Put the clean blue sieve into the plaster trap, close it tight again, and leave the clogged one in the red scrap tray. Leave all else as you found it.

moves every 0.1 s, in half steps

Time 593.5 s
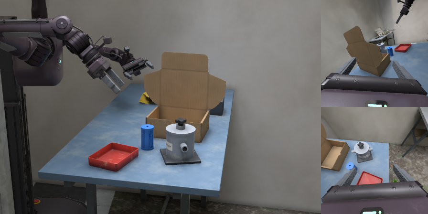C518 R466603629568573493497493400110e344551631 L480623776540507409414538465110e382605874

R498498501 L498498501
B500500505
B501502519
B503504537
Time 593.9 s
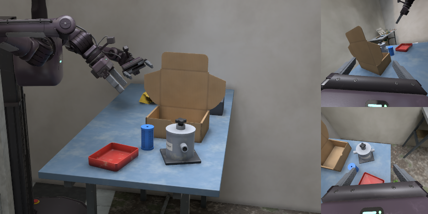C518 R471603634568573496501494400110e347551631 L479623781544507410416538462110e380605875

B504505551
B504505559
B504506561
B504506557
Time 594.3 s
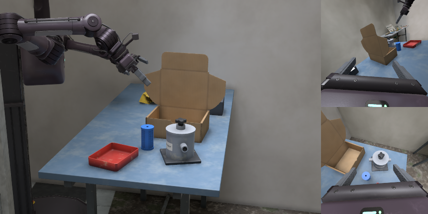C518 R491603660568573508519493402110e368551634 L473623806559507420424538448110e359605880

B503504548
B502503533
B501501516
hold
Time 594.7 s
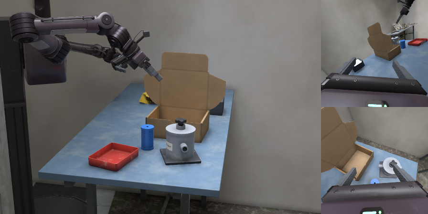C518 R499603673567573513527493404110e381551638 L467623818566507425429538441110e345605882

hold
hold
hold
hold
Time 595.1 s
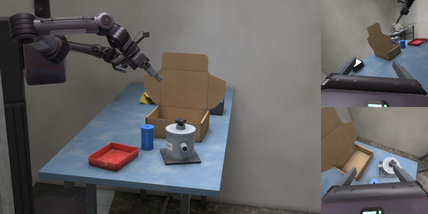C518 R498603672567573514527494404110e381551637 L468623817565507425429538441110e346605881

R500500500505506503460
R501502496512516507460
R506506490524530512460
R509510487533542516500
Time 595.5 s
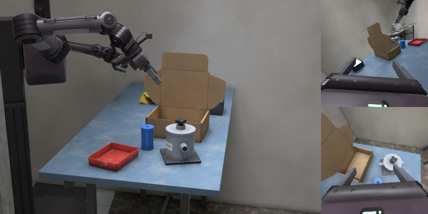C518 R499604671564575513514505401110e384552637 L468623817565507425429538441110e346605881

R513514486540554520500
R514514484545562523464
R514514484546566525500
R514514484543568524500
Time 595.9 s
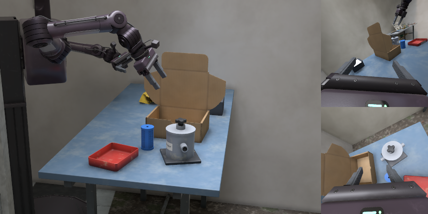C518 R503608668555583512461538416064e393555635 L468623817566507425429538441110e345605881

R514516484539570523500
R514516482537572523500
R514514482537572523500e553508505
R514514484535572522500e544490511
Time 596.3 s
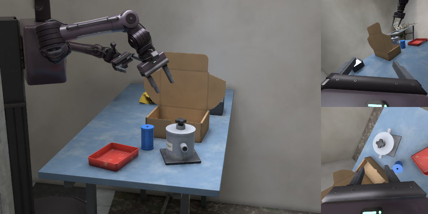C518 R507611664547588509423546456060e404558635 L468623817566507425429538441110e345605881

R512514484533574522500e542476518
R512514484530576521500e541470522
R514512484528578520500e540468525
R515512486526578520500e543478524
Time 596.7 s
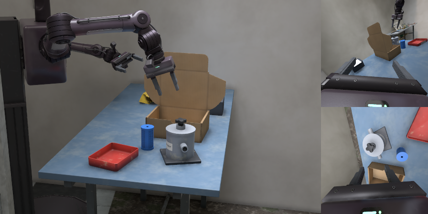C518 R511615660536593507408534517060e413552639 L468623817566507425429538441110e345605881

R512512484524578521500e544476528
R512514482523578519500e543476530
R514512484519580518500
R514512484517580518500e548484535
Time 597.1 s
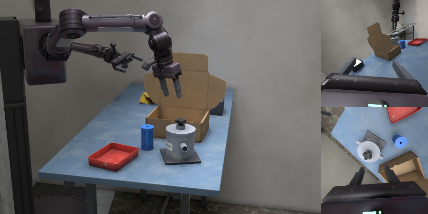C518 R515618656524597505437511577060e422548645 L468623817566507425429538441110e345605881

R512514484515580519500e550482541
R512514484513582517500e552490540
R512512484510582516500e553490544
R512512482506582517500e554494548
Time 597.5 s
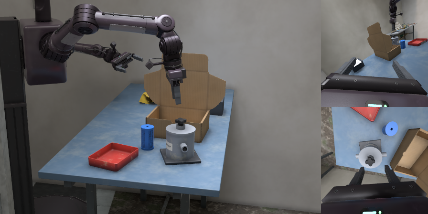C518 R518621653514599503486499599060e433545654 L468623817566507425429538441110e345605881

R514512484504582515500e557502551
R512514484504580514500e557508551
R511518487501568512500
R508522490501554510500
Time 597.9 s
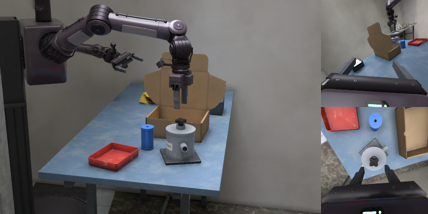C518 R522626649502600500548499588060e444546664 L468623817566507425429538441110e345605881

R502524493500534506500
R499520496499516502500
R498514499500506500500
R496508501
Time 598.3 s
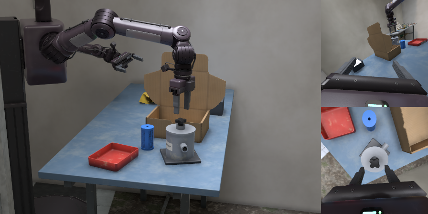C518 R522630648500600500559500581060e448550666 L468623817565507425429538441110e345605881

hold
hold
hold
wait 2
R494496502
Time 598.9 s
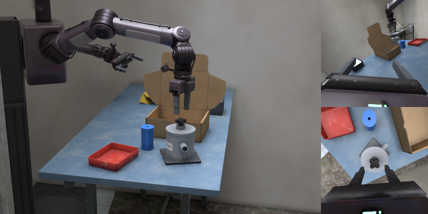C518 R522631648500600500558500581060e448550666 L468623817565507425429538441110e345605881

R492494502
hold
hold
hold
R496504501
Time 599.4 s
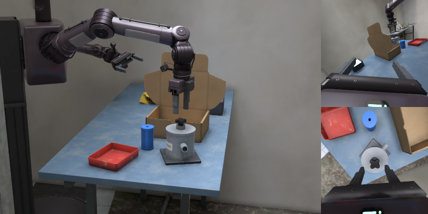C518 R522630648500600500558500581060e447550665 L468623817565507425429538441110e345605881

R496510501
R496520501
R496530501
R497534503500502500500
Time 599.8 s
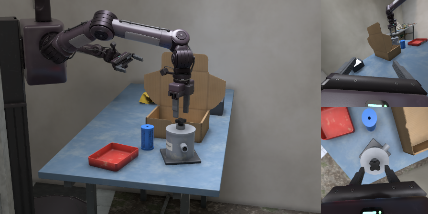C518 R522634649500600500558500581060e447552664 L468623817565507425429538441110e345605881

R497534503
R496528501
R496518501499500498500
R496510501
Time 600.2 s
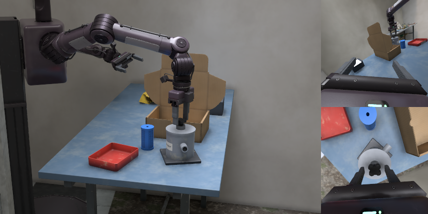C518 R522642649500600500559500581060e448555662 L468623817565507425429538441110e345605881

R496504501
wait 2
R496498501500500500460
R496498501500500500460
R496498501500500500460
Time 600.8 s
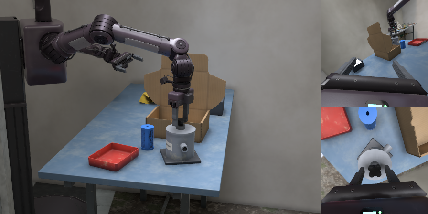C518 R522643649500600500559500581060e448555662 L468623817565507425429538441110e345605881

hold
hold
R498498501500500500460
R496498499498500501464
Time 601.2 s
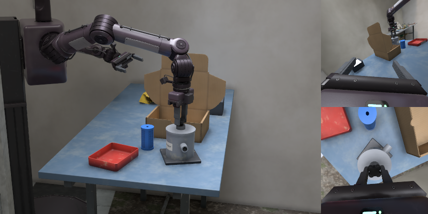C518 R522643649500600500559500581034e448555662 L468623817565507425429538441110e345605881

hold
hold
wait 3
R496498499500488500500
R496498499500472500500
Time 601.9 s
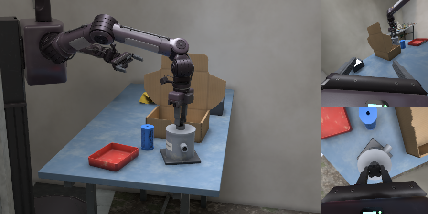C518 R522643649500600500556500583034e448555662 L468623817565507425429538441110e345605881

R496498499500456500500
R496498499500442500500
R496498499500422500500
R496498501500406500500
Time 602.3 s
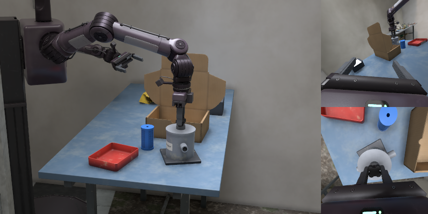C518 R522643649500600500515500599034e447553663 L468623817565507425429538441110e345605881

R496498501500400500500
R496498501500398500500
R496498501500398500500
R496498501500398500500
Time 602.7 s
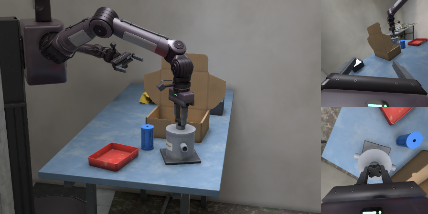C518 R522643649500600500450500587034e447549666 L468623817565507425429538441110e345605881

R497498503500398500500
R497498503500404500500
R495498503500426500500
R495498503500452500500
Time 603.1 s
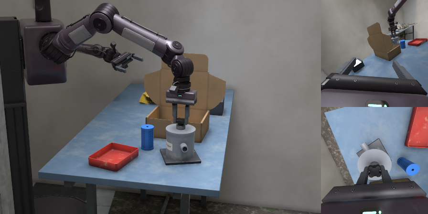C518 R522642648500600500404500526034e447545670 L468623817565507425429538441110e345605881

R495498503500464500500
R495498503500466500500
R495498503500468500500
R495498503500462500500
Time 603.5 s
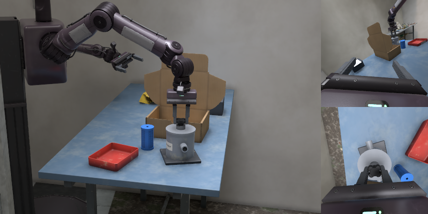C518 R522642648500600500400500503034e448544671 L468623817565507425429538441110e345605881

R495498503500438500500
R495498503500412500500e507488527
R493498504500402500500
R493498504500400500500e505498513
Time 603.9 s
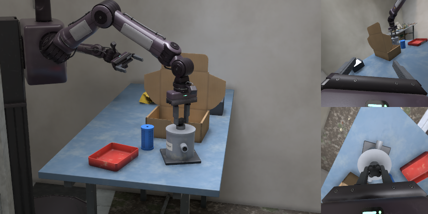C518 R522642648500600500417500444034e448541675 L468623817566507425429538441110e345605881

R493498504500398500500e503502503
R492496502500398500500e503502503
R492496502500398500500e505504503
R492496502500398500500e505504503
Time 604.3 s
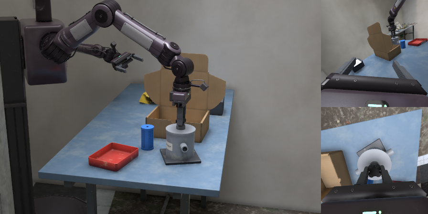C518 R522642649500600500481500402034e448541676 L468623817566507425429538441110e345605881

R492496502500400500500e505504503
R492498502500400500500e505504503
R492498500500398500500e505504503
R492498500500398500500e506506500
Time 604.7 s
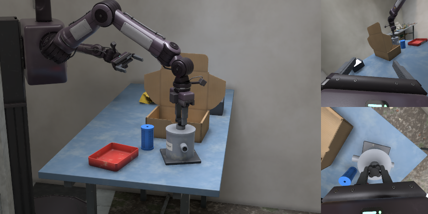C518 R522642649501600500555500417034e448541676 L468623817566507425429538441110e345605881

R492498500500400500500e504506501
R494496500500400500500e505504505
R493496498500398500500e505504505
R493496498500398500500e507504504
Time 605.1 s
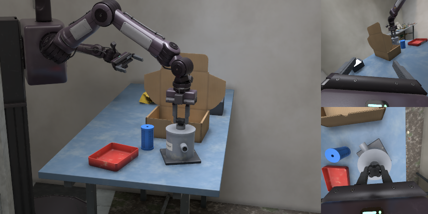C518 R522642649501600500598500479034e448541677 L468623817565507425429538441110e345605881

R495498497500400500500
R495498497498400501500
R495498497498398501500
R495498497498402501500e510506516
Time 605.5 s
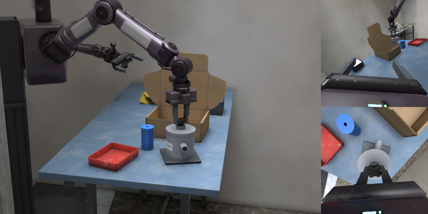C518 R522642649500600500589500545034e450540680 L468623817565507425429538441110e345605881

R497498497498418501500
R498498499498440501521e505506503
R498498499498468501500
R498498499500488500500
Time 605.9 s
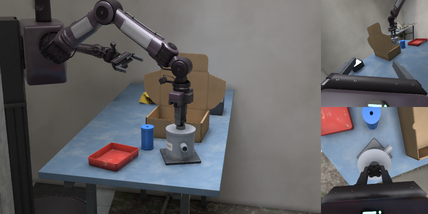C518 R522642649500600500552500586034e450541680 L468623817565507425429538441110e345605881

hold
hold
hold
R499496502498506501500
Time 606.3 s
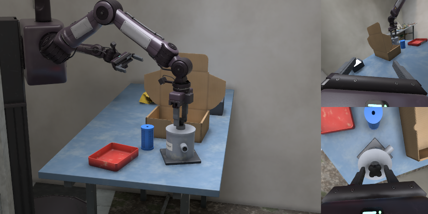C518 R522642649500600500551500586055e450541680 L468623817565507425429538441110e345605881

R498496501498524501500
R498498501500548500500
R498498501499574498500
R496498499499592498500
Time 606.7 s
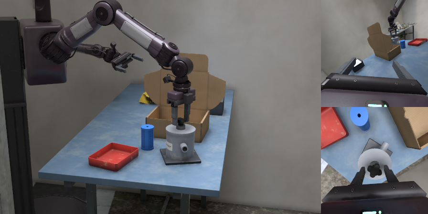C518 R522642649500600500577500563055e449541679 L468623817565507425429538441110e345605881

R496498501500598500500
R499498502500600500500
R498498501500602500500
R496498501500602500500
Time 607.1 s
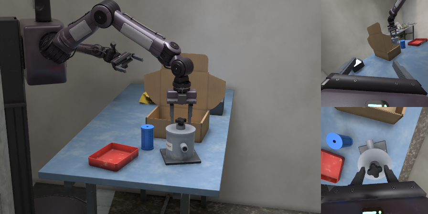C518 R522642649500600500600500492055e448542674 L468623817565507425429538441110e345605881

R496498501500600500500
R498498501499600498500
R498496501499600498500
R498496501500600500500
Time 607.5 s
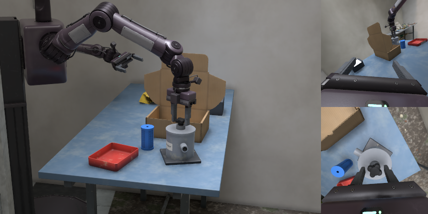C518 R522642649500600500566500425055e447545670 L468623817565507425429538441110e345605881

R498498501500600500500
R496500501500600500500
R496498501500600500500
R496498501500600500500e506528484
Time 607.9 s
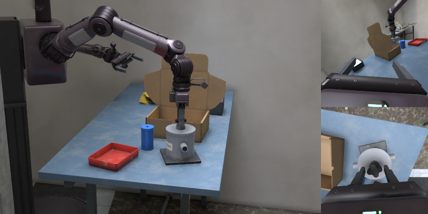C518 R522642649500600500495500400055e447548666 L468623817565507425429538441110e345605881

R498498501500602500500
R498498501500600500500
R498498501498600501500
R496498501500600500500
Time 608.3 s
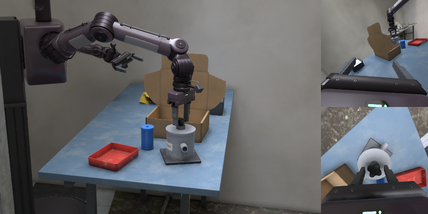C518 R522642649500600500426500433055e448554663 L468623817565507425429538441110e345605881

R496498501500600500500
R496496501500600500500
R496498501500602500500e505504505
R496498501500602500500
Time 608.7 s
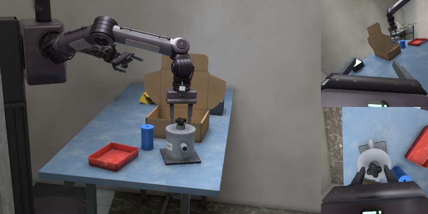C518 R522642649500600500400500504055e448556662 L468623817565507425429538441110e345605881

R497496503500600500500e506500507
R496498501500602500500e504498507
R498496501500600500500e504498507
R496498501500600500500
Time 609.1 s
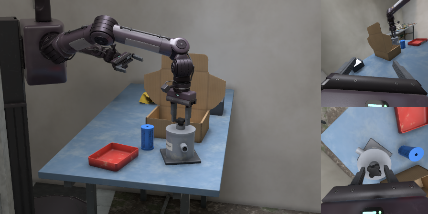C518 R522642649500600500431500572055e448556662 L468623817565507425429538441110e345605881

R496498501500602500500e505502505
R496498501500602500500
R499496502500600500500e504500507
R496498501500598500500
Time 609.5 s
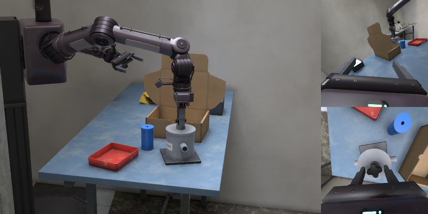C518 R522642649500600500491500600055e448556662 L468623817565507425429538441110e345605881

R496496501500582500500e504498507
R496498499500562500460
R497498503500538500460
R496498501500520500460
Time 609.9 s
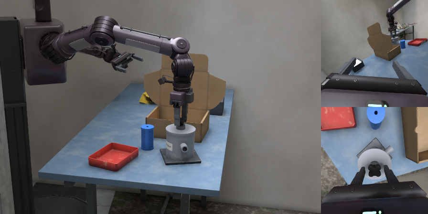C518 R522642649500600500548500588051e448556662 L468623817565507425429538441110e345605881

R498498501500508500460
R498498501499502498463
hold
hold
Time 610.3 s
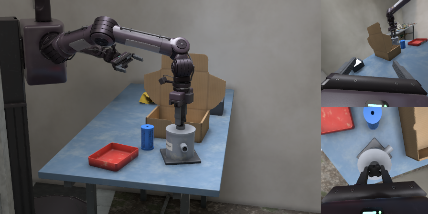C518 R522642649500600500551500586034e448557661 L468623817565507425429538441110e345605881

hold
hold
R498498501500476500500
R498498501500450500500
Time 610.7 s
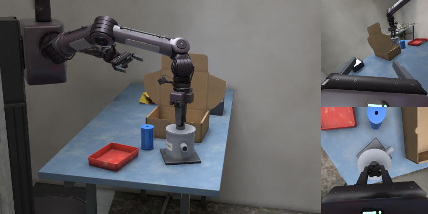C518 R522642649500600500540500592034e448556662 L468623817565507425429538441110e345605881

R498498501500424500500
R498498501500406500500
R496498501500400500500
R496498501500398500500e501474518
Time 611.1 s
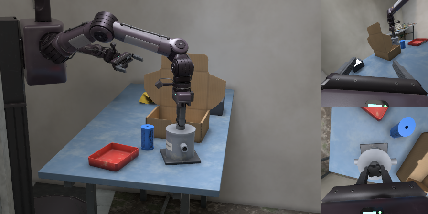C518 R522642649500600500481500598034e448553664 L468623817565507425429538441110e345605881

R496498501500398500500
R496498501500398500500
R496498501500398500500
R496498501500398500500
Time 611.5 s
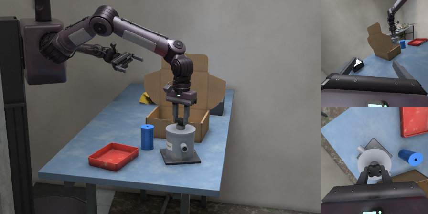C518 R522642649500600500412500547034e448548667 L468623817565507425429538441110e345605881

R496498501500398500500
R497498503500398500500
R497498503500400500500
R497498503500400500500
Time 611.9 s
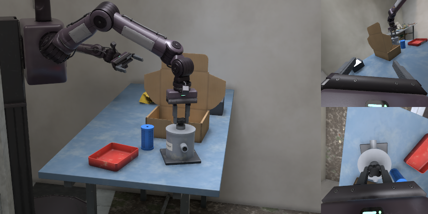C518 R522642649500600500402500481034e448544671 L468623817565507425429538441110e345605881

R494498502500398500500
R494498502500398500500
R494498502500398500500
R494498502500398500500e505500513
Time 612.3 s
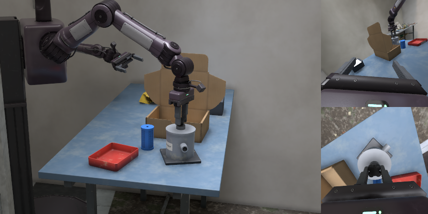C518 R522642649500600500452500412034e448541675 L468623817565507425429538441110e345605881

R494498502500398500500e503504503
R494498502500400500500e504504501
R494498502500400500500
R494498502500398500500e506504507
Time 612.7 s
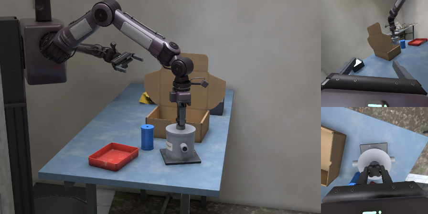C518 R522642649500600500527500404034e448541676 L468623817566507425429538441110e345604881

R494498502500398500500e504506501
R494498500500398500500e504506501
R494498500500398500500e504506501
R494498500500400500500e504506501
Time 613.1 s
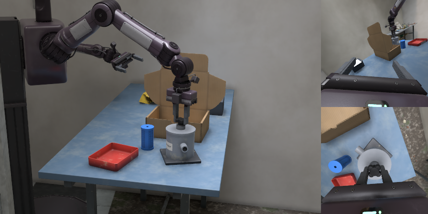C518 R522642649500600500587500451034e448541676 L468623817566507425429538441110e345605881

R494498500500400500500e505504503
R494496500500398500500e505504503
R496498499498398501500e505504503
R496498499498398501500
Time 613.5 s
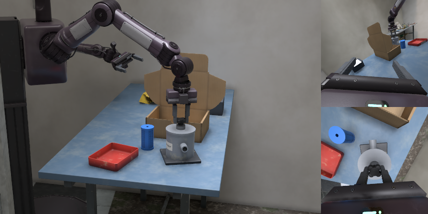C518 R522642649500600500596500526034e448541677 L468623817565507425429538441110e345605881

R496498499500398500500
R496498499500402500500
R496498499498420501500
R496498499498440501521
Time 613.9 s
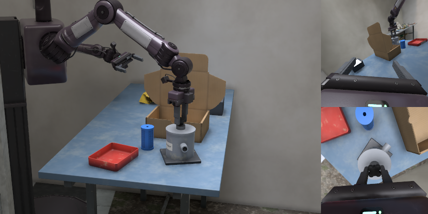C518 R522642649500600500559500581034e450540681 L468623817565507425429538441110e345605881

R496498499500466500500e504506501
hold
hold
hold
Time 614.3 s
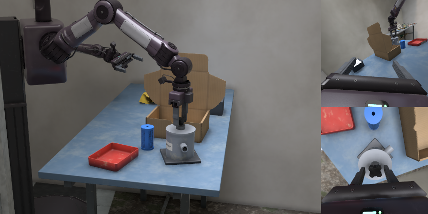C518 R521642649500600500551500586055e450540681 L468623817565507425429538441110e345605881

hold
R501498502500504500500
R498498501500524500500
R498498501499548498500
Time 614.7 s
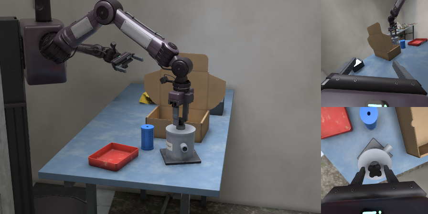C518 R522642649500600500562500579055e450541680 L468623817565507425429538441110e345605881

R498496501499574498500
R498496501500592500500
R498498501500600500500
R498498501500600500500
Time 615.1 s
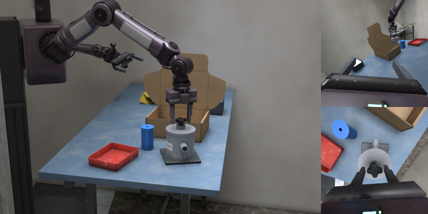C518 R522642649500600500595500530055e449541677 L468623817565507425429538441110e345605881

R496498501500600500500
R496498501500600500500
R496498501500602500500
R498498501500602500500e501520479
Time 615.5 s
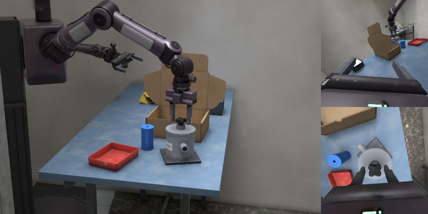C518 R522642649500600500584500446055e448543672 L468623817565507425429538441110e345605881

R498498501500600500500
R496498501500600500500
R498498501498600501500
R498498501498600501500
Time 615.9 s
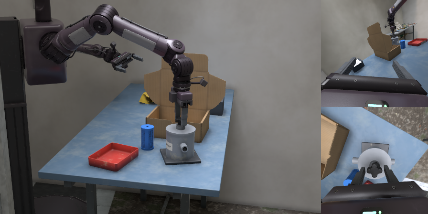C518 R522642649500600500523500403055e447547668 L468623817565507425429538441110e345605881

R496498501500600500500
R496498501499600498500
R498498501500600500500
R496498501500600500500
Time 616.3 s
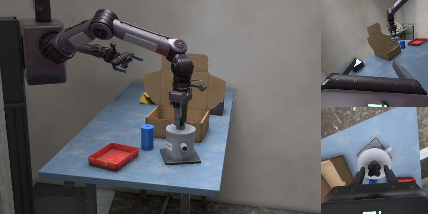C518 R522642649500600500457500410055e447551665 L468623817565507425429538441110e345605881

R496498501500600500500
R498498501500600500500e508528492
R498498501500602500500
R496498501500602500500e506512500
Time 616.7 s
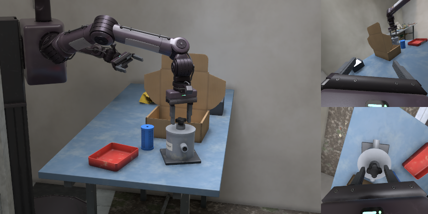C518 R522642649500600500403500475055e448556662 L468623817565507425429538441110e345605881

R496496501500600500500
R497496503500600500500e506502507
R496498501500600500500
R498498501498600501500e506500509
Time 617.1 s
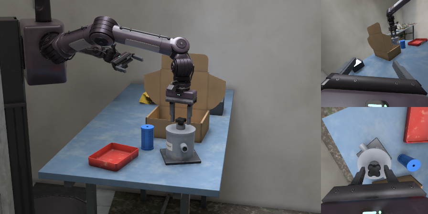C518 R522642649500600500413500549055e448556661 L468623817565507425429538441110e345605881

R496498501500602500500e507492511
R497496503500602500500
R496496501500602500500e505504505
R496498499500600500500e503500505
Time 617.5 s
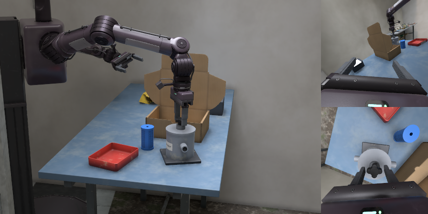C518 R522642649500600500464500593055e448556662 L468623817565507425429538441110e345605881

R496498501500600500500e504498507
R497498503500598500500
R498498501500582500500e505504505
R498498499500562500460
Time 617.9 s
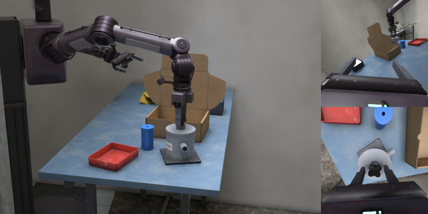C518 R522642649500600500538500592055e448556662 L468623817565507425429538441110e345605881

R496496501499540498460
R496498501500520500460
R497498503500508500500
R497498503500502500460
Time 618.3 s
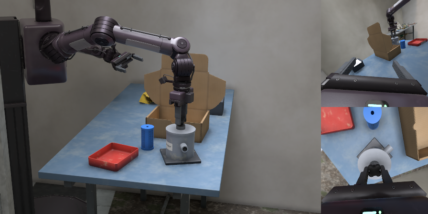C518 R522642649500600500551500586034e448557662 L468623817565507425429538441110e345605881

R496498501
hold
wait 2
R496498501500476500500
R496498501500450500500
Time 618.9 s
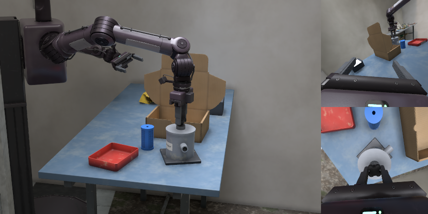C518 R522642649500600500545500589034e448556662 L468623817565507425429538441110e345605881

R496498501500426500500
R496498501500406500500
R496498501500398500500e501476518
R496498501500398500500
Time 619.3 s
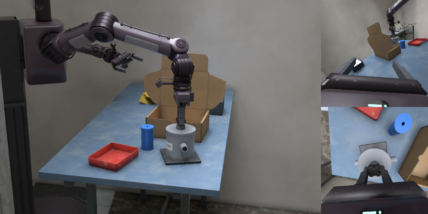C518 R522642649500600500480500598034e448552664 L468623817565507425429538441110e345605881

R496498501500400500500
R496498501500400500500
R496498501500398500500
R496498501500398500500
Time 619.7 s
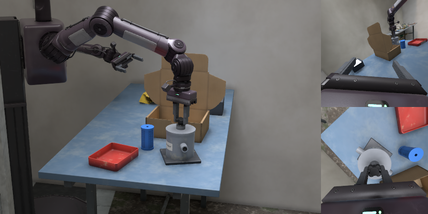C518 R522642649500600500417500556034e447548667 L468623817565507425429538441110e345605881

R496498501500398500500
R496498501500398500500
R496498501500398500500
R496498501500398500500
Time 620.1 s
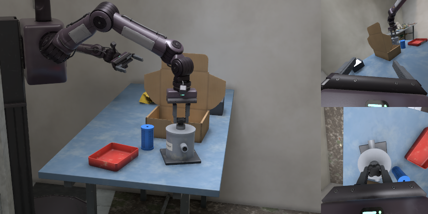C518 R522642649500600500402500482034e447544671 L468623817565507425429538441110e345605881

R496498501500398500500
R496498501500398500500
R496498501500398500500
R496498501500398500500
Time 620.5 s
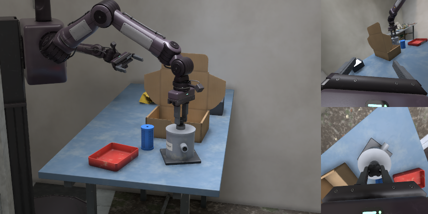C518 R522642649500600500443500418034e448541675 L468623817565507425429538441110e345605881

R496498501500398500500e506504509
R496498501500400500500e504506499
R496498501500400500500e504506501
R496498501500398500500e505504503
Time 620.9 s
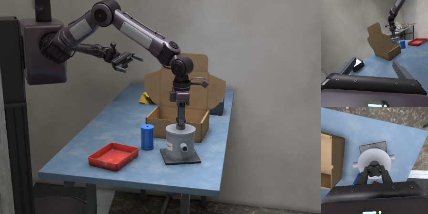C518 R522642649500600500517500401034e448541676 L468623817565507425429538441110e345605881

R496498501500398500500e505504503
R496498501500398500500e505504503
R496498501500398500500e505506503
R496498501500398500500e505506503
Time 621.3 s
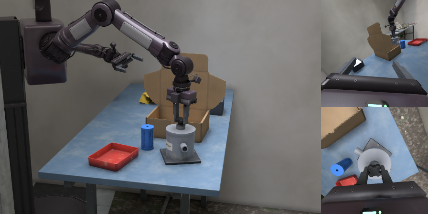C518 R522642649500600500582500442034e448541676 L468623817565507425429538441110e345605881

R496498501500398500500e505504503
R496498501500398500500e505504503
R496498499500398500500e505504505
R496498499500398500500
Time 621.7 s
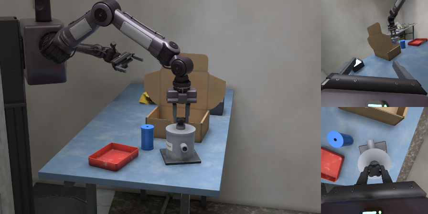C518 R522642649500600500599500516034e448541677 L468623817565507425429538441110e345605881

R496498499498398501500
R496498501500400500500
R496498501500416500500e507504513
R496498501500438500521
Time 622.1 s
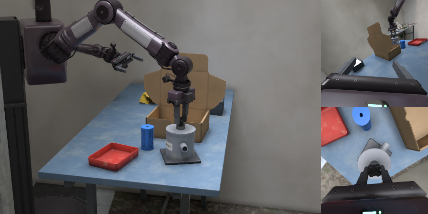C518 R522642649500600500564500577034e450540681 L468623817565507425429538441110e345605881

R496498501500466500500
hold
hold
hold
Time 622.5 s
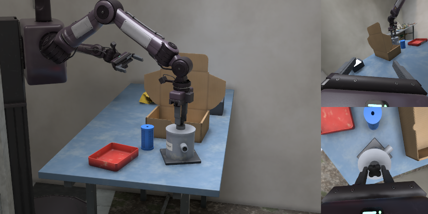C518 R522642649500600500551500586047e450540681 L468623817565507425429538441110e345605881

hold
R498496501500504500500
R498498501500524500500
R498498501499548498500
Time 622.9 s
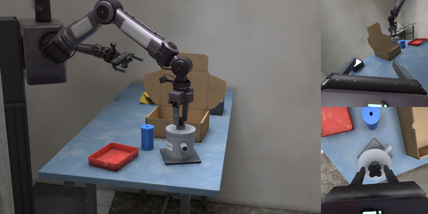C518 R522642649500600500554500584055e450540681 L468623817565507425429538441110e345605881

R498498501499574498500
R498498501500592500500
R498498501500600500500e496510476
R498496501500602500500
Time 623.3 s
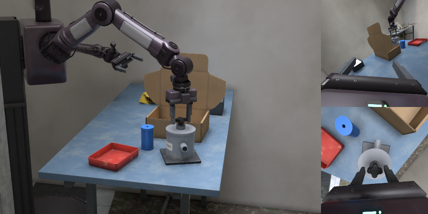C518 R522642649500600500595500530055e448541677 L468623817565507425429538441110e345605881

R496498501500600500500
R496498501500600500500
R498496501500600500500
R498498501500600500500
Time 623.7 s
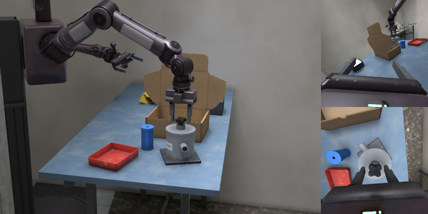C518 R522642649500600500593500463055e447543672 L468623817565507425429538441110e345605881

R498498501500600500500
R496498501500600500500
R496498501498600501500
R496498501498600501500e506526484
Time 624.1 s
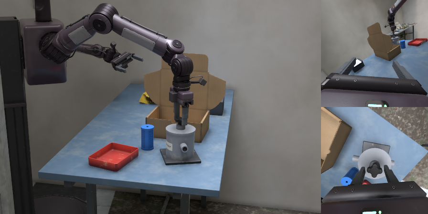C518 R522642649500600500541500409055e447546668 L468623817565507425429538441110e345605881

R498498501500602500500
R498498499500600500500
R496498501500600500500
R497498503500600500500
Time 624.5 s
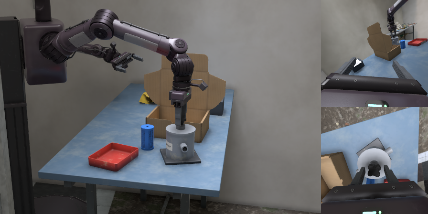C518 R522642649500600500466500406055e447551664 L468623817565507425429538441110e345605881

R496498501500600500500
R498498501500600500500
R498498501500602500500
R496498501498602501500
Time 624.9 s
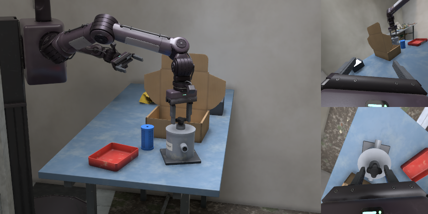C518 R522642649500600500406500466055e448555662 L468623817565507425429538441110e345605881

R496498501498600501500e503504505
R496498501500600500500e504496509
R497496503500600500500
R496496501500602500500e505506503
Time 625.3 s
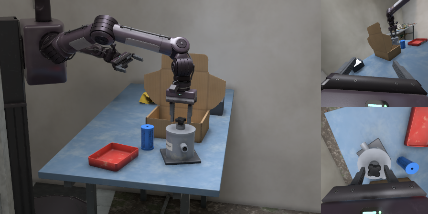C518 R522642649500600500405500532055e448556662 L468623817565507425429538441110e345605881

R496498499500602500500e503500505
R498498501500600500500e502498506
R499498502500600500500
R496498501500602500500e503500505
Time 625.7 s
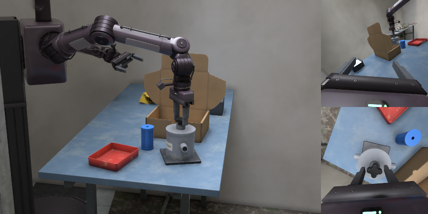C518 R522642649500600500464500593055e448556662 L468623817565507425429538441110e345605881

R496498501500602500500
R497496503500598500500e503500505
R496498501500582500500e504496507
R496496501500562500460
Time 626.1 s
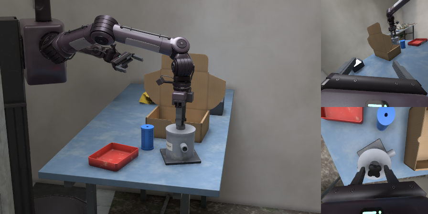C518 R522642649500600500533500594055e448555662 L468623817565507425429538441110e345605881

R496498501500538500460
R496498499500520500460
hold
R498498501499502498460
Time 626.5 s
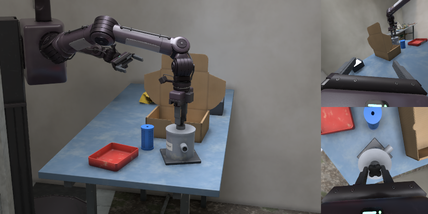C518 R522642649500600500551500586038e448556662 L468623817565507425429538441110e345605881

R496498501498500499465
hold
hold
hold
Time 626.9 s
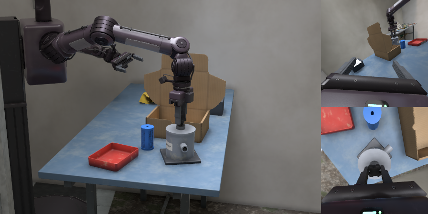C518 R522642649500600500551500586034e448556661 L468623817565507425429538441110e345605881

R496498501500476500500
R496498501500448500500
R496498501500424500500
R496498501500406500500
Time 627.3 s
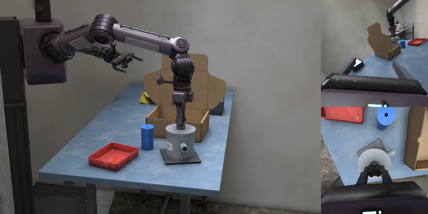C518 R522642649500600500519500598034e448554662 L468623817565507425429538441110e345605881

R496498501500398500500
R496498501500396500500
R496498501499396498500
R496498501500396500500
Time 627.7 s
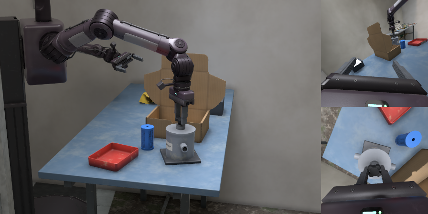C518 R522641649500600500452500588034e447550665 L468623817565507425429538441110e345605881

R496498501500396500500
R496498501500396500500
R496498501500396500500
R496498501500396500500
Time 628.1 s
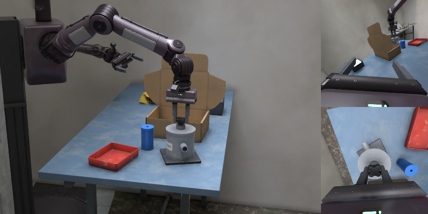C518 R522641649500600500401500517034e447546669 L468623817565507425429538441110e345605881

R496498501500396500500
R496498501500396500500
R496498501500396500500
R494498502500396500500
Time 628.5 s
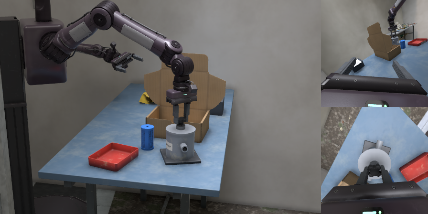C518 R522641649500600500414500450034e448542673 L468623817565507425429538441110e345605881

R494498502500396500500
R494498502500396500500
R494498502500396500500e506502509
R494498502500396500500e504506501
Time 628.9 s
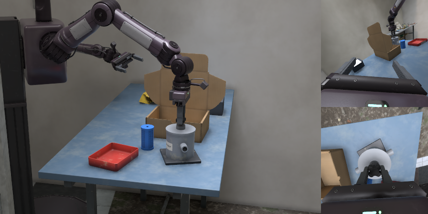C518 R522641649500600500485500401034e448541676 L468623817565507425429538441110e345605881

R494498502500396500500e504506501
R494498502500396500500e505504503
R494498502501396502500e507506502
R494498502501396502500e507506502
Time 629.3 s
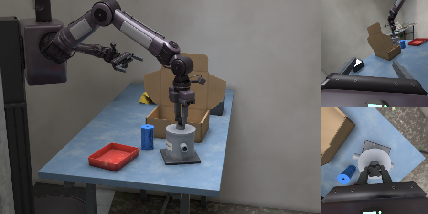C518 R522641649500600500561500421034e448541676 L468623817566507425429538441110e345605881

R494498500500398500500e505506503
R494498500500398500500e505506505
R496498499498396501500e507506504
R496498499498398501500e507506502
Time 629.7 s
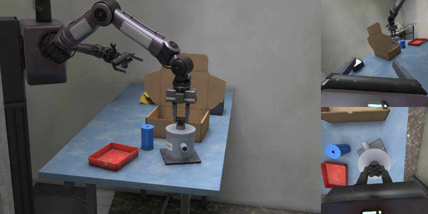C518 R522641649500600500599500487034e448540676 L468623817565507425429538441110e345605881

R496498499500416500500
R496498499500438500521
R496498499498466501500
hold
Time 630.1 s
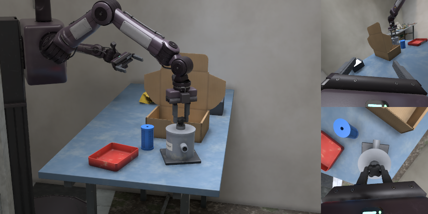C518 R522641649500600500594500535034e449540678 L468623817565507425429538441110e345605881

R496498499500500500500
hold
hold
R501498502498504501500
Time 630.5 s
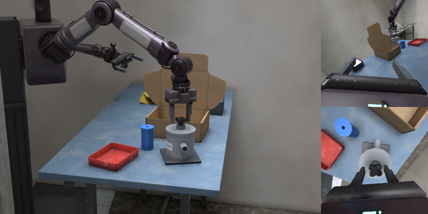C518 R521641649500600500594500535055e448540678 L468623817565507425429538441110e345605881

R501498502500524500500
R498498501500546500500
R496498499500570500500
R496498501499588498500
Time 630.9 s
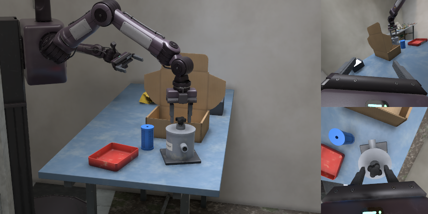C518 R522641649500600500600500503055e448541676 L468623817565507425429538441110e345605881

R498498501499596498500
R498498501500596500500e501518479
R498496501500596500500
R496498501500594500500
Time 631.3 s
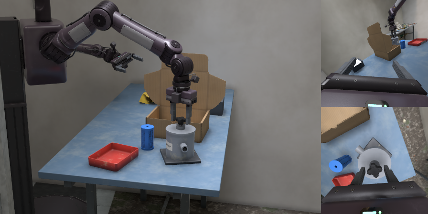C518 R522641649500600500576500435055e447543671 L468623817565507425429538441110e345605881

R496498501500578500500
R498498501500558500460
R499498502500536500460
R496498501500520500460
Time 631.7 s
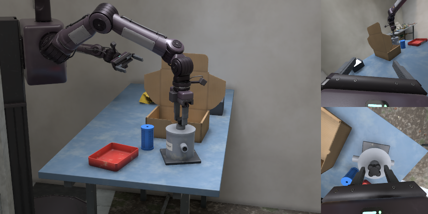C518 R522641649500600500540500409055e447545669 L468623817565507425429538441110e345605881

R496496501500508500460
R496496501500502500464
hold
hold
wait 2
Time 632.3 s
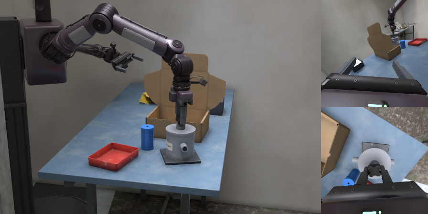C518 R522641649500600500535500406034e447546669 L468623817565507425429538441110e345605881

R496496501500476500500
R496496501500450500500
R496496501500426500500
R496496501500412500500
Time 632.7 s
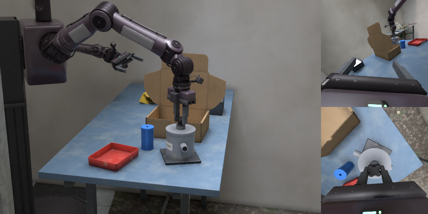C518 R522641649500600500571500429034e447544671 L468623817565507425429538441110e345605881

R496496501500420500500
R496494501500440500500
R497492503500468500500
R497494503500490500500
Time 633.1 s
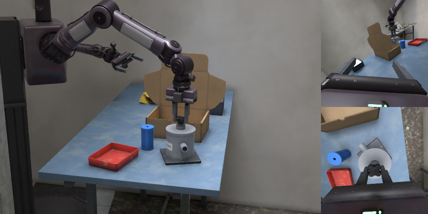C518 R522641649500600500591500460034e447542674 L468623817565507425429538441110e345605881

R498496501
R498496499
hold
hold
R496492501
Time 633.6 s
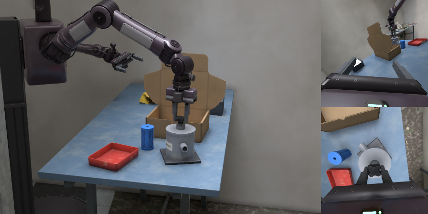C518 R522641649500600500592500460034e447542674 L468623817565507425429538441110e345605881

R496486501
R491476498499506498500
R483470492500514500500
R466472480500530500500e478486481
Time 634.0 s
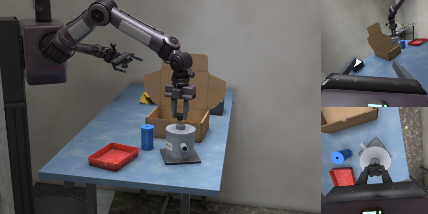C518 R520636648500600500590500456034e445539673 L468623817565507425429538441110e345605881

R446480469500550500500e464484466
R429494457500568500500e452488452
R418510449500582500500
R421534452501588502500
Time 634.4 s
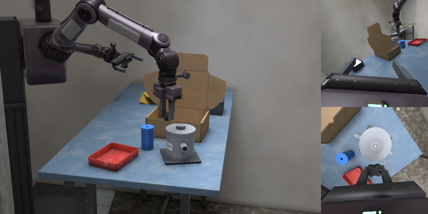C518 R508635640501600500564500423034e434536662 L468623817565507425429538441110e345605881

R431556458501588502500
R443576465498588501500
R449588470498588501500
R452590473500582500500
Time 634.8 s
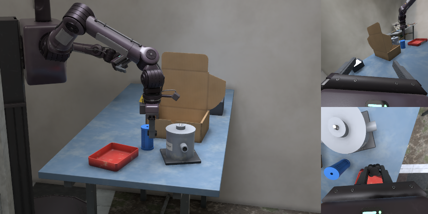C518 R494649631500600500501500400034e426546648 L468623817565507425429538441110e345605881

R459584476500572500500
R469572483498552501500
R480556489498532501500
R491534496499516498500
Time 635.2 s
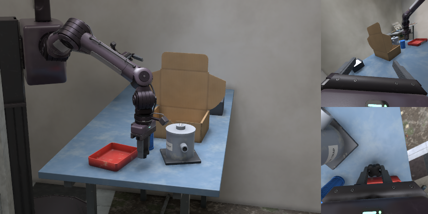C518 R487667626499600500455500411034e424557641 L468623816565507425429538441110e345605881

R494516500
R496504501
hold
R498498501
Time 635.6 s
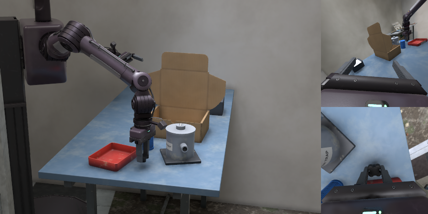C518 R486671626500600500451500413034e424559641 L468623817565507425429538441110e345605881

hold
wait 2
R496500501
R496502501
R496510501
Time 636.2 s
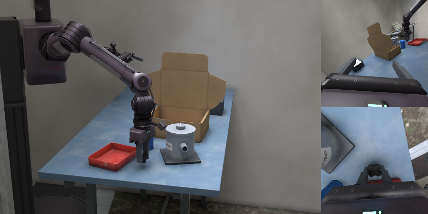C518 R486671626500600500451500413034e424559641 L468623817565507425429538441110e345605881

R498514501
R498516501
R498516501
R497512503
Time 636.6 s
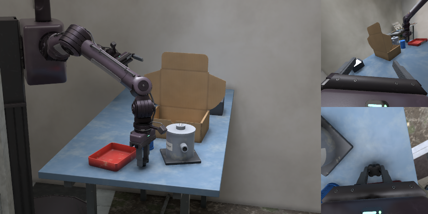C518 R486675626500600500451500413034e425562640 L468623817565507425429538441110e345605881

R497506503
hold
hold
R496498501500500500524
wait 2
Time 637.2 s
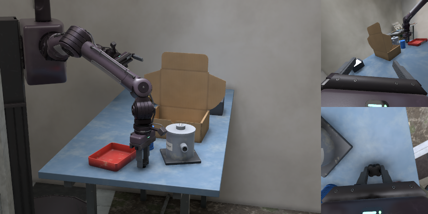C518 R486676626500600500451500413034e425563640 L468623817565507425429538441110e345605881

hold
hold
hold
R498496501
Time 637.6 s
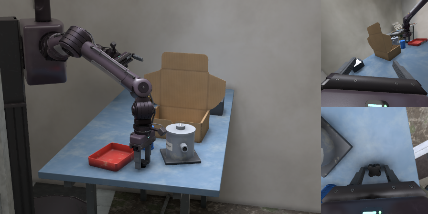C518 R486676626500600500451500413058e425563640 L468623817565507425429538441110e345605881

R498490501
R498478501
R501460504499500496500
R504444507496498491508
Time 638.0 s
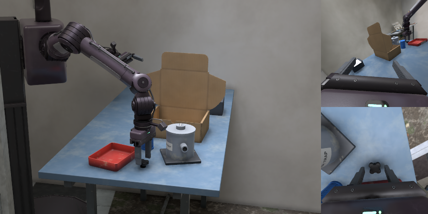C518 R487672626501600500451500413058e424560641 L468623817565507425429538441110e345605881

R514428513491496480500
R521418517489496472500
R528414522487496464500
R533416524486494460500
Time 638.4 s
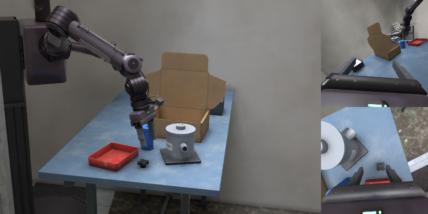C518 R492655630521597492454502411066e413546642 L468623817565507425429538441110e345605881

R536414526483492459500
R536416526481494459500
R541424531481494459500
R547436537481494459500
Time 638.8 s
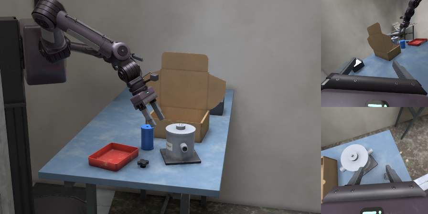C518 R502636637554582479461503408066e401539644 L468623817565507425429538441110e345605881

R553456546481494458500
R559474553481494459500
R554492550483496465500
R544504540487498472500
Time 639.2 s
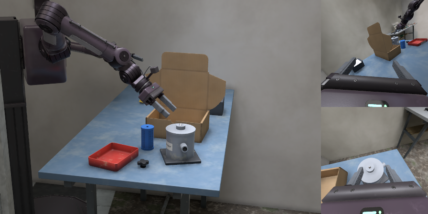C518 R514631647575560472464501407066e404542642 L468623817566507425429538441110e345605881

R528514528491498482500
R514518515495498489500
R504514507
R499506502499500498500
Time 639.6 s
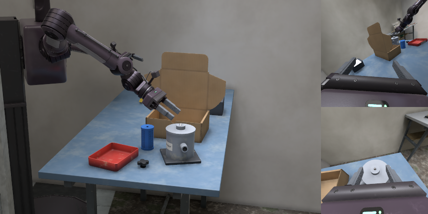C518 R518635650579554471465500406066e410548640 L468623817565507425429538441110e345605881

R498502501
hold
hold
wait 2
R500502500
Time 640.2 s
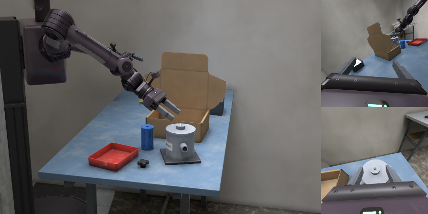C518 R518635650579554470465500406066e410548640 L468623817565507425429538441110e345605881

R503506497
R511516495
R515524494
R517528494
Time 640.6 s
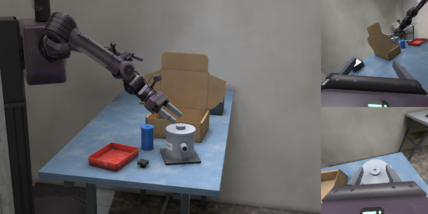C518 R520639649579554470465500406066e413552639 L468623817565507425429538441110e345605881

R516526492
R513522495
R509514496
R504508499
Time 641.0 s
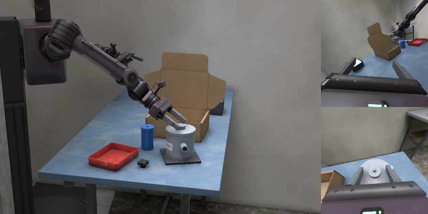C518 R524644648579554470465500406066e416557638 L468623817565507425429538441110e345605881

R500504500
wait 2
R498498501500500500460
R498498501500500500460
R498498501499500498460
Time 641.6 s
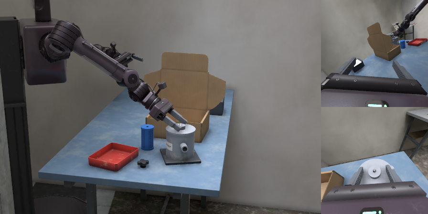C518 R524645648579554470465500406066e416558638 L468623817565507425429538441110e345605881

hold
R496498501500500500500
R496496501500500500460
R498496501500500500461
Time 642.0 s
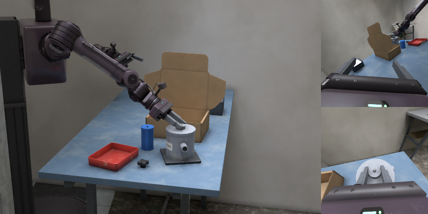C518 R524645648579554470465500406034e416558638 L468623817565507425429538441110e345605881

hold
hold
hold
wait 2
R496492501
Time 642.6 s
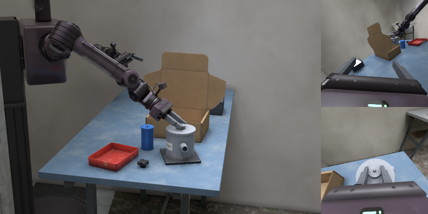C518 R524645648579554470465500406033e416558638 L468623817565507425429538441110e345605881

R496482501
R498470501
R498458501
R497448497
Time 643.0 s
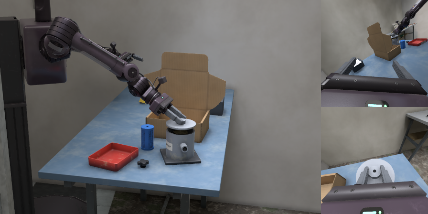C518 R524638648579554470465500406033e414555638 L468623817565507425429538441110e345605881

R497446490
R499456471
R499468449
R501480423
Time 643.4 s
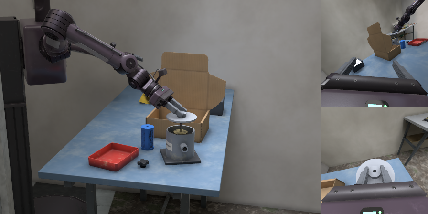C518 R525631641579554470465500406033e410549640 L468623817565507425429538441110e345605881

R502492404
R500500399500498500500
R499508401
R499528418
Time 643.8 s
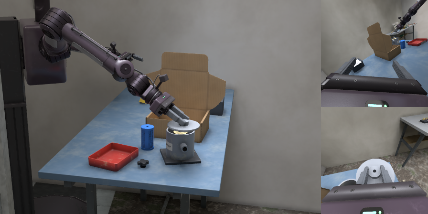C518 R525632617579554471466500406033e408548640 L468623817565507425429538441110e345605881

R500550436
R499574457
R497592472499500498500
R497598480
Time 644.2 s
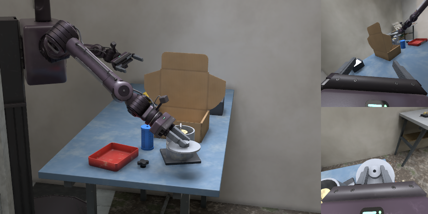C518 R526650608579554472466500406033e414558637 L468623817565507425429538441110e345605881

R498594484
R497576490500498500500
R495558495
R496536499
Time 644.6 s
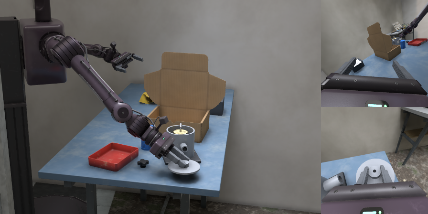C518 R526666606580554472467500406033e419571636 L468623817565507425429538441110e345605881

R496518501
hold
hold
R498496501
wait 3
R499496502
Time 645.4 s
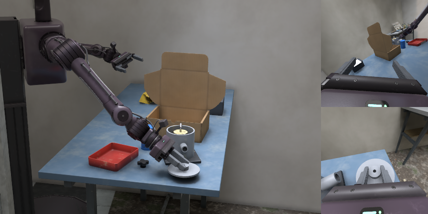C518 R526668606580554472467500406033e420574635 L468623817565507425429538441110e345605881

hold
R498496501
R498496501
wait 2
R498500501
R498502501
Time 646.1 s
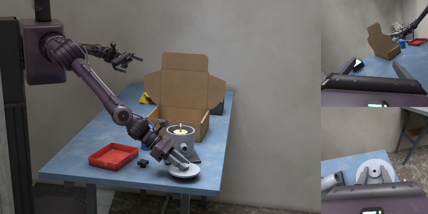C518 R526668606580554472467500406033e420574635 L468623817565507425429538441110e345605881

R496508501
R497514503
R497518503
R498514501
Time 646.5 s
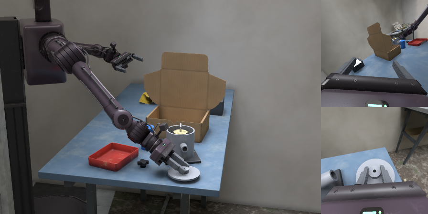C518 R526671606580554472467500406033e420577635 L468623817565507425429538441110e345605881

R498510499
R498506501
hold
hold
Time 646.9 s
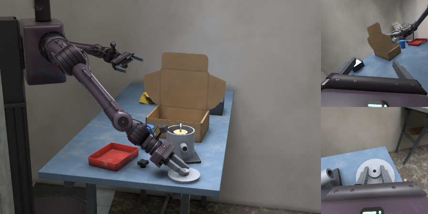C518 R526673606580553472467500406033e421579635 L468623817565507425429538441110e345605881

hold
R496500501500500500524
hold
hold
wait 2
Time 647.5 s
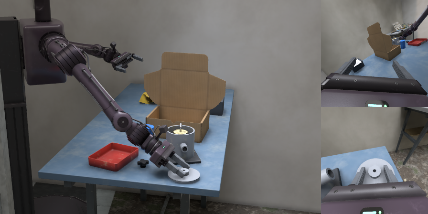C518 R526673606580553472467500406057e421579635 L468623817565507425429538441110e345605881

hold
R499494502
R499488502
R499476502500500500500
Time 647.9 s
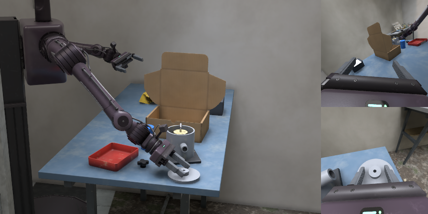C518 R526672606580554472467500406057e420578635 L468623817565507425429538441110e345605881

R497460505501498502500
R498442515502494508507
R496428526504490514500
R495420536505486517500
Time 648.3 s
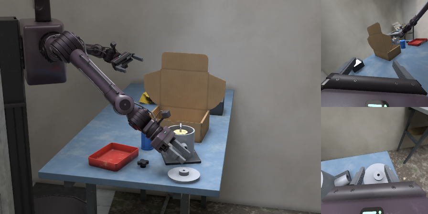C518 R526659610577560477472500404062e418567636 L468623817565507425429538441110e345605881

R495414545506482521500
R494412549507480525500
R493414551505480528500
R492426558503480528500
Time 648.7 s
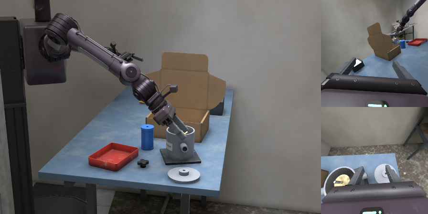C518 R525640620566574490487499401064e413552639 L468623817565507425429538441110e345605881

R493442568503480528500
R492462579503480526500
R493482591501480527500
R492498589500482525500
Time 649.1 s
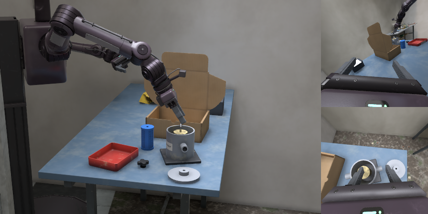C518 R524634639550586500502499400064e417545644 L468623817566507425429538441110e345605881

R493510576501486518500
R493518553501490512500
R493520529500494508500
R495518512
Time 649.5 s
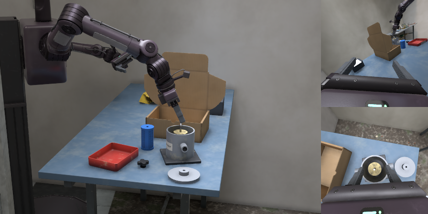C518 R523638648542590503508500400064e422544647 L468623817566507425429538441110e345605881

R497510505
R498504501
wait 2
R496498501
hold
R496500501
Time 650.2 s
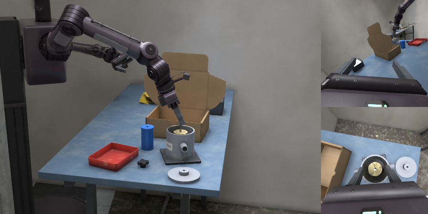C518 R523640649542591503508500400064e423545647 L468623817565507425429538441110e345605881

R498506501
R498518501
R498532501
R496540501
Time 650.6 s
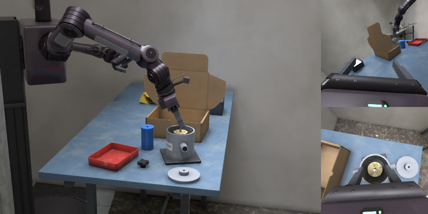C518 R523644649542591503508500400064e424547647 L468623817565507425429538441110e345605881

R496542501
R498538501
R496530501
R496520501
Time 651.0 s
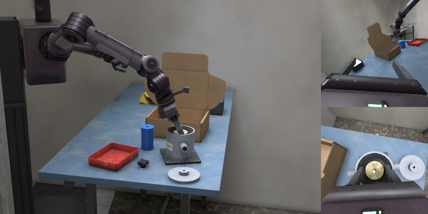C518 R523653649542591504508500400064e427552645 L468623817565507425429538441110e345605881

R496510501
R498502501
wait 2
R496500501500500500460
R496500501500498500460
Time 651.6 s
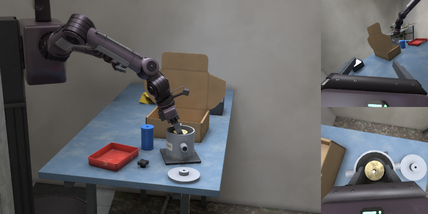C518 R523655649542591503508500400064e427553645 L468623817565507425429538441110e345605881

R496500501500498500460
R498500501500500500500
hold
R498498501500500500460
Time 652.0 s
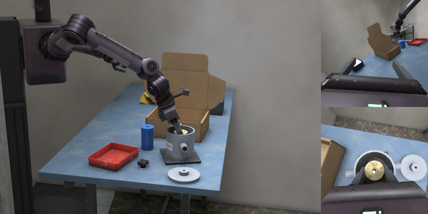C518 R523655649542591504509500400053e427553645 L468623817565507425429538441110e345605881

R496498501500500500490
R496498501500500500490
R496498501500500500490
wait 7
R496498499
hold
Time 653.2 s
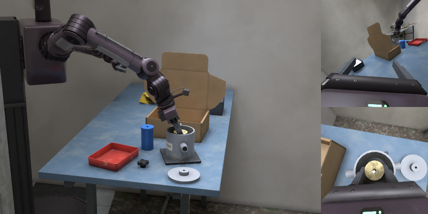C518 R523655649542591504509500400053e427553645 L468623817565507425429538441110e345605881

hold
R496490501
R496478501
R498456501
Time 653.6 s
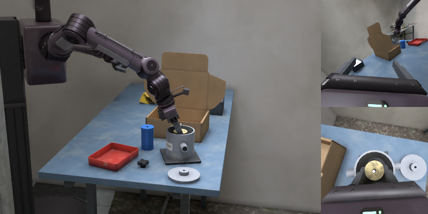C518 R523654649542591504509500400053e427552645 L468623817565507425429538441110e345605881

R496438501
R496426501e486460516
R496418501
R496416501
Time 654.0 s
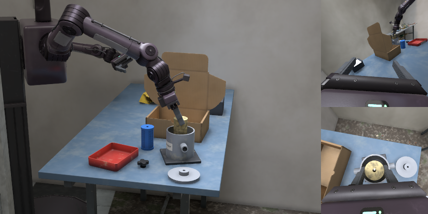C518 R523638649542591504509500400053e423544648 L468623817565507425429538441110e345605881

R498416501
R498416501
R494418502499502498500
R482436501500506500500
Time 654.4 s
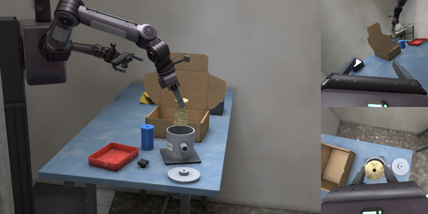C518 R522621649542591503508500400053e418536651 L468623817565507425429538441110e345605881

R467458498500512500500
R443488496500522500500
R424512493500530500500
R411530490500534500500
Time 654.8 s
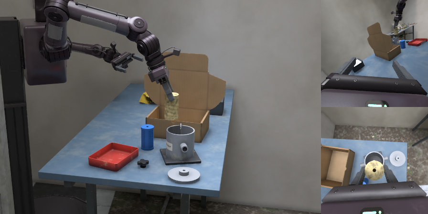C518 R511617648542591497492500400053e407534650 L468623817565507425429538441110e345605881

R405538492500536500500
R401542493500538500500e443514480
R401542493500538500500e446514483
R401542493501536502500e449518486
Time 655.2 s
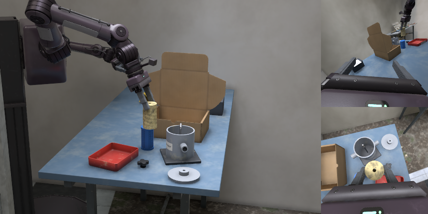C518 R490627646540590485464500407053e393535646 L468623817565507425429538441110e345605881

R402542490501536502500e451522488
R409544491500536500500e455528485
R420544494498532501500e467526486
R439544497499522502500e485516491
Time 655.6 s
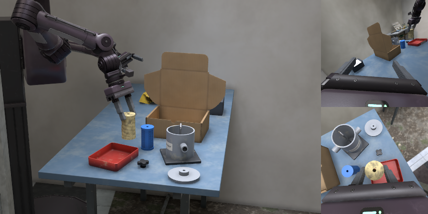C518 R471637644535590475441500419053e382541643 L468623817565507425429538441110e345605881

R460540498501514502500
R481528499
R492516500500502500500
R496506499
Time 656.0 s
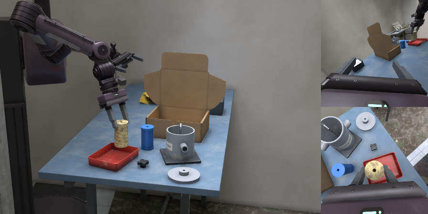C518 R465644644532591473436500423053e382542642 L468623817565507425429538441110e346605881

R498500501
R498498501
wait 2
R498502501
R498510501
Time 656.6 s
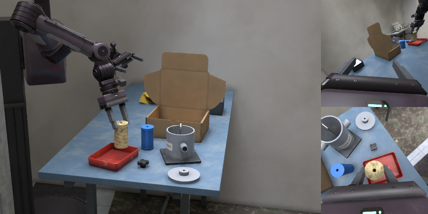C518 R465645644532591473436500423053e383542642 L468623817565507425429538441110e345605881

R498522501
R498532501
R498536501
R496536499
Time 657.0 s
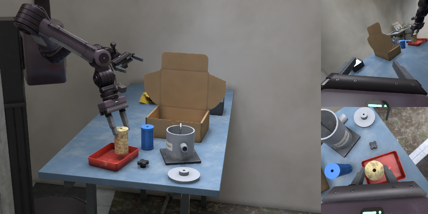C518 R466652644532591473436500423053e387544640 L468623817565507425429538441110e345605881

R496528501
R498518501
R498510501
R498504501
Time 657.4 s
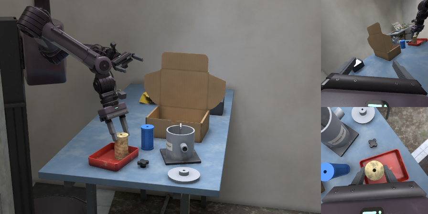C518 R465657643532591473436500424053e390546639 L468623817565507425429538441110e345605881

hold
hold
hold
R496502501500500500523
hold
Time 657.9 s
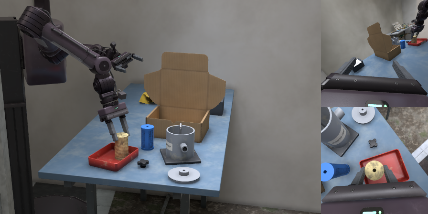C518 R466657643532591473436500424053e390546639 L468623817565507425429538441110e345605881

hold
hold
hold
hold
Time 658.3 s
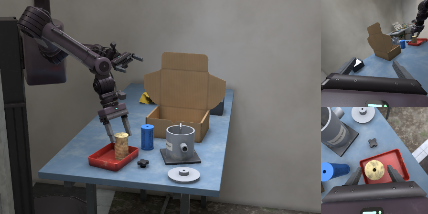C518 R465657644532591473436500424076e390546639 L468623817565507425429538441110e345605881

R498494501
R498486501
R501476502
R503464505501498502500
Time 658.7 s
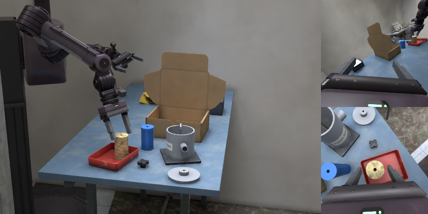C518 R466655644532591473436500423076e388545640 L468623817565507425429538441110e345605881

R513458517504494507508
R527458532508490514500
R543464547509486520500
R554474558513482526500
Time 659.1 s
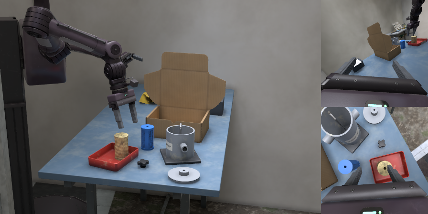C518 R472646650525595479442498419076e394546639 L468623817566507425429538441110e346605881

R558480563515480527500
R556482564517480525500e599542499
R549484560516482523500e593536509
R540492550513484519500e581526516
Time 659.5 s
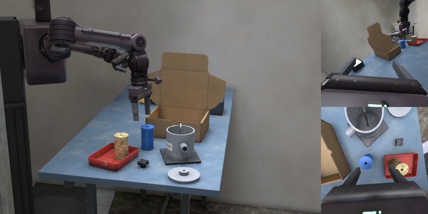C518 R484642664507600494455498411084e414555638 L468623817566507425429538441110e345605881

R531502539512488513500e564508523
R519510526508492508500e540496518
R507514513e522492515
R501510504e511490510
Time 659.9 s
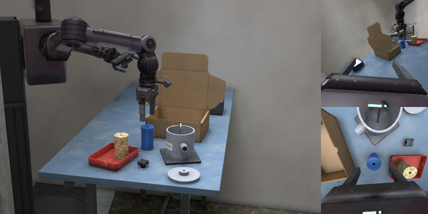C518 R489645670500600500461500408084e423555642 L468623817565507425429538441110e345605881

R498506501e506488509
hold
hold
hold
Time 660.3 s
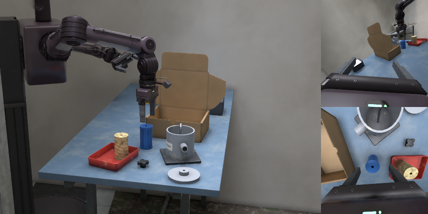C518 R489646670500600500461500408084e424554643 L468623817565507425429538441110e345605881

hold
hold
hold
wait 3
R493498506500498500500
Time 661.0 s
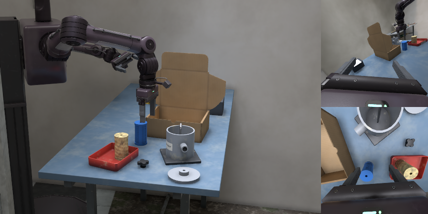C518 R489646670500600500461500408084e424554643 L468623817565507425429538441110e345605881

R489498515500496500500e502484508
R480498528500492500500e502474514
R473498540500490500500e501480510
R472496544500490500500
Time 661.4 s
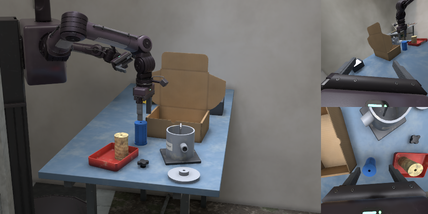C518 R485646677500600500467500406084e423550644 L468623817565507425429538441110e345605881

R474496542500490500500
R479498530
R488498518500496500500
R494500508
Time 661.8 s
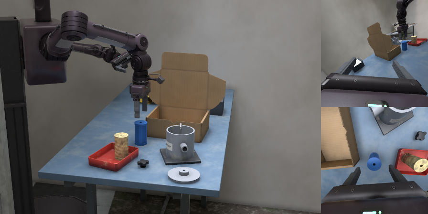C518 R482645683500600499471499404084e424550645 L468623817565507425429538441110e345605881

hold
hold
hold
hold
hold
R498498499
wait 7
R498504499
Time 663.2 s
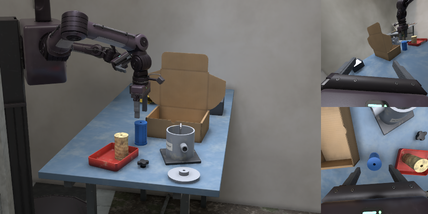C518 R482645683500600500471500404084e424550645 L468623817565507425429538441110e345605881

R498510499
R496522501
R496530501
R496534501
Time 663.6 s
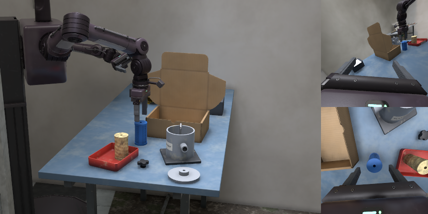C518 R482650683500600500471500404084e425552645 L468623817565507425429538441110e345605881

R498536499
R498530501
R498520501
R498510501
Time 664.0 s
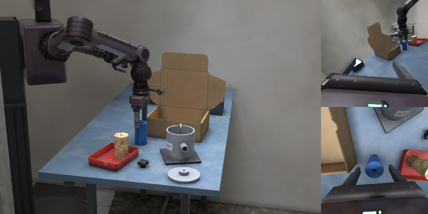C518 R482657683500600500471499404084e428554645 L468623817565507425429538441110e345605881

R498504499
hold
hold
R498498501502500499460
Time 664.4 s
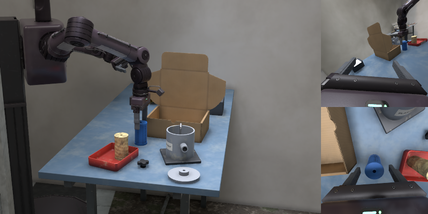C518 R482658683500600500471500404084e428555645 L468623817565507425429538441110e345605881

R498498501502500499460
R496498499500500500460
R496500499
hold
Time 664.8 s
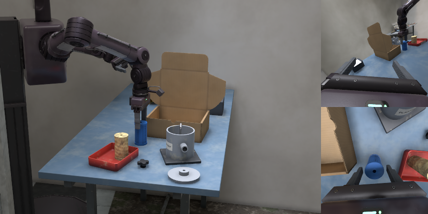C518 R482658683500600500471500404062e428555644 L468623817565507425429538441110e345605881

R498498499499500498460
R498496499499500498460
R498498501500500500490
R498498501500500500490
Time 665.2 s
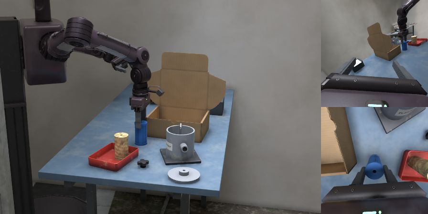C518 R482658683500600500471500404051e428555644 L468623817565507425429538441110e345605881

R498498499500500500490
hold
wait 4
R496490501
R498480499
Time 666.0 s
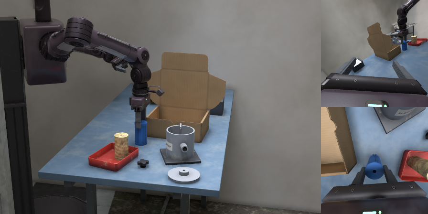C518 R482658683500600500471500404051e427555644 L468623817565507425429538441110e345605881

R503462495
R512444489500502500500
R522428480
R528420472500504500500
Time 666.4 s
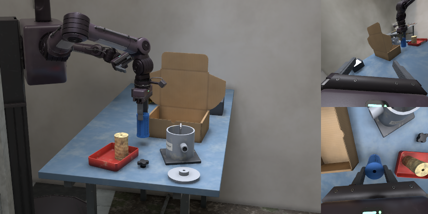C518 R484648681500600500470500405051e425550645 L468623817565507425429538441110e345605881

R533416469500504500500e495448528
R538414465500504500500e500438541
R540414465500504500500e505446542
R540418465500504500500
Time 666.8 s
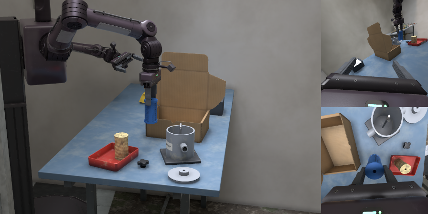C518 R493630674500600500467500406051e423539652 L468623817565507425429538441110e345605881

R543428460500504500500
R549444452498504501500
R560464445498506499500
R567482441499506498500
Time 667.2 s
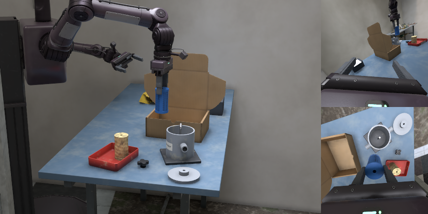C518 R506615663500600500464500407051e430534661 L468623817566507425429538441110e345605881

R567496439
R563504442499504498500
R550510454
R533516469
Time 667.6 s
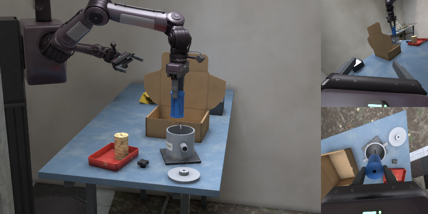C518 R520617651500600500461500408051e443539670 L468623817566507425429538441110e345605881

R516516483
R502516493
R498510499500502500500
R496506501
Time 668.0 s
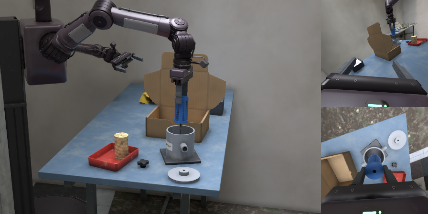C518 R522620648500600500461500408051e446542671 L468623817565507425429538441110e345605881

hold
hold
hold
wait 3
R495496503
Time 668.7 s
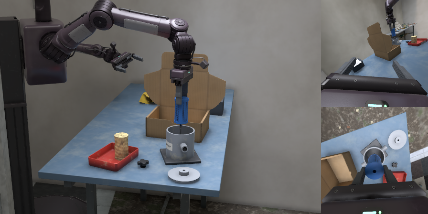C518 R522621648500600500460500408051e446542671 L468623817565507425429538441110e345605881

hold
hold
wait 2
R498500501
R498504501
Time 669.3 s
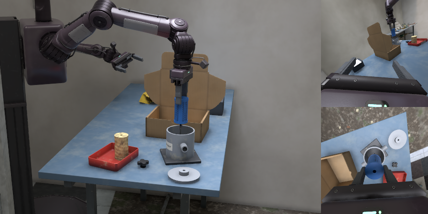C518 R522621648500600500460500408051e446542671 L468623817565507425429538441110e345605881

R496506501
R496508501
R496508501
R496508501
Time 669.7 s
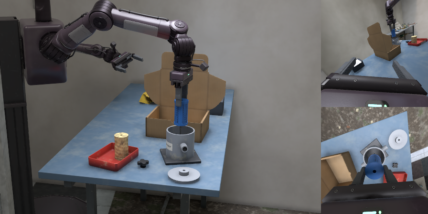C518 R522623648500600500460500408051e446543670 L468623817565507425429538441110e345605881

R497506503
R497506503
R496508501
R496508501
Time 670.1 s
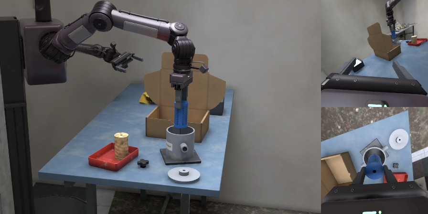C518 R522625649500600500460500408051e446544669 L468623817565507425429538441110e345605881

R498508501
R498506501
R496506501
R496508501
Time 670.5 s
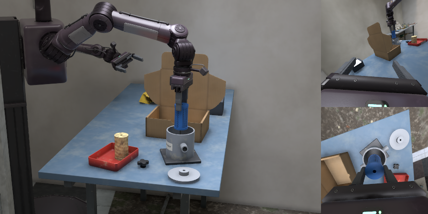C518 R522628649500600500460500408051e446545669 L468623817565507425429538441110e345605881

R496508501
R496506501
R496504501
hold
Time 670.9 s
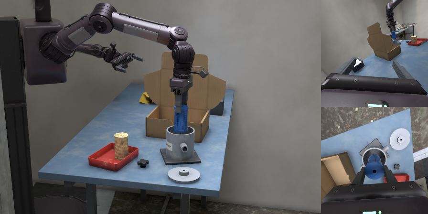C518 R522630649500600500460500408051e446545668 L468623817565507425429538441110e345605881

hold
hold
R496504501
R498512501
R498524501e509522494
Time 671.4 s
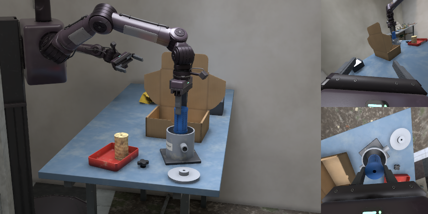C518 R522631649500600500460500408051e447546667 L468623817565507425429538441110e345605881

R496536501
R496548499
R496552501
R496552501
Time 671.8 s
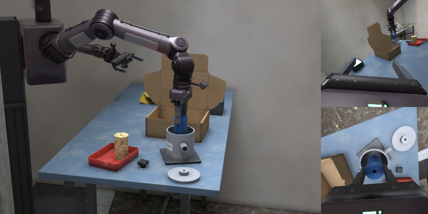C518 R522642648500600500460500408051e448551665 L468623817565507425429538441110e345605881

R498550501499500498500
R498544501
R496536501
R496524501
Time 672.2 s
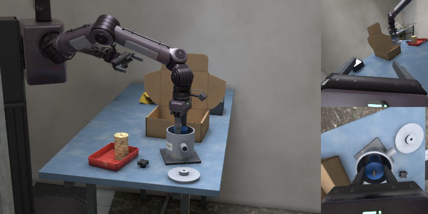C518 R522651649500600500460500408051e449556663 L468623817565507425429538441110e345605881

R496516501
R496510501
R496504501
hold
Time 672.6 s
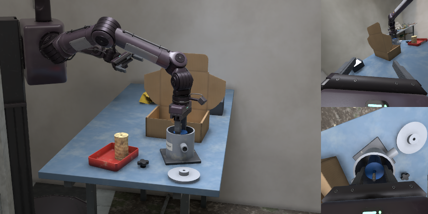C518 R522655649500600500460500408051e449557663 L468623817565507425429538441110e345605881

hold
R498498501500500500514
hold
hold
hold
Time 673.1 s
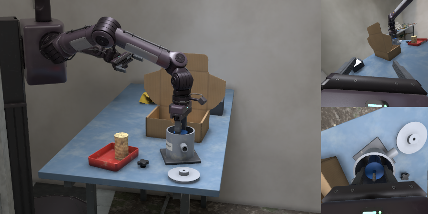C518 R522655649500600500460500408057e450558663 L468623817565507425429538441110e345605881

hold
R496498501
R496494501
R496486501
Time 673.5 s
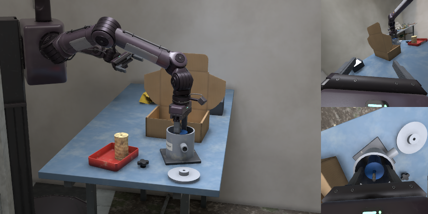C518 R522655648500600500460500408065e450557663 L468623817565507425429538441110e345605881

R496472501
R498454501
R498442501
R496434499499500498500
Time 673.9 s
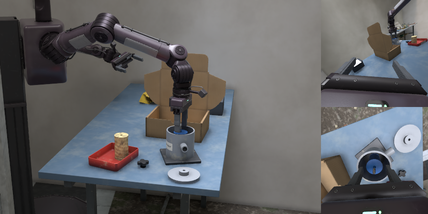C518 R522646648500600500460500408065e448553664 L468623817565507425429538441110e345605881

R495440487496500493500
R494452470494498485500
R491468451491498475500
R491484434489498468500
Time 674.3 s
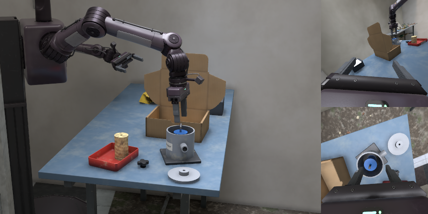C518 R521636642512599496461501408065e439548657 L468623817565507425429538441110e345605881

R492496430487498464500
R493504434484498463500e422518438
R494512439486498460500e426512453
R496524445486498460500e433512464
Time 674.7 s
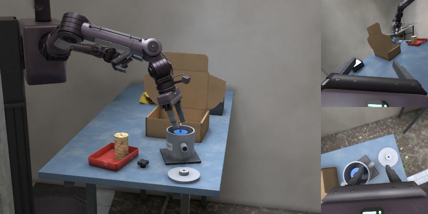C518 R520637627539591486463502407065e421551642 L468623816565507425429538442110e345605881

R495538450484498461500
R496548453484498461500
R495554456486498460500
R495554456486498460500
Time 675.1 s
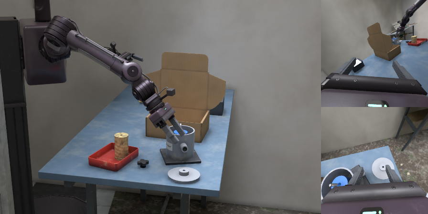C518 R520646618561576478465501406065e412555638 L468623817565507425429538441110e345605881

R493552458484498463500
R493548465486498469500
R493544475490500478500
R496534486495500487500
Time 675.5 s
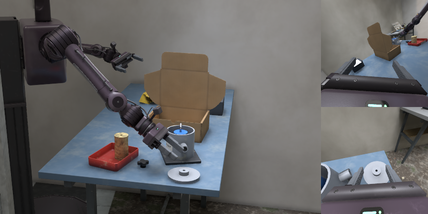C518 R519659609579554472466500406065e415563636 L468623817565507425429538441110e345605881

R497524495496500493500
R496514499
R498506501
hold
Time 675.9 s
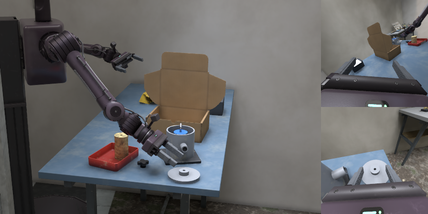C518 R519663608581551471466500406065e416567635 L468623817565507425429538441110e345605881

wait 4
R498496501
hold
hold
R502500499
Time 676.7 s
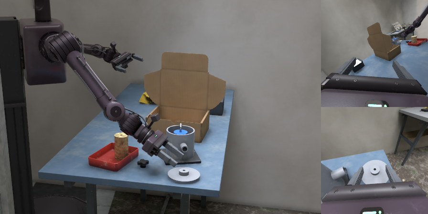C518 R519663608581551471466500406065e416567635 L468623817565507425429538441110e345605881

R506506498
R512516497
R515522496
R517526495500498500500
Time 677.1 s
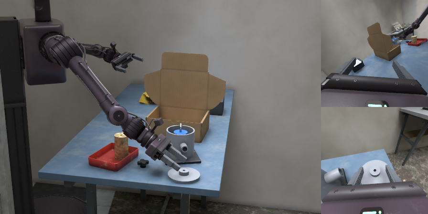C518 R523667607581551471467500406065e418572635 L468623817565507425429538441110e345605881

R517526494
R513522495
R508514498
R504508499
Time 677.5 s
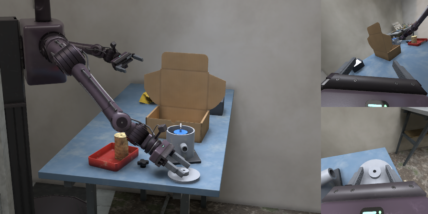C518 R526672606581552472467500406065e420578635 L468623817565507425429538441110e345605881

R502502499
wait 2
R496498501500500500460
R496498501500500500460
R498498501500500500460
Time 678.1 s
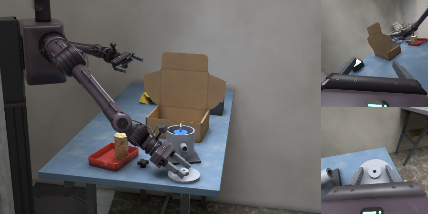C518 R526673606581552472467500406065e420579635 L468623817565507425429538441110e345605881

hold
hold
R498496501500500500460
R496496501500500500462
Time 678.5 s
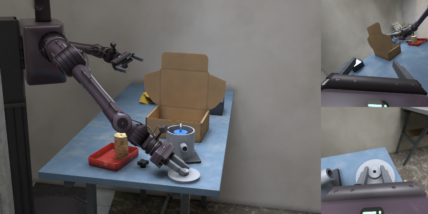C518 R526673605581552472467500406034e420580635 L468623817565507425429538441110e345605881

hold
hold
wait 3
R499490502
R499478502
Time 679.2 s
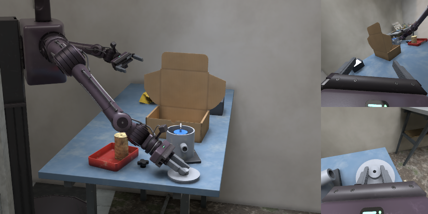C518 R526672606581552472467500406033e420579635 L468623817565507425429538441110e345605881

R499458502
R498438507
R497420511
R496408516
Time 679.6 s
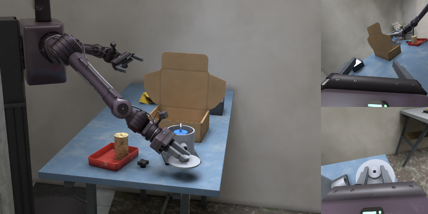C518 R526658607581552472467500406033e417569635 L468623817565507425429538441110e345605881

R496402516500502500500
R499400519
R498408525
R497420536
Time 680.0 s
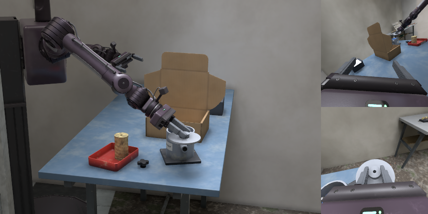C518 R526639611580552471466500406033e411555637 L468623817565507425429538441110e345605881

R495440553
R495462569
R496480586499502498500
R494494595
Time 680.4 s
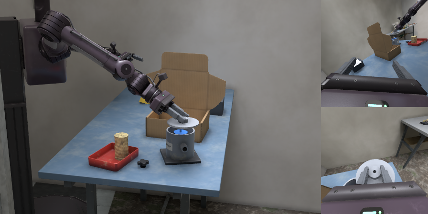C518 R526630626581551470466500406033e407550639 L468623817565507425429538441110e345605881

R494500595
R494504588
R495512569
R496516547
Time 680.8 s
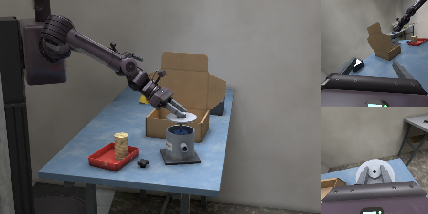C518 R525633646580551470465500406033e410553638 L468623817565507425429538441110e345605881

R496518526
R496518509
R497512503
R498504501
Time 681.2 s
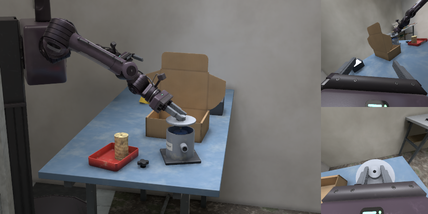C518 R525636648581551470465500406033e412556637 L468623817565507425429538441110e345605881

hold
hold
R496498501
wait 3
R498498501
R498502501
R496504501
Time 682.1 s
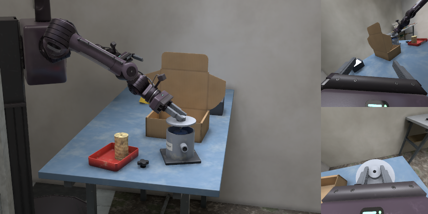C518 R525637648581551470465500406033e412556637 L468623817565507425429538441110e345605881

R496506499
R498508501
R498508501
R496508501
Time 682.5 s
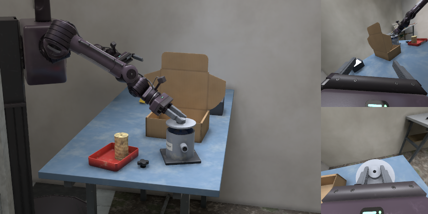C518 R525639648581551470465500406033e413557637 L468623817565507425429538441110e345605881

R496508501
R498508501
R498508501
R496510501
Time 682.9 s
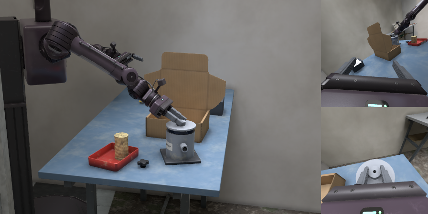C518 R525641648581551470465500406033e414559637 L468623817565507425429538441110e345605881

R496510501
R498508501
R498508501
R496506501
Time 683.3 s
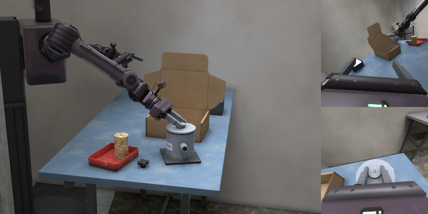C518 R525644648581551470465500406033e415560637 L468623817565507425429538441110e345605881

R496504501
R498502501
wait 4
R496498501500500500524
hold
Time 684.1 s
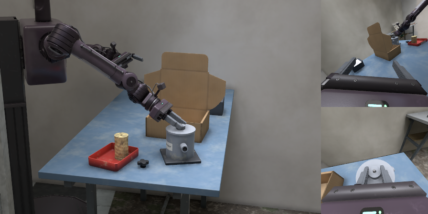C518 R525645648581551470465500406033e415560637 L468623817565507425429538441110e345605881

hold
R498498501
hold
hold
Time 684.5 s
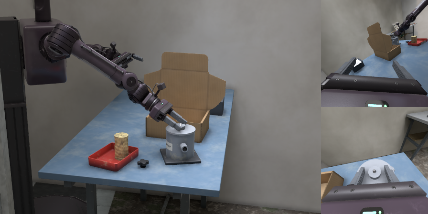C518 R525645648580551470465500406057e415560637 L468623817565507425429538441110e345605881

R498494501
R498488501
R496478501
R494466500501500502500
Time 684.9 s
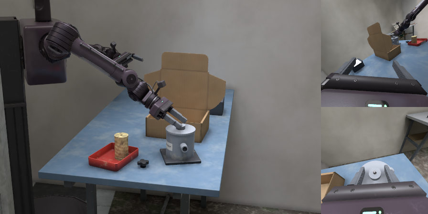C518 R525642648580552470465500406057e414559637 L468623817565507425429538441110e345605881

R488462495504500507503
R476466488507502513500
R461476477512502522500
R448492468514504531500e468472504
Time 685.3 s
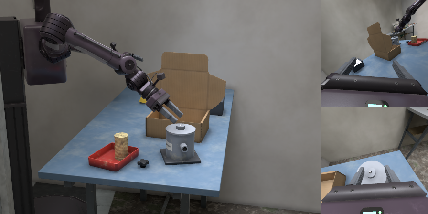C518 R520636645575561473465502406060e408552638 L468623817565507425429538441110e345605881

R440504462517504535500
R437510463518504537500
R437516465518506539500
R442524468519506541500
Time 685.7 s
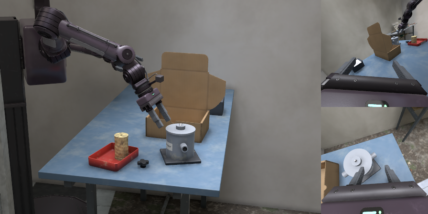C518 R507639637554582480460504408060e403547640 L468623817565507425429538441110e345605881

R445538471517506541500
R448548474516506539500
R450552476516506539500
R450552476516506539500
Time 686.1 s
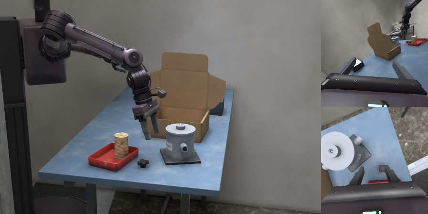C518 R494650630522597492455503411060e409549640 L468623817565507425429538441110e345605881

R453552479513504536500
R460548482512504530500
R470542487508504521500
R481536492503502512500
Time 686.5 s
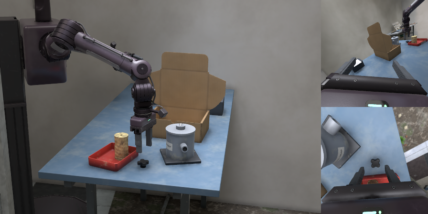C518 R487661626502600500452501412060e418557639 L468623817566507425429538441110e345605881

R491524498502500506500
R496512501
R496504501
hold
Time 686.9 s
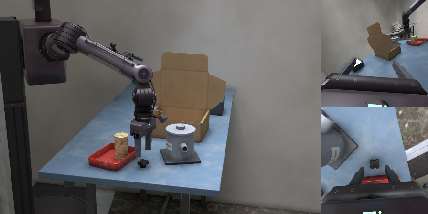C518 R487664626500600500452500412060e420560639 L468623817565507425429538441110e345605881

hold
R498498501
hold
R496502501
R496506501
R496514501
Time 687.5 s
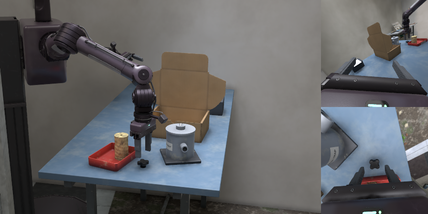C518 R487665626500600500452500412060e421560639 L468623817565507425429538441110e345605881

R496524501
R498532501
R499536502
R496532501
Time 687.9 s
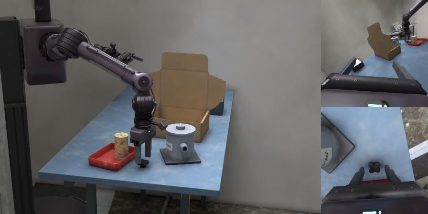C518 R487671626500600500452500412060e422565638 L468623817565507425429538441110e345605881

R496524501
R496516501
R496508501
R498502501
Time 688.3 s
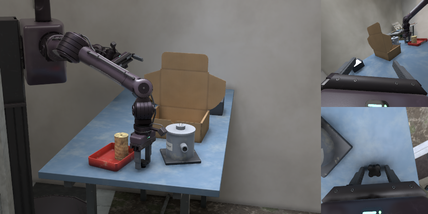C518 R486676626500600500452500412060e423568638 L468623817565507425429538441110e345605881

hold
hold
R497496503500500500460
R497496503500500500460
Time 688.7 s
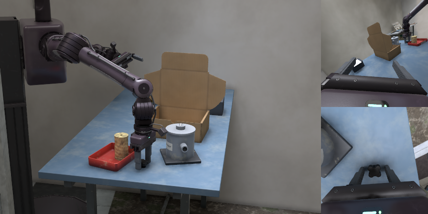C518 R487677626500600500452500412060e423568638 L468623817565507425429538441110e345605881

R496498501500500500460
hold
R498498501500500500460
R498496501500500500461
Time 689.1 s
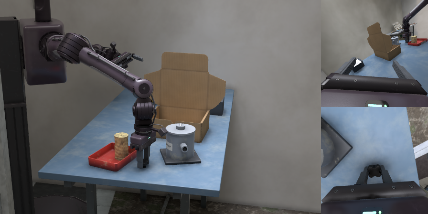C518 R487677626500600500452500412034e423569638 L468623817565507425429538441110e345605881

hold
hold
hold
R496498501
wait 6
R495498503
hold
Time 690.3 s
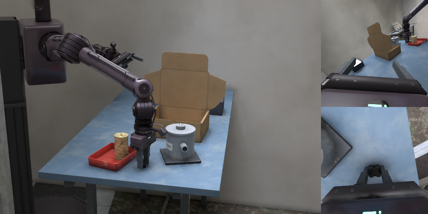C518 R487677626500600500452500412034e423568638 L468623817565507425429538441110e345605881

R496498501
hold
hold
R496490501
R498478501499496498500
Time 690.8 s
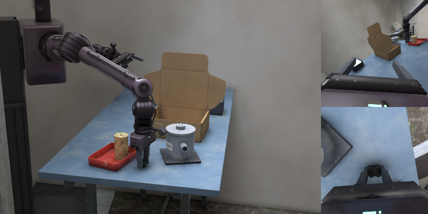C518 R486676626500600500452500412034e423568638 L468623817565507425429538441110e345605881

R503462503499484498500
R506448509500470500500
R514438513500450500500
R519432516500430500500
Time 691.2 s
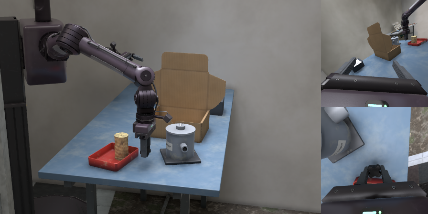C518 R489664628500600500481500402034e423561640 L468623817565507425429538441110e345605881

R523430519500420500500
R526430520500414500500
R526430520500412500500
R526430520500412500500
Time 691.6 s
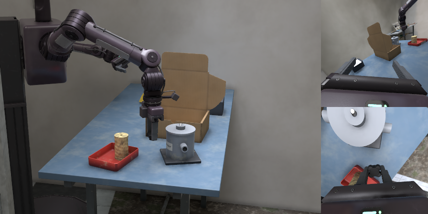C518 R496649632500600500544500410034e426549646 L468623817565507425429538441110e345605881

R526432520500412500500
R528434520500412500500
R533442522502412499500
R538454527502412499500
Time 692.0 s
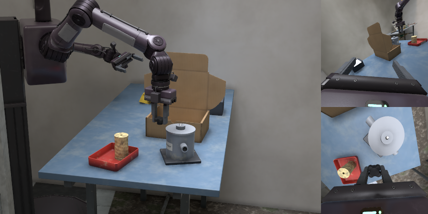C518 R502637636500600500587500451034e431539657 L468623817566507425429538441110e345605881

R548472533500412500500
R553486538499412498500
R556496539499416498500
R555500535500420500500
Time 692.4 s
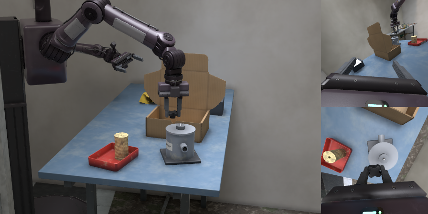C518 R515634645500600500597500523034e440537669 L468623817566507425429538441110e345605881

R543508530500434500500
R531516523501454498500
R516518512501474498500
R505518503500488500500
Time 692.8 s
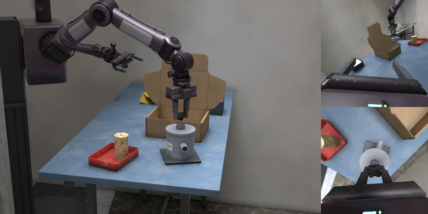C518 R522638649500600500586500552034e447540674 L468623817566507425429538441110e345605881

R500512500
R498506501
hold
hold
hold
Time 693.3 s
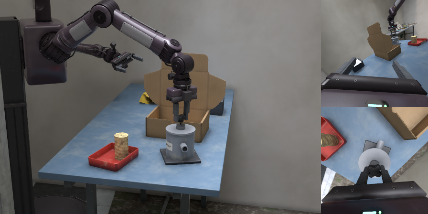C518 R522639649499600500585500552034e448541674 L468623817565507425429538441110e345605881

R496500501
R496504501
R498506501
R498508501
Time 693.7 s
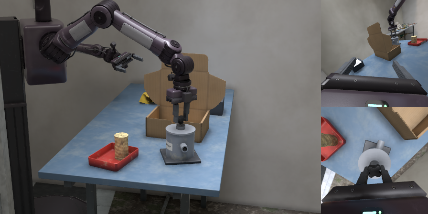C518 R522641649500600500585500552034e448542674 L468623817565507425429538441110e345605881

R498506501
R496504501
R496502501499500498500
hold
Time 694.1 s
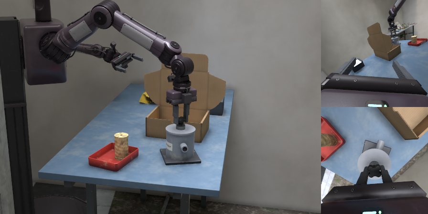C518 R522642649500600500585500552034e448542674 L468623817565507425429538441110e345605881

hold
R496500501500526500500
R498500501500554500500
R498500501499578498500
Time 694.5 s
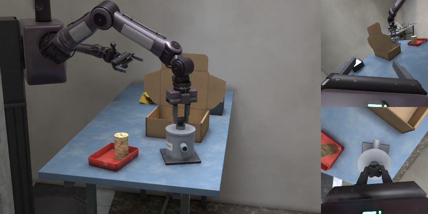C518 R522642649500600500596500527034e448543673 L468623817565507425429538441110e345605881

R498500501499598498500e500520477
R498500501500606500500
R498500501500608500500
R498500501499608498500
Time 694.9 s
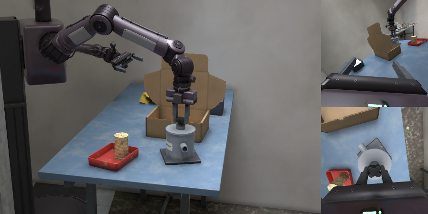C518 R522642649500600500591500459034e448547668 L468623817565507425429538441110e345605881

R498500501500608500500
R498500501500608500500
R498500501500608500500
R498500501500608500500e507528488
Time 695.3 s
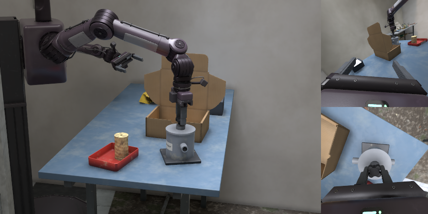C518 R522642649500600500523500403034e448551665 L468623817565507425429538441110e345605881

R496500501500608500500
R496500501500606500500
R496500501500606500500
R496500501500608500500
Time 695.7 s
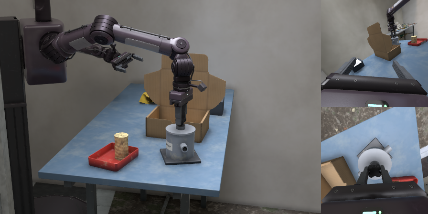C518 R522642649500600500453500412034e448555662 L468623817565507425429538441110e345605881

R496500501500608500500e507508504
R496500501500606500500e506500509
R496500501500606500500
R496500501500608500500e506500507
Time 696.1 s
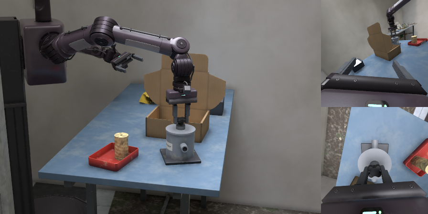C518 R522642649500600500404500474034e448557661 L468623817565507425429538441110e345605881

R496500501500608500500
R496500501500606500500e508500508
R496500501500606500500e506496509
R496500501500606500500
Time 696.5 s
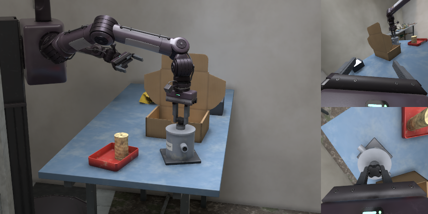C518 R522642649500600499420501561034e448556662 L468623817565507425429538441110e345605881

R496500501502608499500e505502505
R496500501502608499500
R496500501500606500500e506502507
R498500501500608500500e506500509
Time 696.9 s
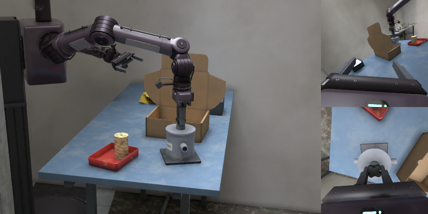C518 R522642649500600500490500599034e448556662 L468623817565507425429538441110e345605881

R498500501502608499500e505502505
R498500501500606500500e503504503
R498500501500606500500
R498500501502608499500
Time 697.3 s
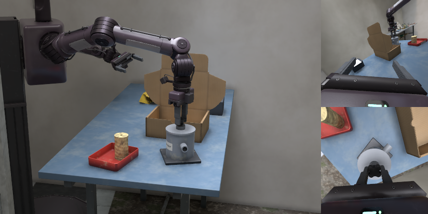C518 R522642649500600500566500575034e449557662 L468623817565507425429538441110e345605881

R498500501499602498500
R498500501499578498500
R498500501500552500500
R498500501500538500521e506522498
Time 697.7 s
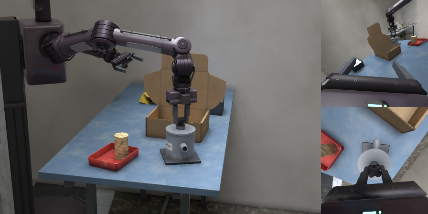C518 R522642649500600500595500532034e449560661 L468623817565507425429538441110e345605881

R498500501499524498500
hold
hold
hold
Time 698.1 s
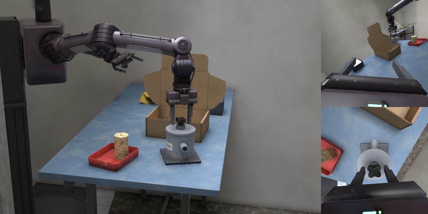C518 R522643649500600500597500525055e449562659 L468623817565507425429538441110e345605881

R496496501
R496496501500496500500
R496496501500478500500
R496498501500456500500e503488510
R496498501500430500500
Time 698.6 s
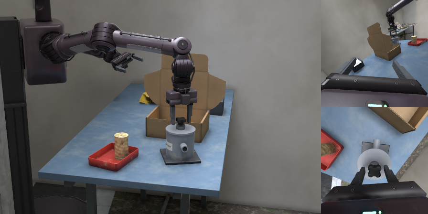C518 R522643649500600500591500541055e448561660 L468623817565507425429538441110e345605881

R497496503500408500500
R496496501500400500500
R496498501500400500500
R498498501500400500500
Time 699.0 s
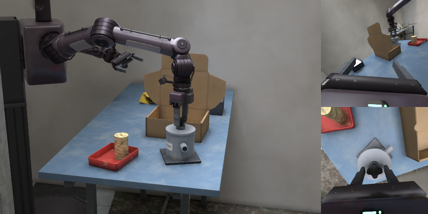C518 R522642649500600500549500587055e448557661 L468623817565507425429538441110e345605881

R498498501500400500500
R497496503500398500500
R496498501500398500500
R496498501499398498500
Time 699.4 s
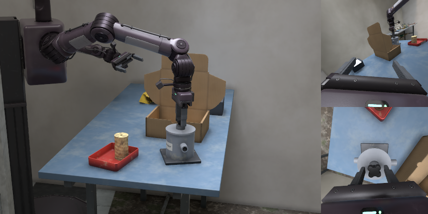C518 R522642649500600500474500597055e448553664 L468623817565507425429538441110e345605881

R496498499499400498500
R496496501500400500500
R498498501500400500500
R499498502500400500500
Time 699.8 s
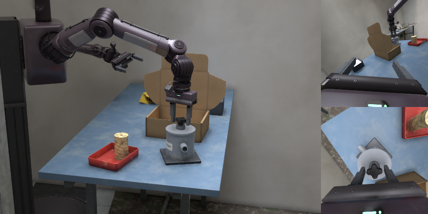C518 R522642649500600500414500551055e448549666 L468623817565507425429538441110e345605881

R496498501500398500500
R496496501499398498500
R496496501499400498500
R498496501500400500500
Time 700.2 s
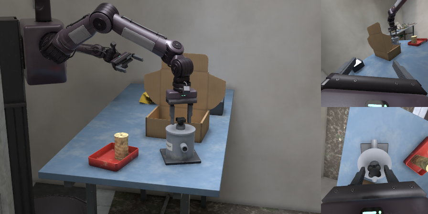C518 R522642649500600500403500476055e447545670 L468623817565507425429538441110e345605881

R498498501500400500500
R498500501500400500500
R496498501500400500500
R496498501500400500500
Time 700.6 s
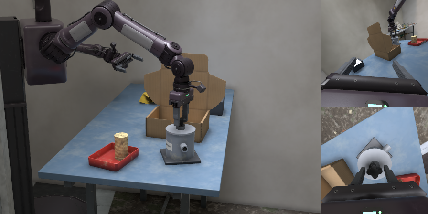C518 R522642649500600500447500415055e448542674 L468623817565507425429538441110e345605881

R498496501502400499500
R498498501502400499500e504502507
R498498501499400498500e501504498
R498498499499398498500
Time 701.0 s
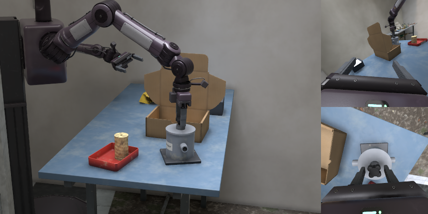C518 R522642649500600500521500402055e449541676 L468623817565507425429538441110e345605881

R496498501500398500500e505504503
R496498501500400500500e501504498
R498496501500400500500
R496498501500398500500e505504505
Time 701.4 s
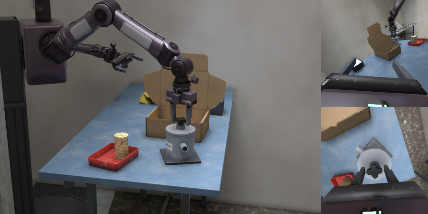C518 R522642649500600500588500453055e449541677 L468623817565507425429538441110e345605881

R496498501500400500500e503506497
R498498501500416500500
R498496501500436500460e504504501
R496498501500460500460
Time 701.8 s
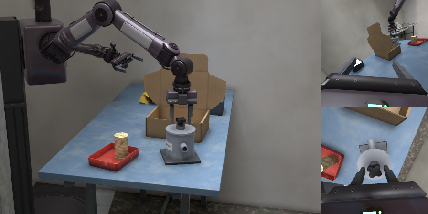C518 R522642649500600500599500510055e449541677 L468623817565507425429538441110e345605881

R498498501500480500460
R498498501500492500500
R498498501500496500460
R496498501500500500490
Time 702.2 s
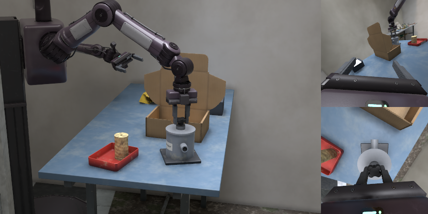C518 R522642649500600500597500525034e449541677 L468623817565507425429538441110e345605881

R496498501500500500490
R496498501500500500490
hold
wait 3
R496498501500524500500
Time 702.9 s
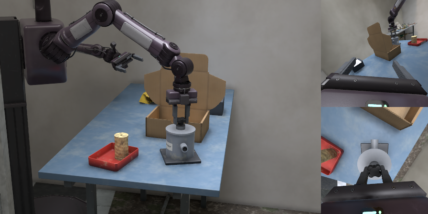C518 R522642649500600500597500523034e449541677 L468623817565507425429538441110e345605881

R496498501500552500500
R496498501500576500500
R496498501500592500500
R496498501500600500500
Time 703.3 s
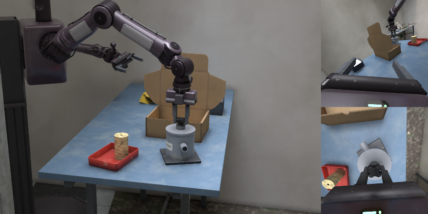C518 R522642649500600500596500472034e448542674 L468623817565507425429538441110e345605881

R496498501500602500500
R498498501500602500500
R498498501500602500500
R498498501500602500500e503526481
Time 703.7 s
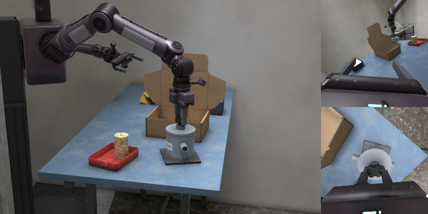C518 R522642649500600500539500408034e448545670 L468623817565507425429538441110e345605881

R498498501500600500500
R498498501500600500500
R498498501500602500500
R498498501500602500500
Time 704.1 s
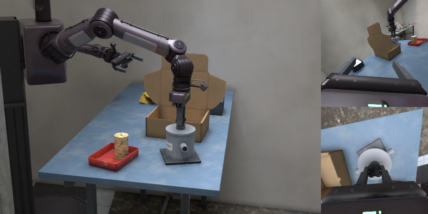C518 R522643649500600500463500407034e448550665 L468623817565507425429538441110e345605881

R498498501500602500500
R498496501500602500500
R498496501500602500500
R498496501500600500500
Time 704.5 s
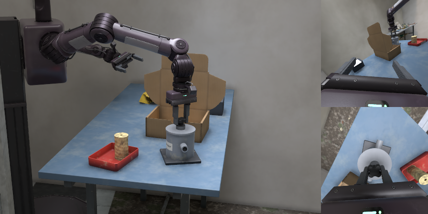C518 R522643649500600500408500460034e448554663 L468623817565507425429538441110e345605881

R498496501500602500500
R496496501500602500500e507510502
R496496501500602500500
R496496501500602500500e506498509
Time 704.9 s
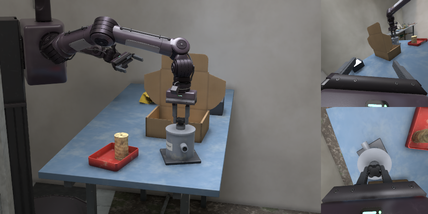C518 R522643649500600500404500527034e448557661 L468623817565507425429538441110e345605881

R496496501500602500500
R496496501500602500500e508504508
R496496501500602500500e506500509
R496496501500600500500e506498509
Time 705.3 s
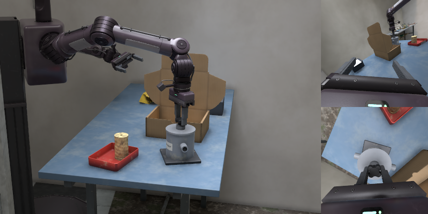C518 R522643649500600500459500591034e448556661 L468623817565507425429538441110e345605881

R496496501500602500500
R496496501500602500500e506502507
R496496501500602500500e504496509
R496496501500602500500
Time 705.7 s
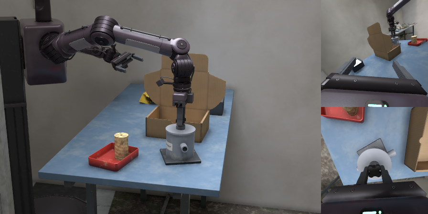C518 R522643649500600500525500597034e448556662 L468623817565507425429538441110e345605881

R496496501500602500500e505504505
R496496501500602500500
R496496501500598500500
R496496501500576500500
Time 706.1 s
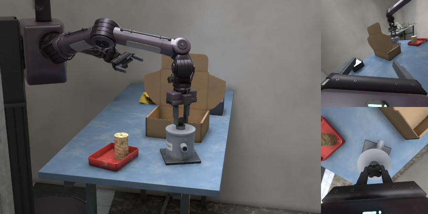C518 R522643649500600500585500552034e448558661 L468623817565507425429538441110e345605881

R496496501500550500500
R499496502499536498521e507526496
R496496501500522500500
hold
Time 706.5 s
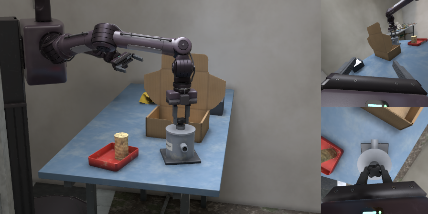C518 R522643649500600500597500525034e449562660 L468623816565507425429538441110e345605881

hold
hold
hold
R496498501500496500500
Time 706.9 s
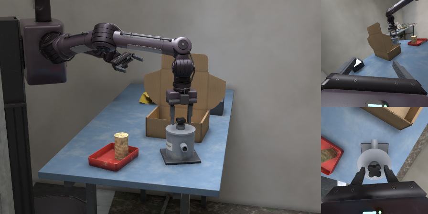C518 R522642649500600500597500525055e449562660 L468623817565507425429538441110e345605881

R498498501499476498500
R497498503499452498500e504486509
R496496501500426500500
R496496501500408500500
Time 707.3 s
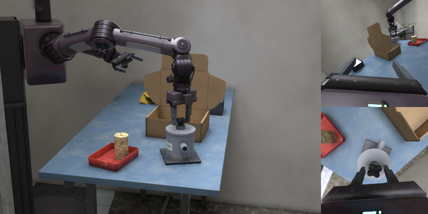C518 R522642649500600500577500564055e448559660 L468623817565507425429538441110e345605881

R496498501500400500500
R497498503500398500500
R496498501500400500500
R496496501500400500500
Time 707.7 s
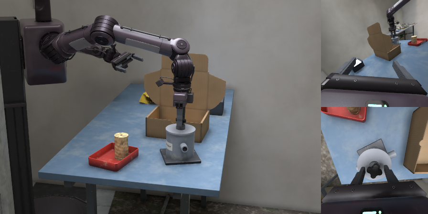C518 R522643649500600500511500599055e448556662 L468623817565507425429538441110e345605881

R498496501500400500500
R498498501499398498500
R496498501499398498500
R496498501500400500500
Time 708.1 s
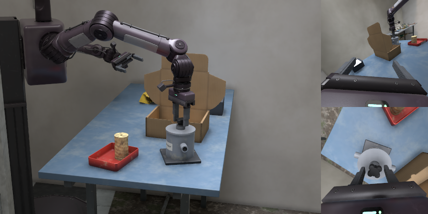C518 R522643649500600500446500584055e448552664 L468623817565507425429538441110e345605881

R496496501500400500500
R496498501500400500500
R498496501499398498500
R498498501499398498500
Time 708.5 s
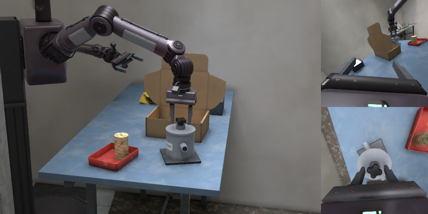C518 R522642649500600500401500512055e447547667 L468623817565507425429538441110e345605881

R496498501500400500500
R496498501500400500500
R498496501500400500500
R498496501499400498500
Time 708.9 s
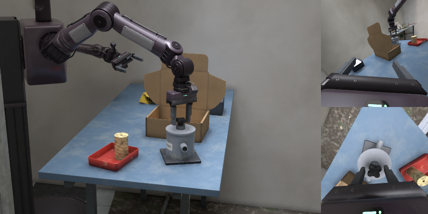C518 R522642649500600500420500440055e448544671 L468623817565507425429538441110e345605881

R496498501499400498500
R496498501500400500500
R498498501500400500500
R498498501500400500500e507500513
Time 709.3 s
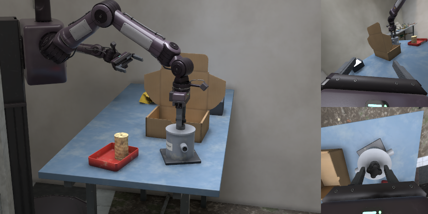C518 R522642649500600500475500403055e449542676 L468623817565507425429538441110e345605881

R496498501500400500500
R498498501500400500500e503502503
R496498501500398500500e501506498
R498498501502398499500
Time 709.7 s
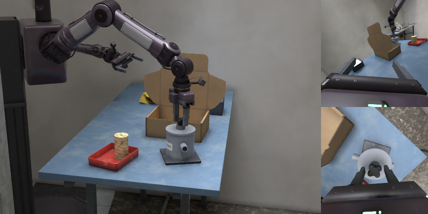C518 R522643649500600500558500419055e449541676 L468623817565507425429538441110e345605881

R498498501500398500500e503504503
R498496501500400500500
R496496501502400499500e502504499
R496498501500402500500e501504496
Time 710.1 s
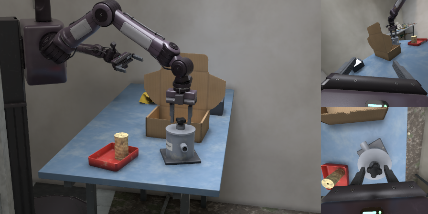C518 R522642649500600500598500482055e449541677 L468623817565507425429538441110e345605881

R498498501499418498500
R498498501500438500460e505504503
R496498501500460500460
R498498501500480500460
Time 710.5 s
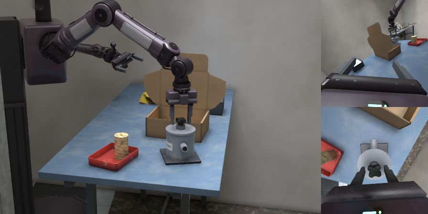C518 R522642649500600500597500523055e449541677 L468623817565507425429538441110e345605881

R498498501500492500500
R496498501
R496498501500500500460
R496496501500500500490
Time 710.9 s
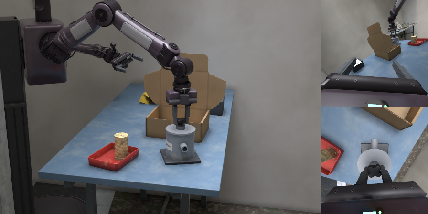C518 R522643649500600500597500525034e449541677 L468623817565507425429538441110e345605881

R496496501500502500490
R496496501500502500490
hold
hold
R496496501500524500500
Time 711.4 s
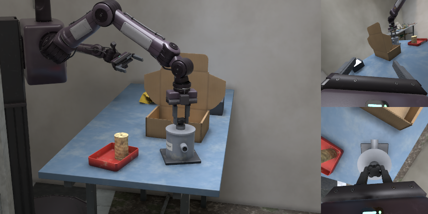C518 R522643649500600500597500525034e449541677 L468623817565507425429538441110e345605881

R496496501500550500500
R496496501500574500500
R496496501500592500500
R496498501500600500500
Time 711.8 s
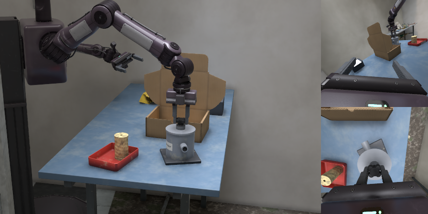C518 R522643649500600500598500481034e448542674 L468623817565507425429538441110e345605881

R496498501500602500500
R496498501500602500500
R496498501500602500500
R498498501500602500500
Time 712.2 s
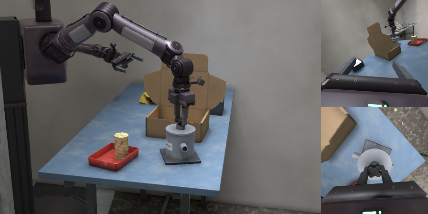C518 R522643649500600500557500418034e447545670 L468623817565507425429538441110e345605881

R498498501500602500500
R498498501500602500500
R498496501500602500500e507528486
R498496501500602500500
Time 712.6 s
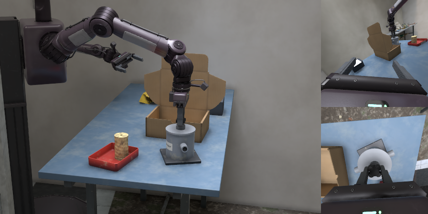C518 R522643649500600500473500404034e447550666 L468623817565507425429538441110e345605881

R496496501500600500500
R496498501500600500500
R498498501500602500500
R498498501500602500500
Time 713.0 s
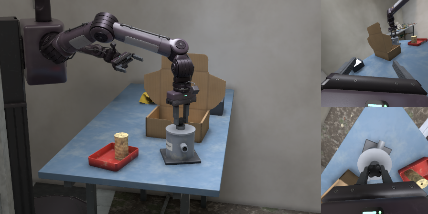C518 R522643649500600500413500451034e448554663 L468623817565507425429538441110e345605881

R496498501500602500500
R496496501500602500500
R496496501500602500500e505504505
R496496501500602500500e504496509
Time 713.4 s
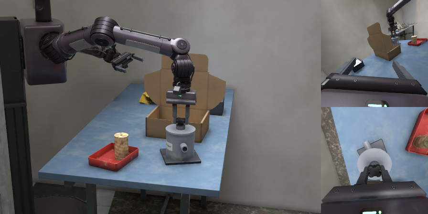C518 R522643649500600500404500526034e448557661 L468623817565507425429538441110e345605881

R496496501500600500500
R496496501500602500500e505504505
R496496501500602500500e504496507
R496496501500602500500e504496509
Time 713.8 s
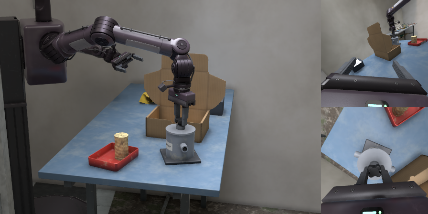C518 R522643649500600500449500586034e448556662 L468623817565507425429538441110e345605881

R496498501500602500500
R496498501500602500500e505504505
R496498501500602500500e504498507
R496496501500602500500
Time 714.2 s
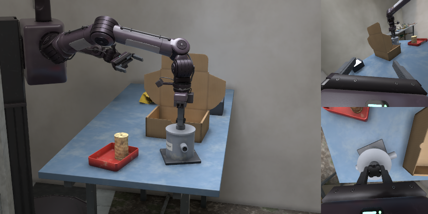C518 R522643649500600500525500597034e448556662 L468623817565507425429538441110e345605881

R496496501500602500500e505506503
R496496501500604500500
R496496501500598500500
R496496501500574500500
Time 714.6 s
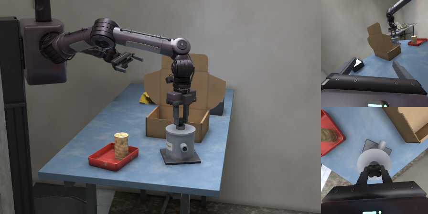C518 R522643649500600500580500560034e448558661 L468623817565507425429538441110e345605881

R498496501500550500500
R498496501500538500521e506524498
R496496501500522500500
hold
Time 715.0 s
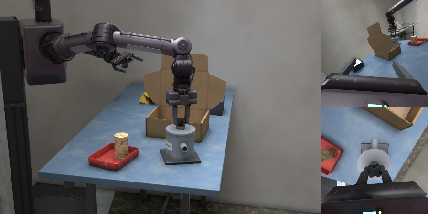C518 R522643649500600500597500526034e449562659 L468623817565507425429538441110e345605881

hold
hold
hold
R498498501500496500500
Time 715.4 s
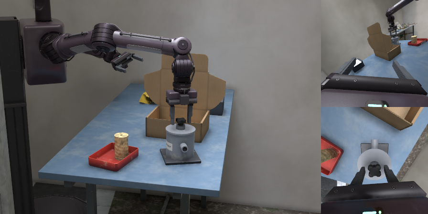C518 R522643649500600500597500525055e449562659 L468623817565507425429538441110e345605881

R498498501500476500500
R496498501499452498500e503482510
R495498503499426498500
R494496502500408500500
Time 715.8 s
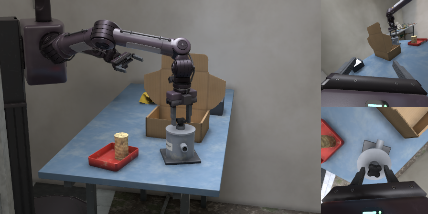C518 R522643649500600500587500549055e448559660 L468623817565507425429538441110e345605881

R496498501500400500500
R498498501500400500500
R496498501500400500500
R496496501499398498500
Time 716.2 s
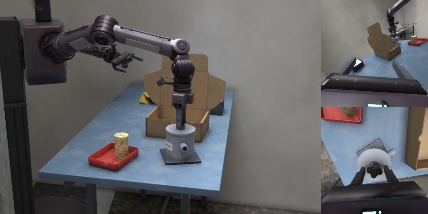C518 R522643649500600500529500596055e448555662 L468623817565507425429538441110e345605881

R496498501499398498500
R498496501500400500500
R498496501500400500500
R499498502499400498500
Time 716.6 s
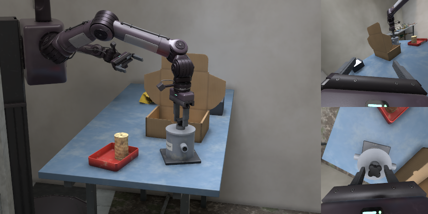C518 R522643649500600500454500589055e448551665 L468623817565507425429538441110e345605881

R496498501499400498500
R496496501500398500500
R496498501498398501500
R498498501499400498500
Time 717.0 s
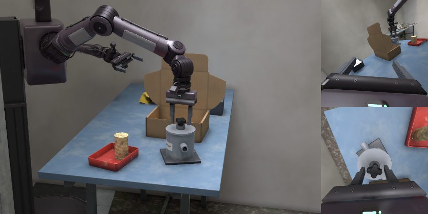C518 R522643649500600500405500531055e448547668 L468623817565507425429538441110e345605881

R496498501500400500500
R496498501500400500500
R498498501499400498500
R498496501499400498500
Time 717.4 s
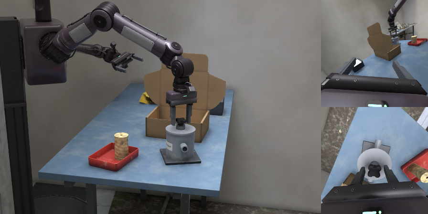C518 R522643649500600500415500447055e448544672 L468623817565507425429538441110e345605881

R496496501500400500500
R496498501500400500500
R498500501500400500500
R498498501500400500500e506502507
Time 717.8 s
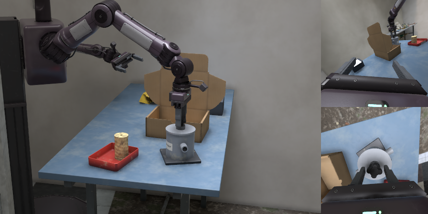C518 R522643649500600500476500403055e449541677 L468623817565507425429538441110e345605881

R496498501500400500500e501504496
R498496501502398499500
R498498501502398499500e502504501
R498498501500400500500
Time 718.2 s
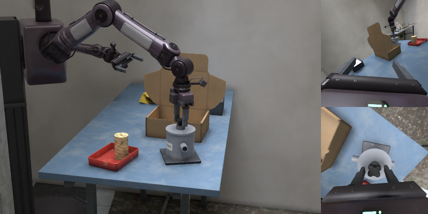C518 R522643649500600500551500414055e449541676 L468623817565507425429538441110e345605881

R496498501499400498500e503502503
R496498501500398500500e502504499
R496496501500398500500e504506499
R498496501500402500500
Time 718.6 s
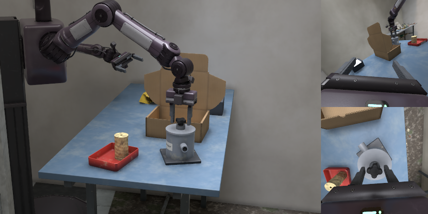C518 R522643649500600500596500474055e449541677 L468623817565507425429538441110e345605881

R498498501500418500500e504506501
R498498501500438500460
R496498501500462500460
R496498501500480500460
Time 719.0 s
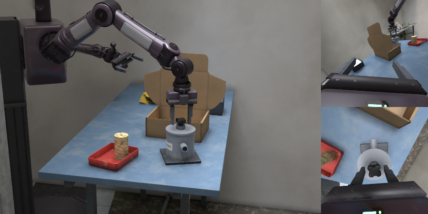C518 R522643649500600500598500522055e449541677 L468623817565507425429538441110e345605881

hold
R498498501500498500460
R498498499500500500490
R498498499500500500490
R498498499500500500490
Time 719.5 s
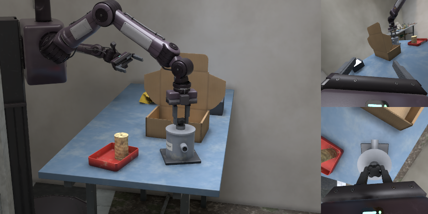C518 R522643649500600500597500526034e449541677 L468623817566507425429538441110e345605881

hold
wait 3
R498498501499524498500
R498498501499552498500
R498498501500574500500
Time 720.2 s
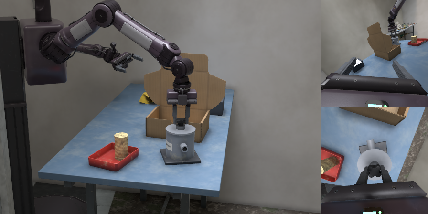C518 R522643649500600500600500507034e449542676 L468623817565507425429538441110e345605881

R498498499500592500500
R498498499500600500500
R496498499500600500500
R496498501500600500500
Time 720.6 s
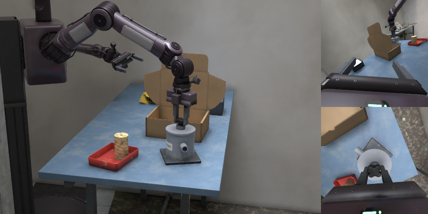C518 R522643649500600500573500431034e448543672 L468623817565507425429538441110e345605881

R496498501500602500500
R496498501500602500500
R496498501500600500500
R496498501500600500500
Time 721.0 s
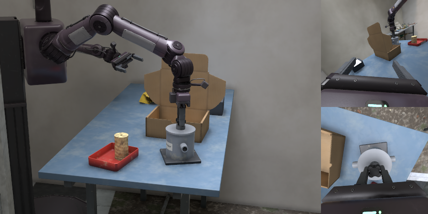C518 R522643649500600500504500400034e447547668 L468623817565507425429538441110e345605881

R496498501500600500500
R496498501500600500500
R496498501500602500500e509530487
R496498501500602500500
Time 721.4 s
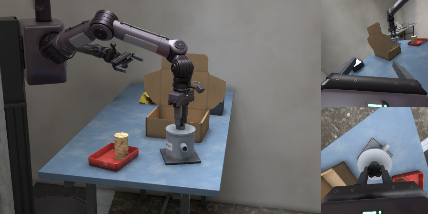C518 R522643649500600500440500420034e448551664 L468623817565507425429538441110e345605881

R496498501500600500500
R496498501500600500500
R496498501500600500500
R496498501500600500500
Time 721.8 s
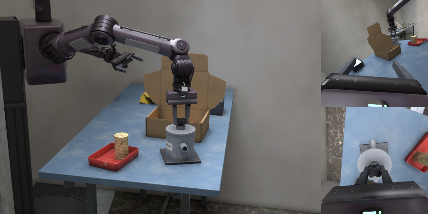C518 R522643649500600500401500484034e448556662 L468623817565507425429538441110e345605881

R496498501500602500500e507508504
R496498501500602500500
R496498501500600500500e506502507
R496498501500600500500e504496509
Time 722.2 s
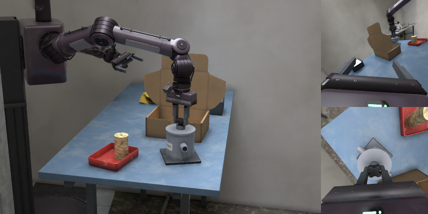C518 R522643649500600500424500565034e448557661 L468623817565507425429538441110e345605881

R496498501500602500500
R498498501500602500500e503502505
R498498501500602500500e504496509
R498498501500600500500
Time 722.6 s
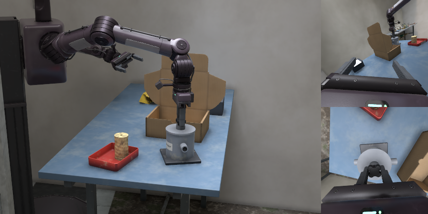C518 R522643649500600500492500600034e448556662 L468623817565507425429538441110e345605881

R498498501500602500500e503504503
R498498501500602500500e504498507
R498498501500598500500
R498498501500582500500
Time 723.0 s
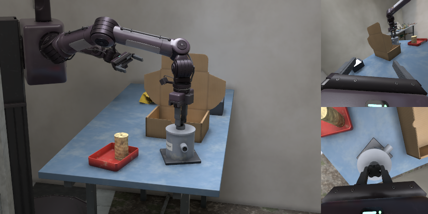C518 R522643649500600500561500579034e448557662 L468623817565507425429538441110e345605881

R498498501500560500521
R498498501500534500500
hold
hold
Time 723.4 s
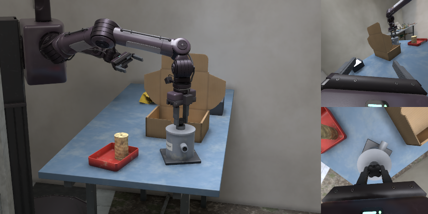C518 R522643649500600500577500564040e449559661 L468623817565507425429538441110e345605881

hold
hold
R494498500500496500500
R494496502499478498500
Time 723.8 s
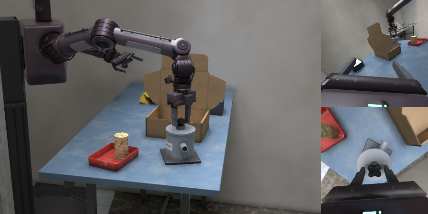C518 R522643649500600500575500567055e449559661 L468623817565507425429538441110e345605881

R496496501499454498500
R498498501500430500500
R496498501500412500500
R499498502500404500500
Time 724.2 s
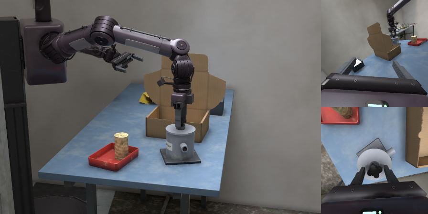C518 R522643649500600500527500596055e448556662 L468623817565507425429538441110e345605881

R499496502500402500500
R496496501500402500500
R496496501499406498500
R496498501499422498500
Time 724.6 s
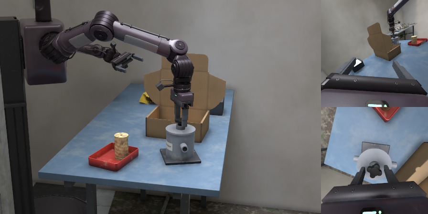C518 R522643649500600500457500590055e448552664 L468623817565507425429538441110e345605881

R496498501500442500460
R496498501500464500460
R498498501500480500460
R498498501500492500460
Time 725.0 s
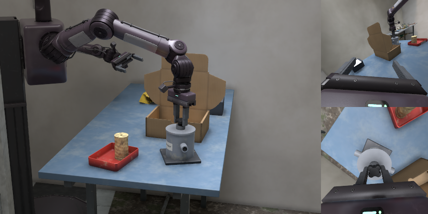C518 R522643649500600500436500577035e448550665 L468623817565507425429538441110e345605881

R498498501500500500463
hold
hold
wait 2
R496498501500524500500
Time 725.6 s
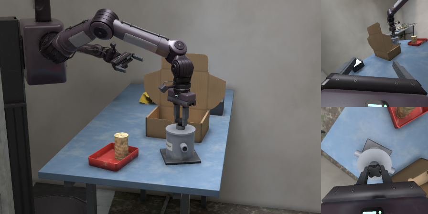C518 R522643649500600500438500578034e448551665 L468623817565507425429538441110e345605881

R496498501500546500500
R496498501500550500500
R498496501500548500500
R498496501500542500500
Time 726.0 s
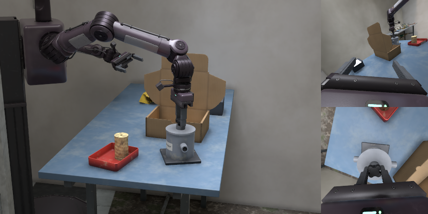C518 R522643649500600500469500595034e448553664 L468623817565507425429538441110e345605881

R498496501500536500500
R498496501500532500500
R498496501500526500500
R498498501500518500500
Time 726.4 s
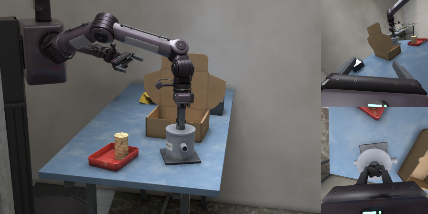C518 R522643649500600500487500599034e448554663 L468623817565507425429538441110e345605881

hold
R496498501500508500500
R496498501500508500500
R496498501500508500500
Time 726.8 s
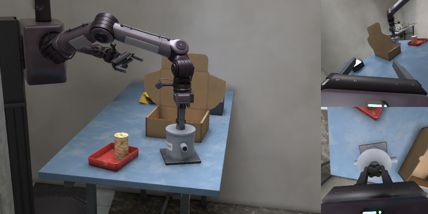C518 R522643649500600500489500599034e448554663 L468623817565507425429538441110e345605881

R496498501500508500500
hold
hold
R498498501500506500524
hold
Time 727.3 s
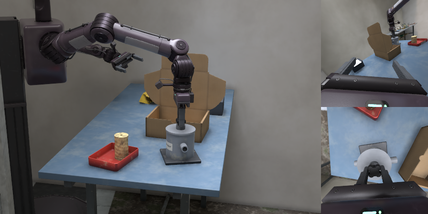C518 R522643649500600500490500599034e448554663 L468623817565507425429538441110e345605881

hold
hold
R496496501
hold
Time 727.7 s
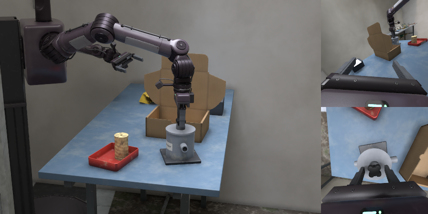C518 R522643649500600500492500600058e448554663 L468623817565507425429538441110e345605881

R496494501
R496488501
R496476501499500498500
R496464501
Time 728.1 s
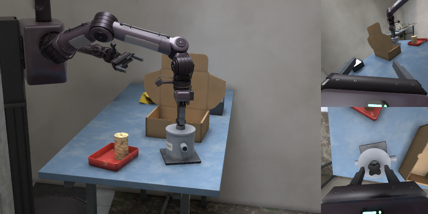C518 R522640649500600500492500600058e447553663 L468623817565507425429538441110e345605881

R492458502496500493532
R489456505492500486500
R485458504490502478500e441474456
R481464505489500472500e427488441
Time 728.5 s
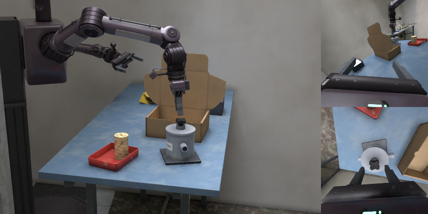C518 R520631649513599494493507600067e438548656 L468623817565507425429538441110e345605881

R479468508485500467500
R482468509484500463500e424520439
R482468509484500463500e426514453
R480468511484500463500e431508464
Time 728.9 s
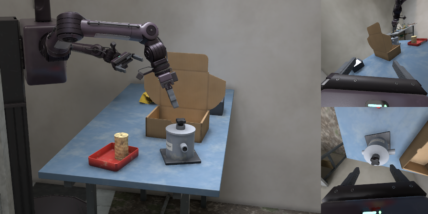C518 R516625651540590482497520598090e420551643 L468623817565507425429538441110e345605881

R480468511485500467500
R482470509488500470500
R485476506491500475500
R489484505494500483500
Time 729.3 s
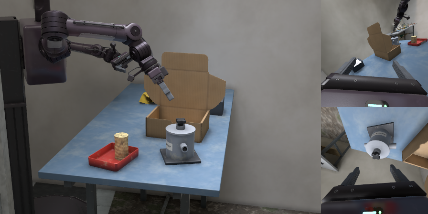C518 R513619653557578475502529596090e408549639 L468623817565507425429538441110e345605881

R494490502
R498496501499500498500
hold
hold
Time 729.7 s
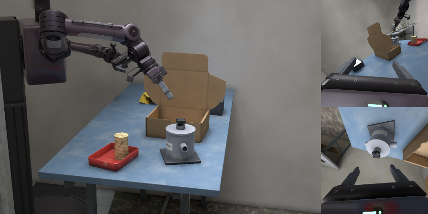C518 R513619653559577474503530595090e406549639 L468623817565507425429538441110e345605881

hold
hold
hold
R498498499
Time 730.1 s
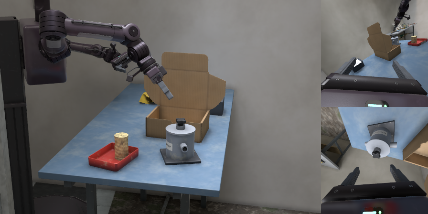C518 R513619653559577475503530595090e406549639 L468623817565507425429538441110e345605881

hold
hold
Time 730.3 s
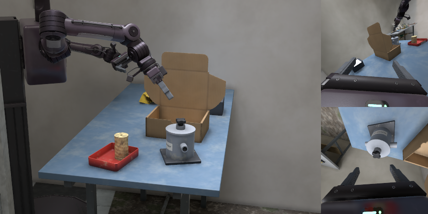C518 R513619653559577475503530595090e406549639 L468623817565507425429538441110e345605881

hold
hold
hold
hold
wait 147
done
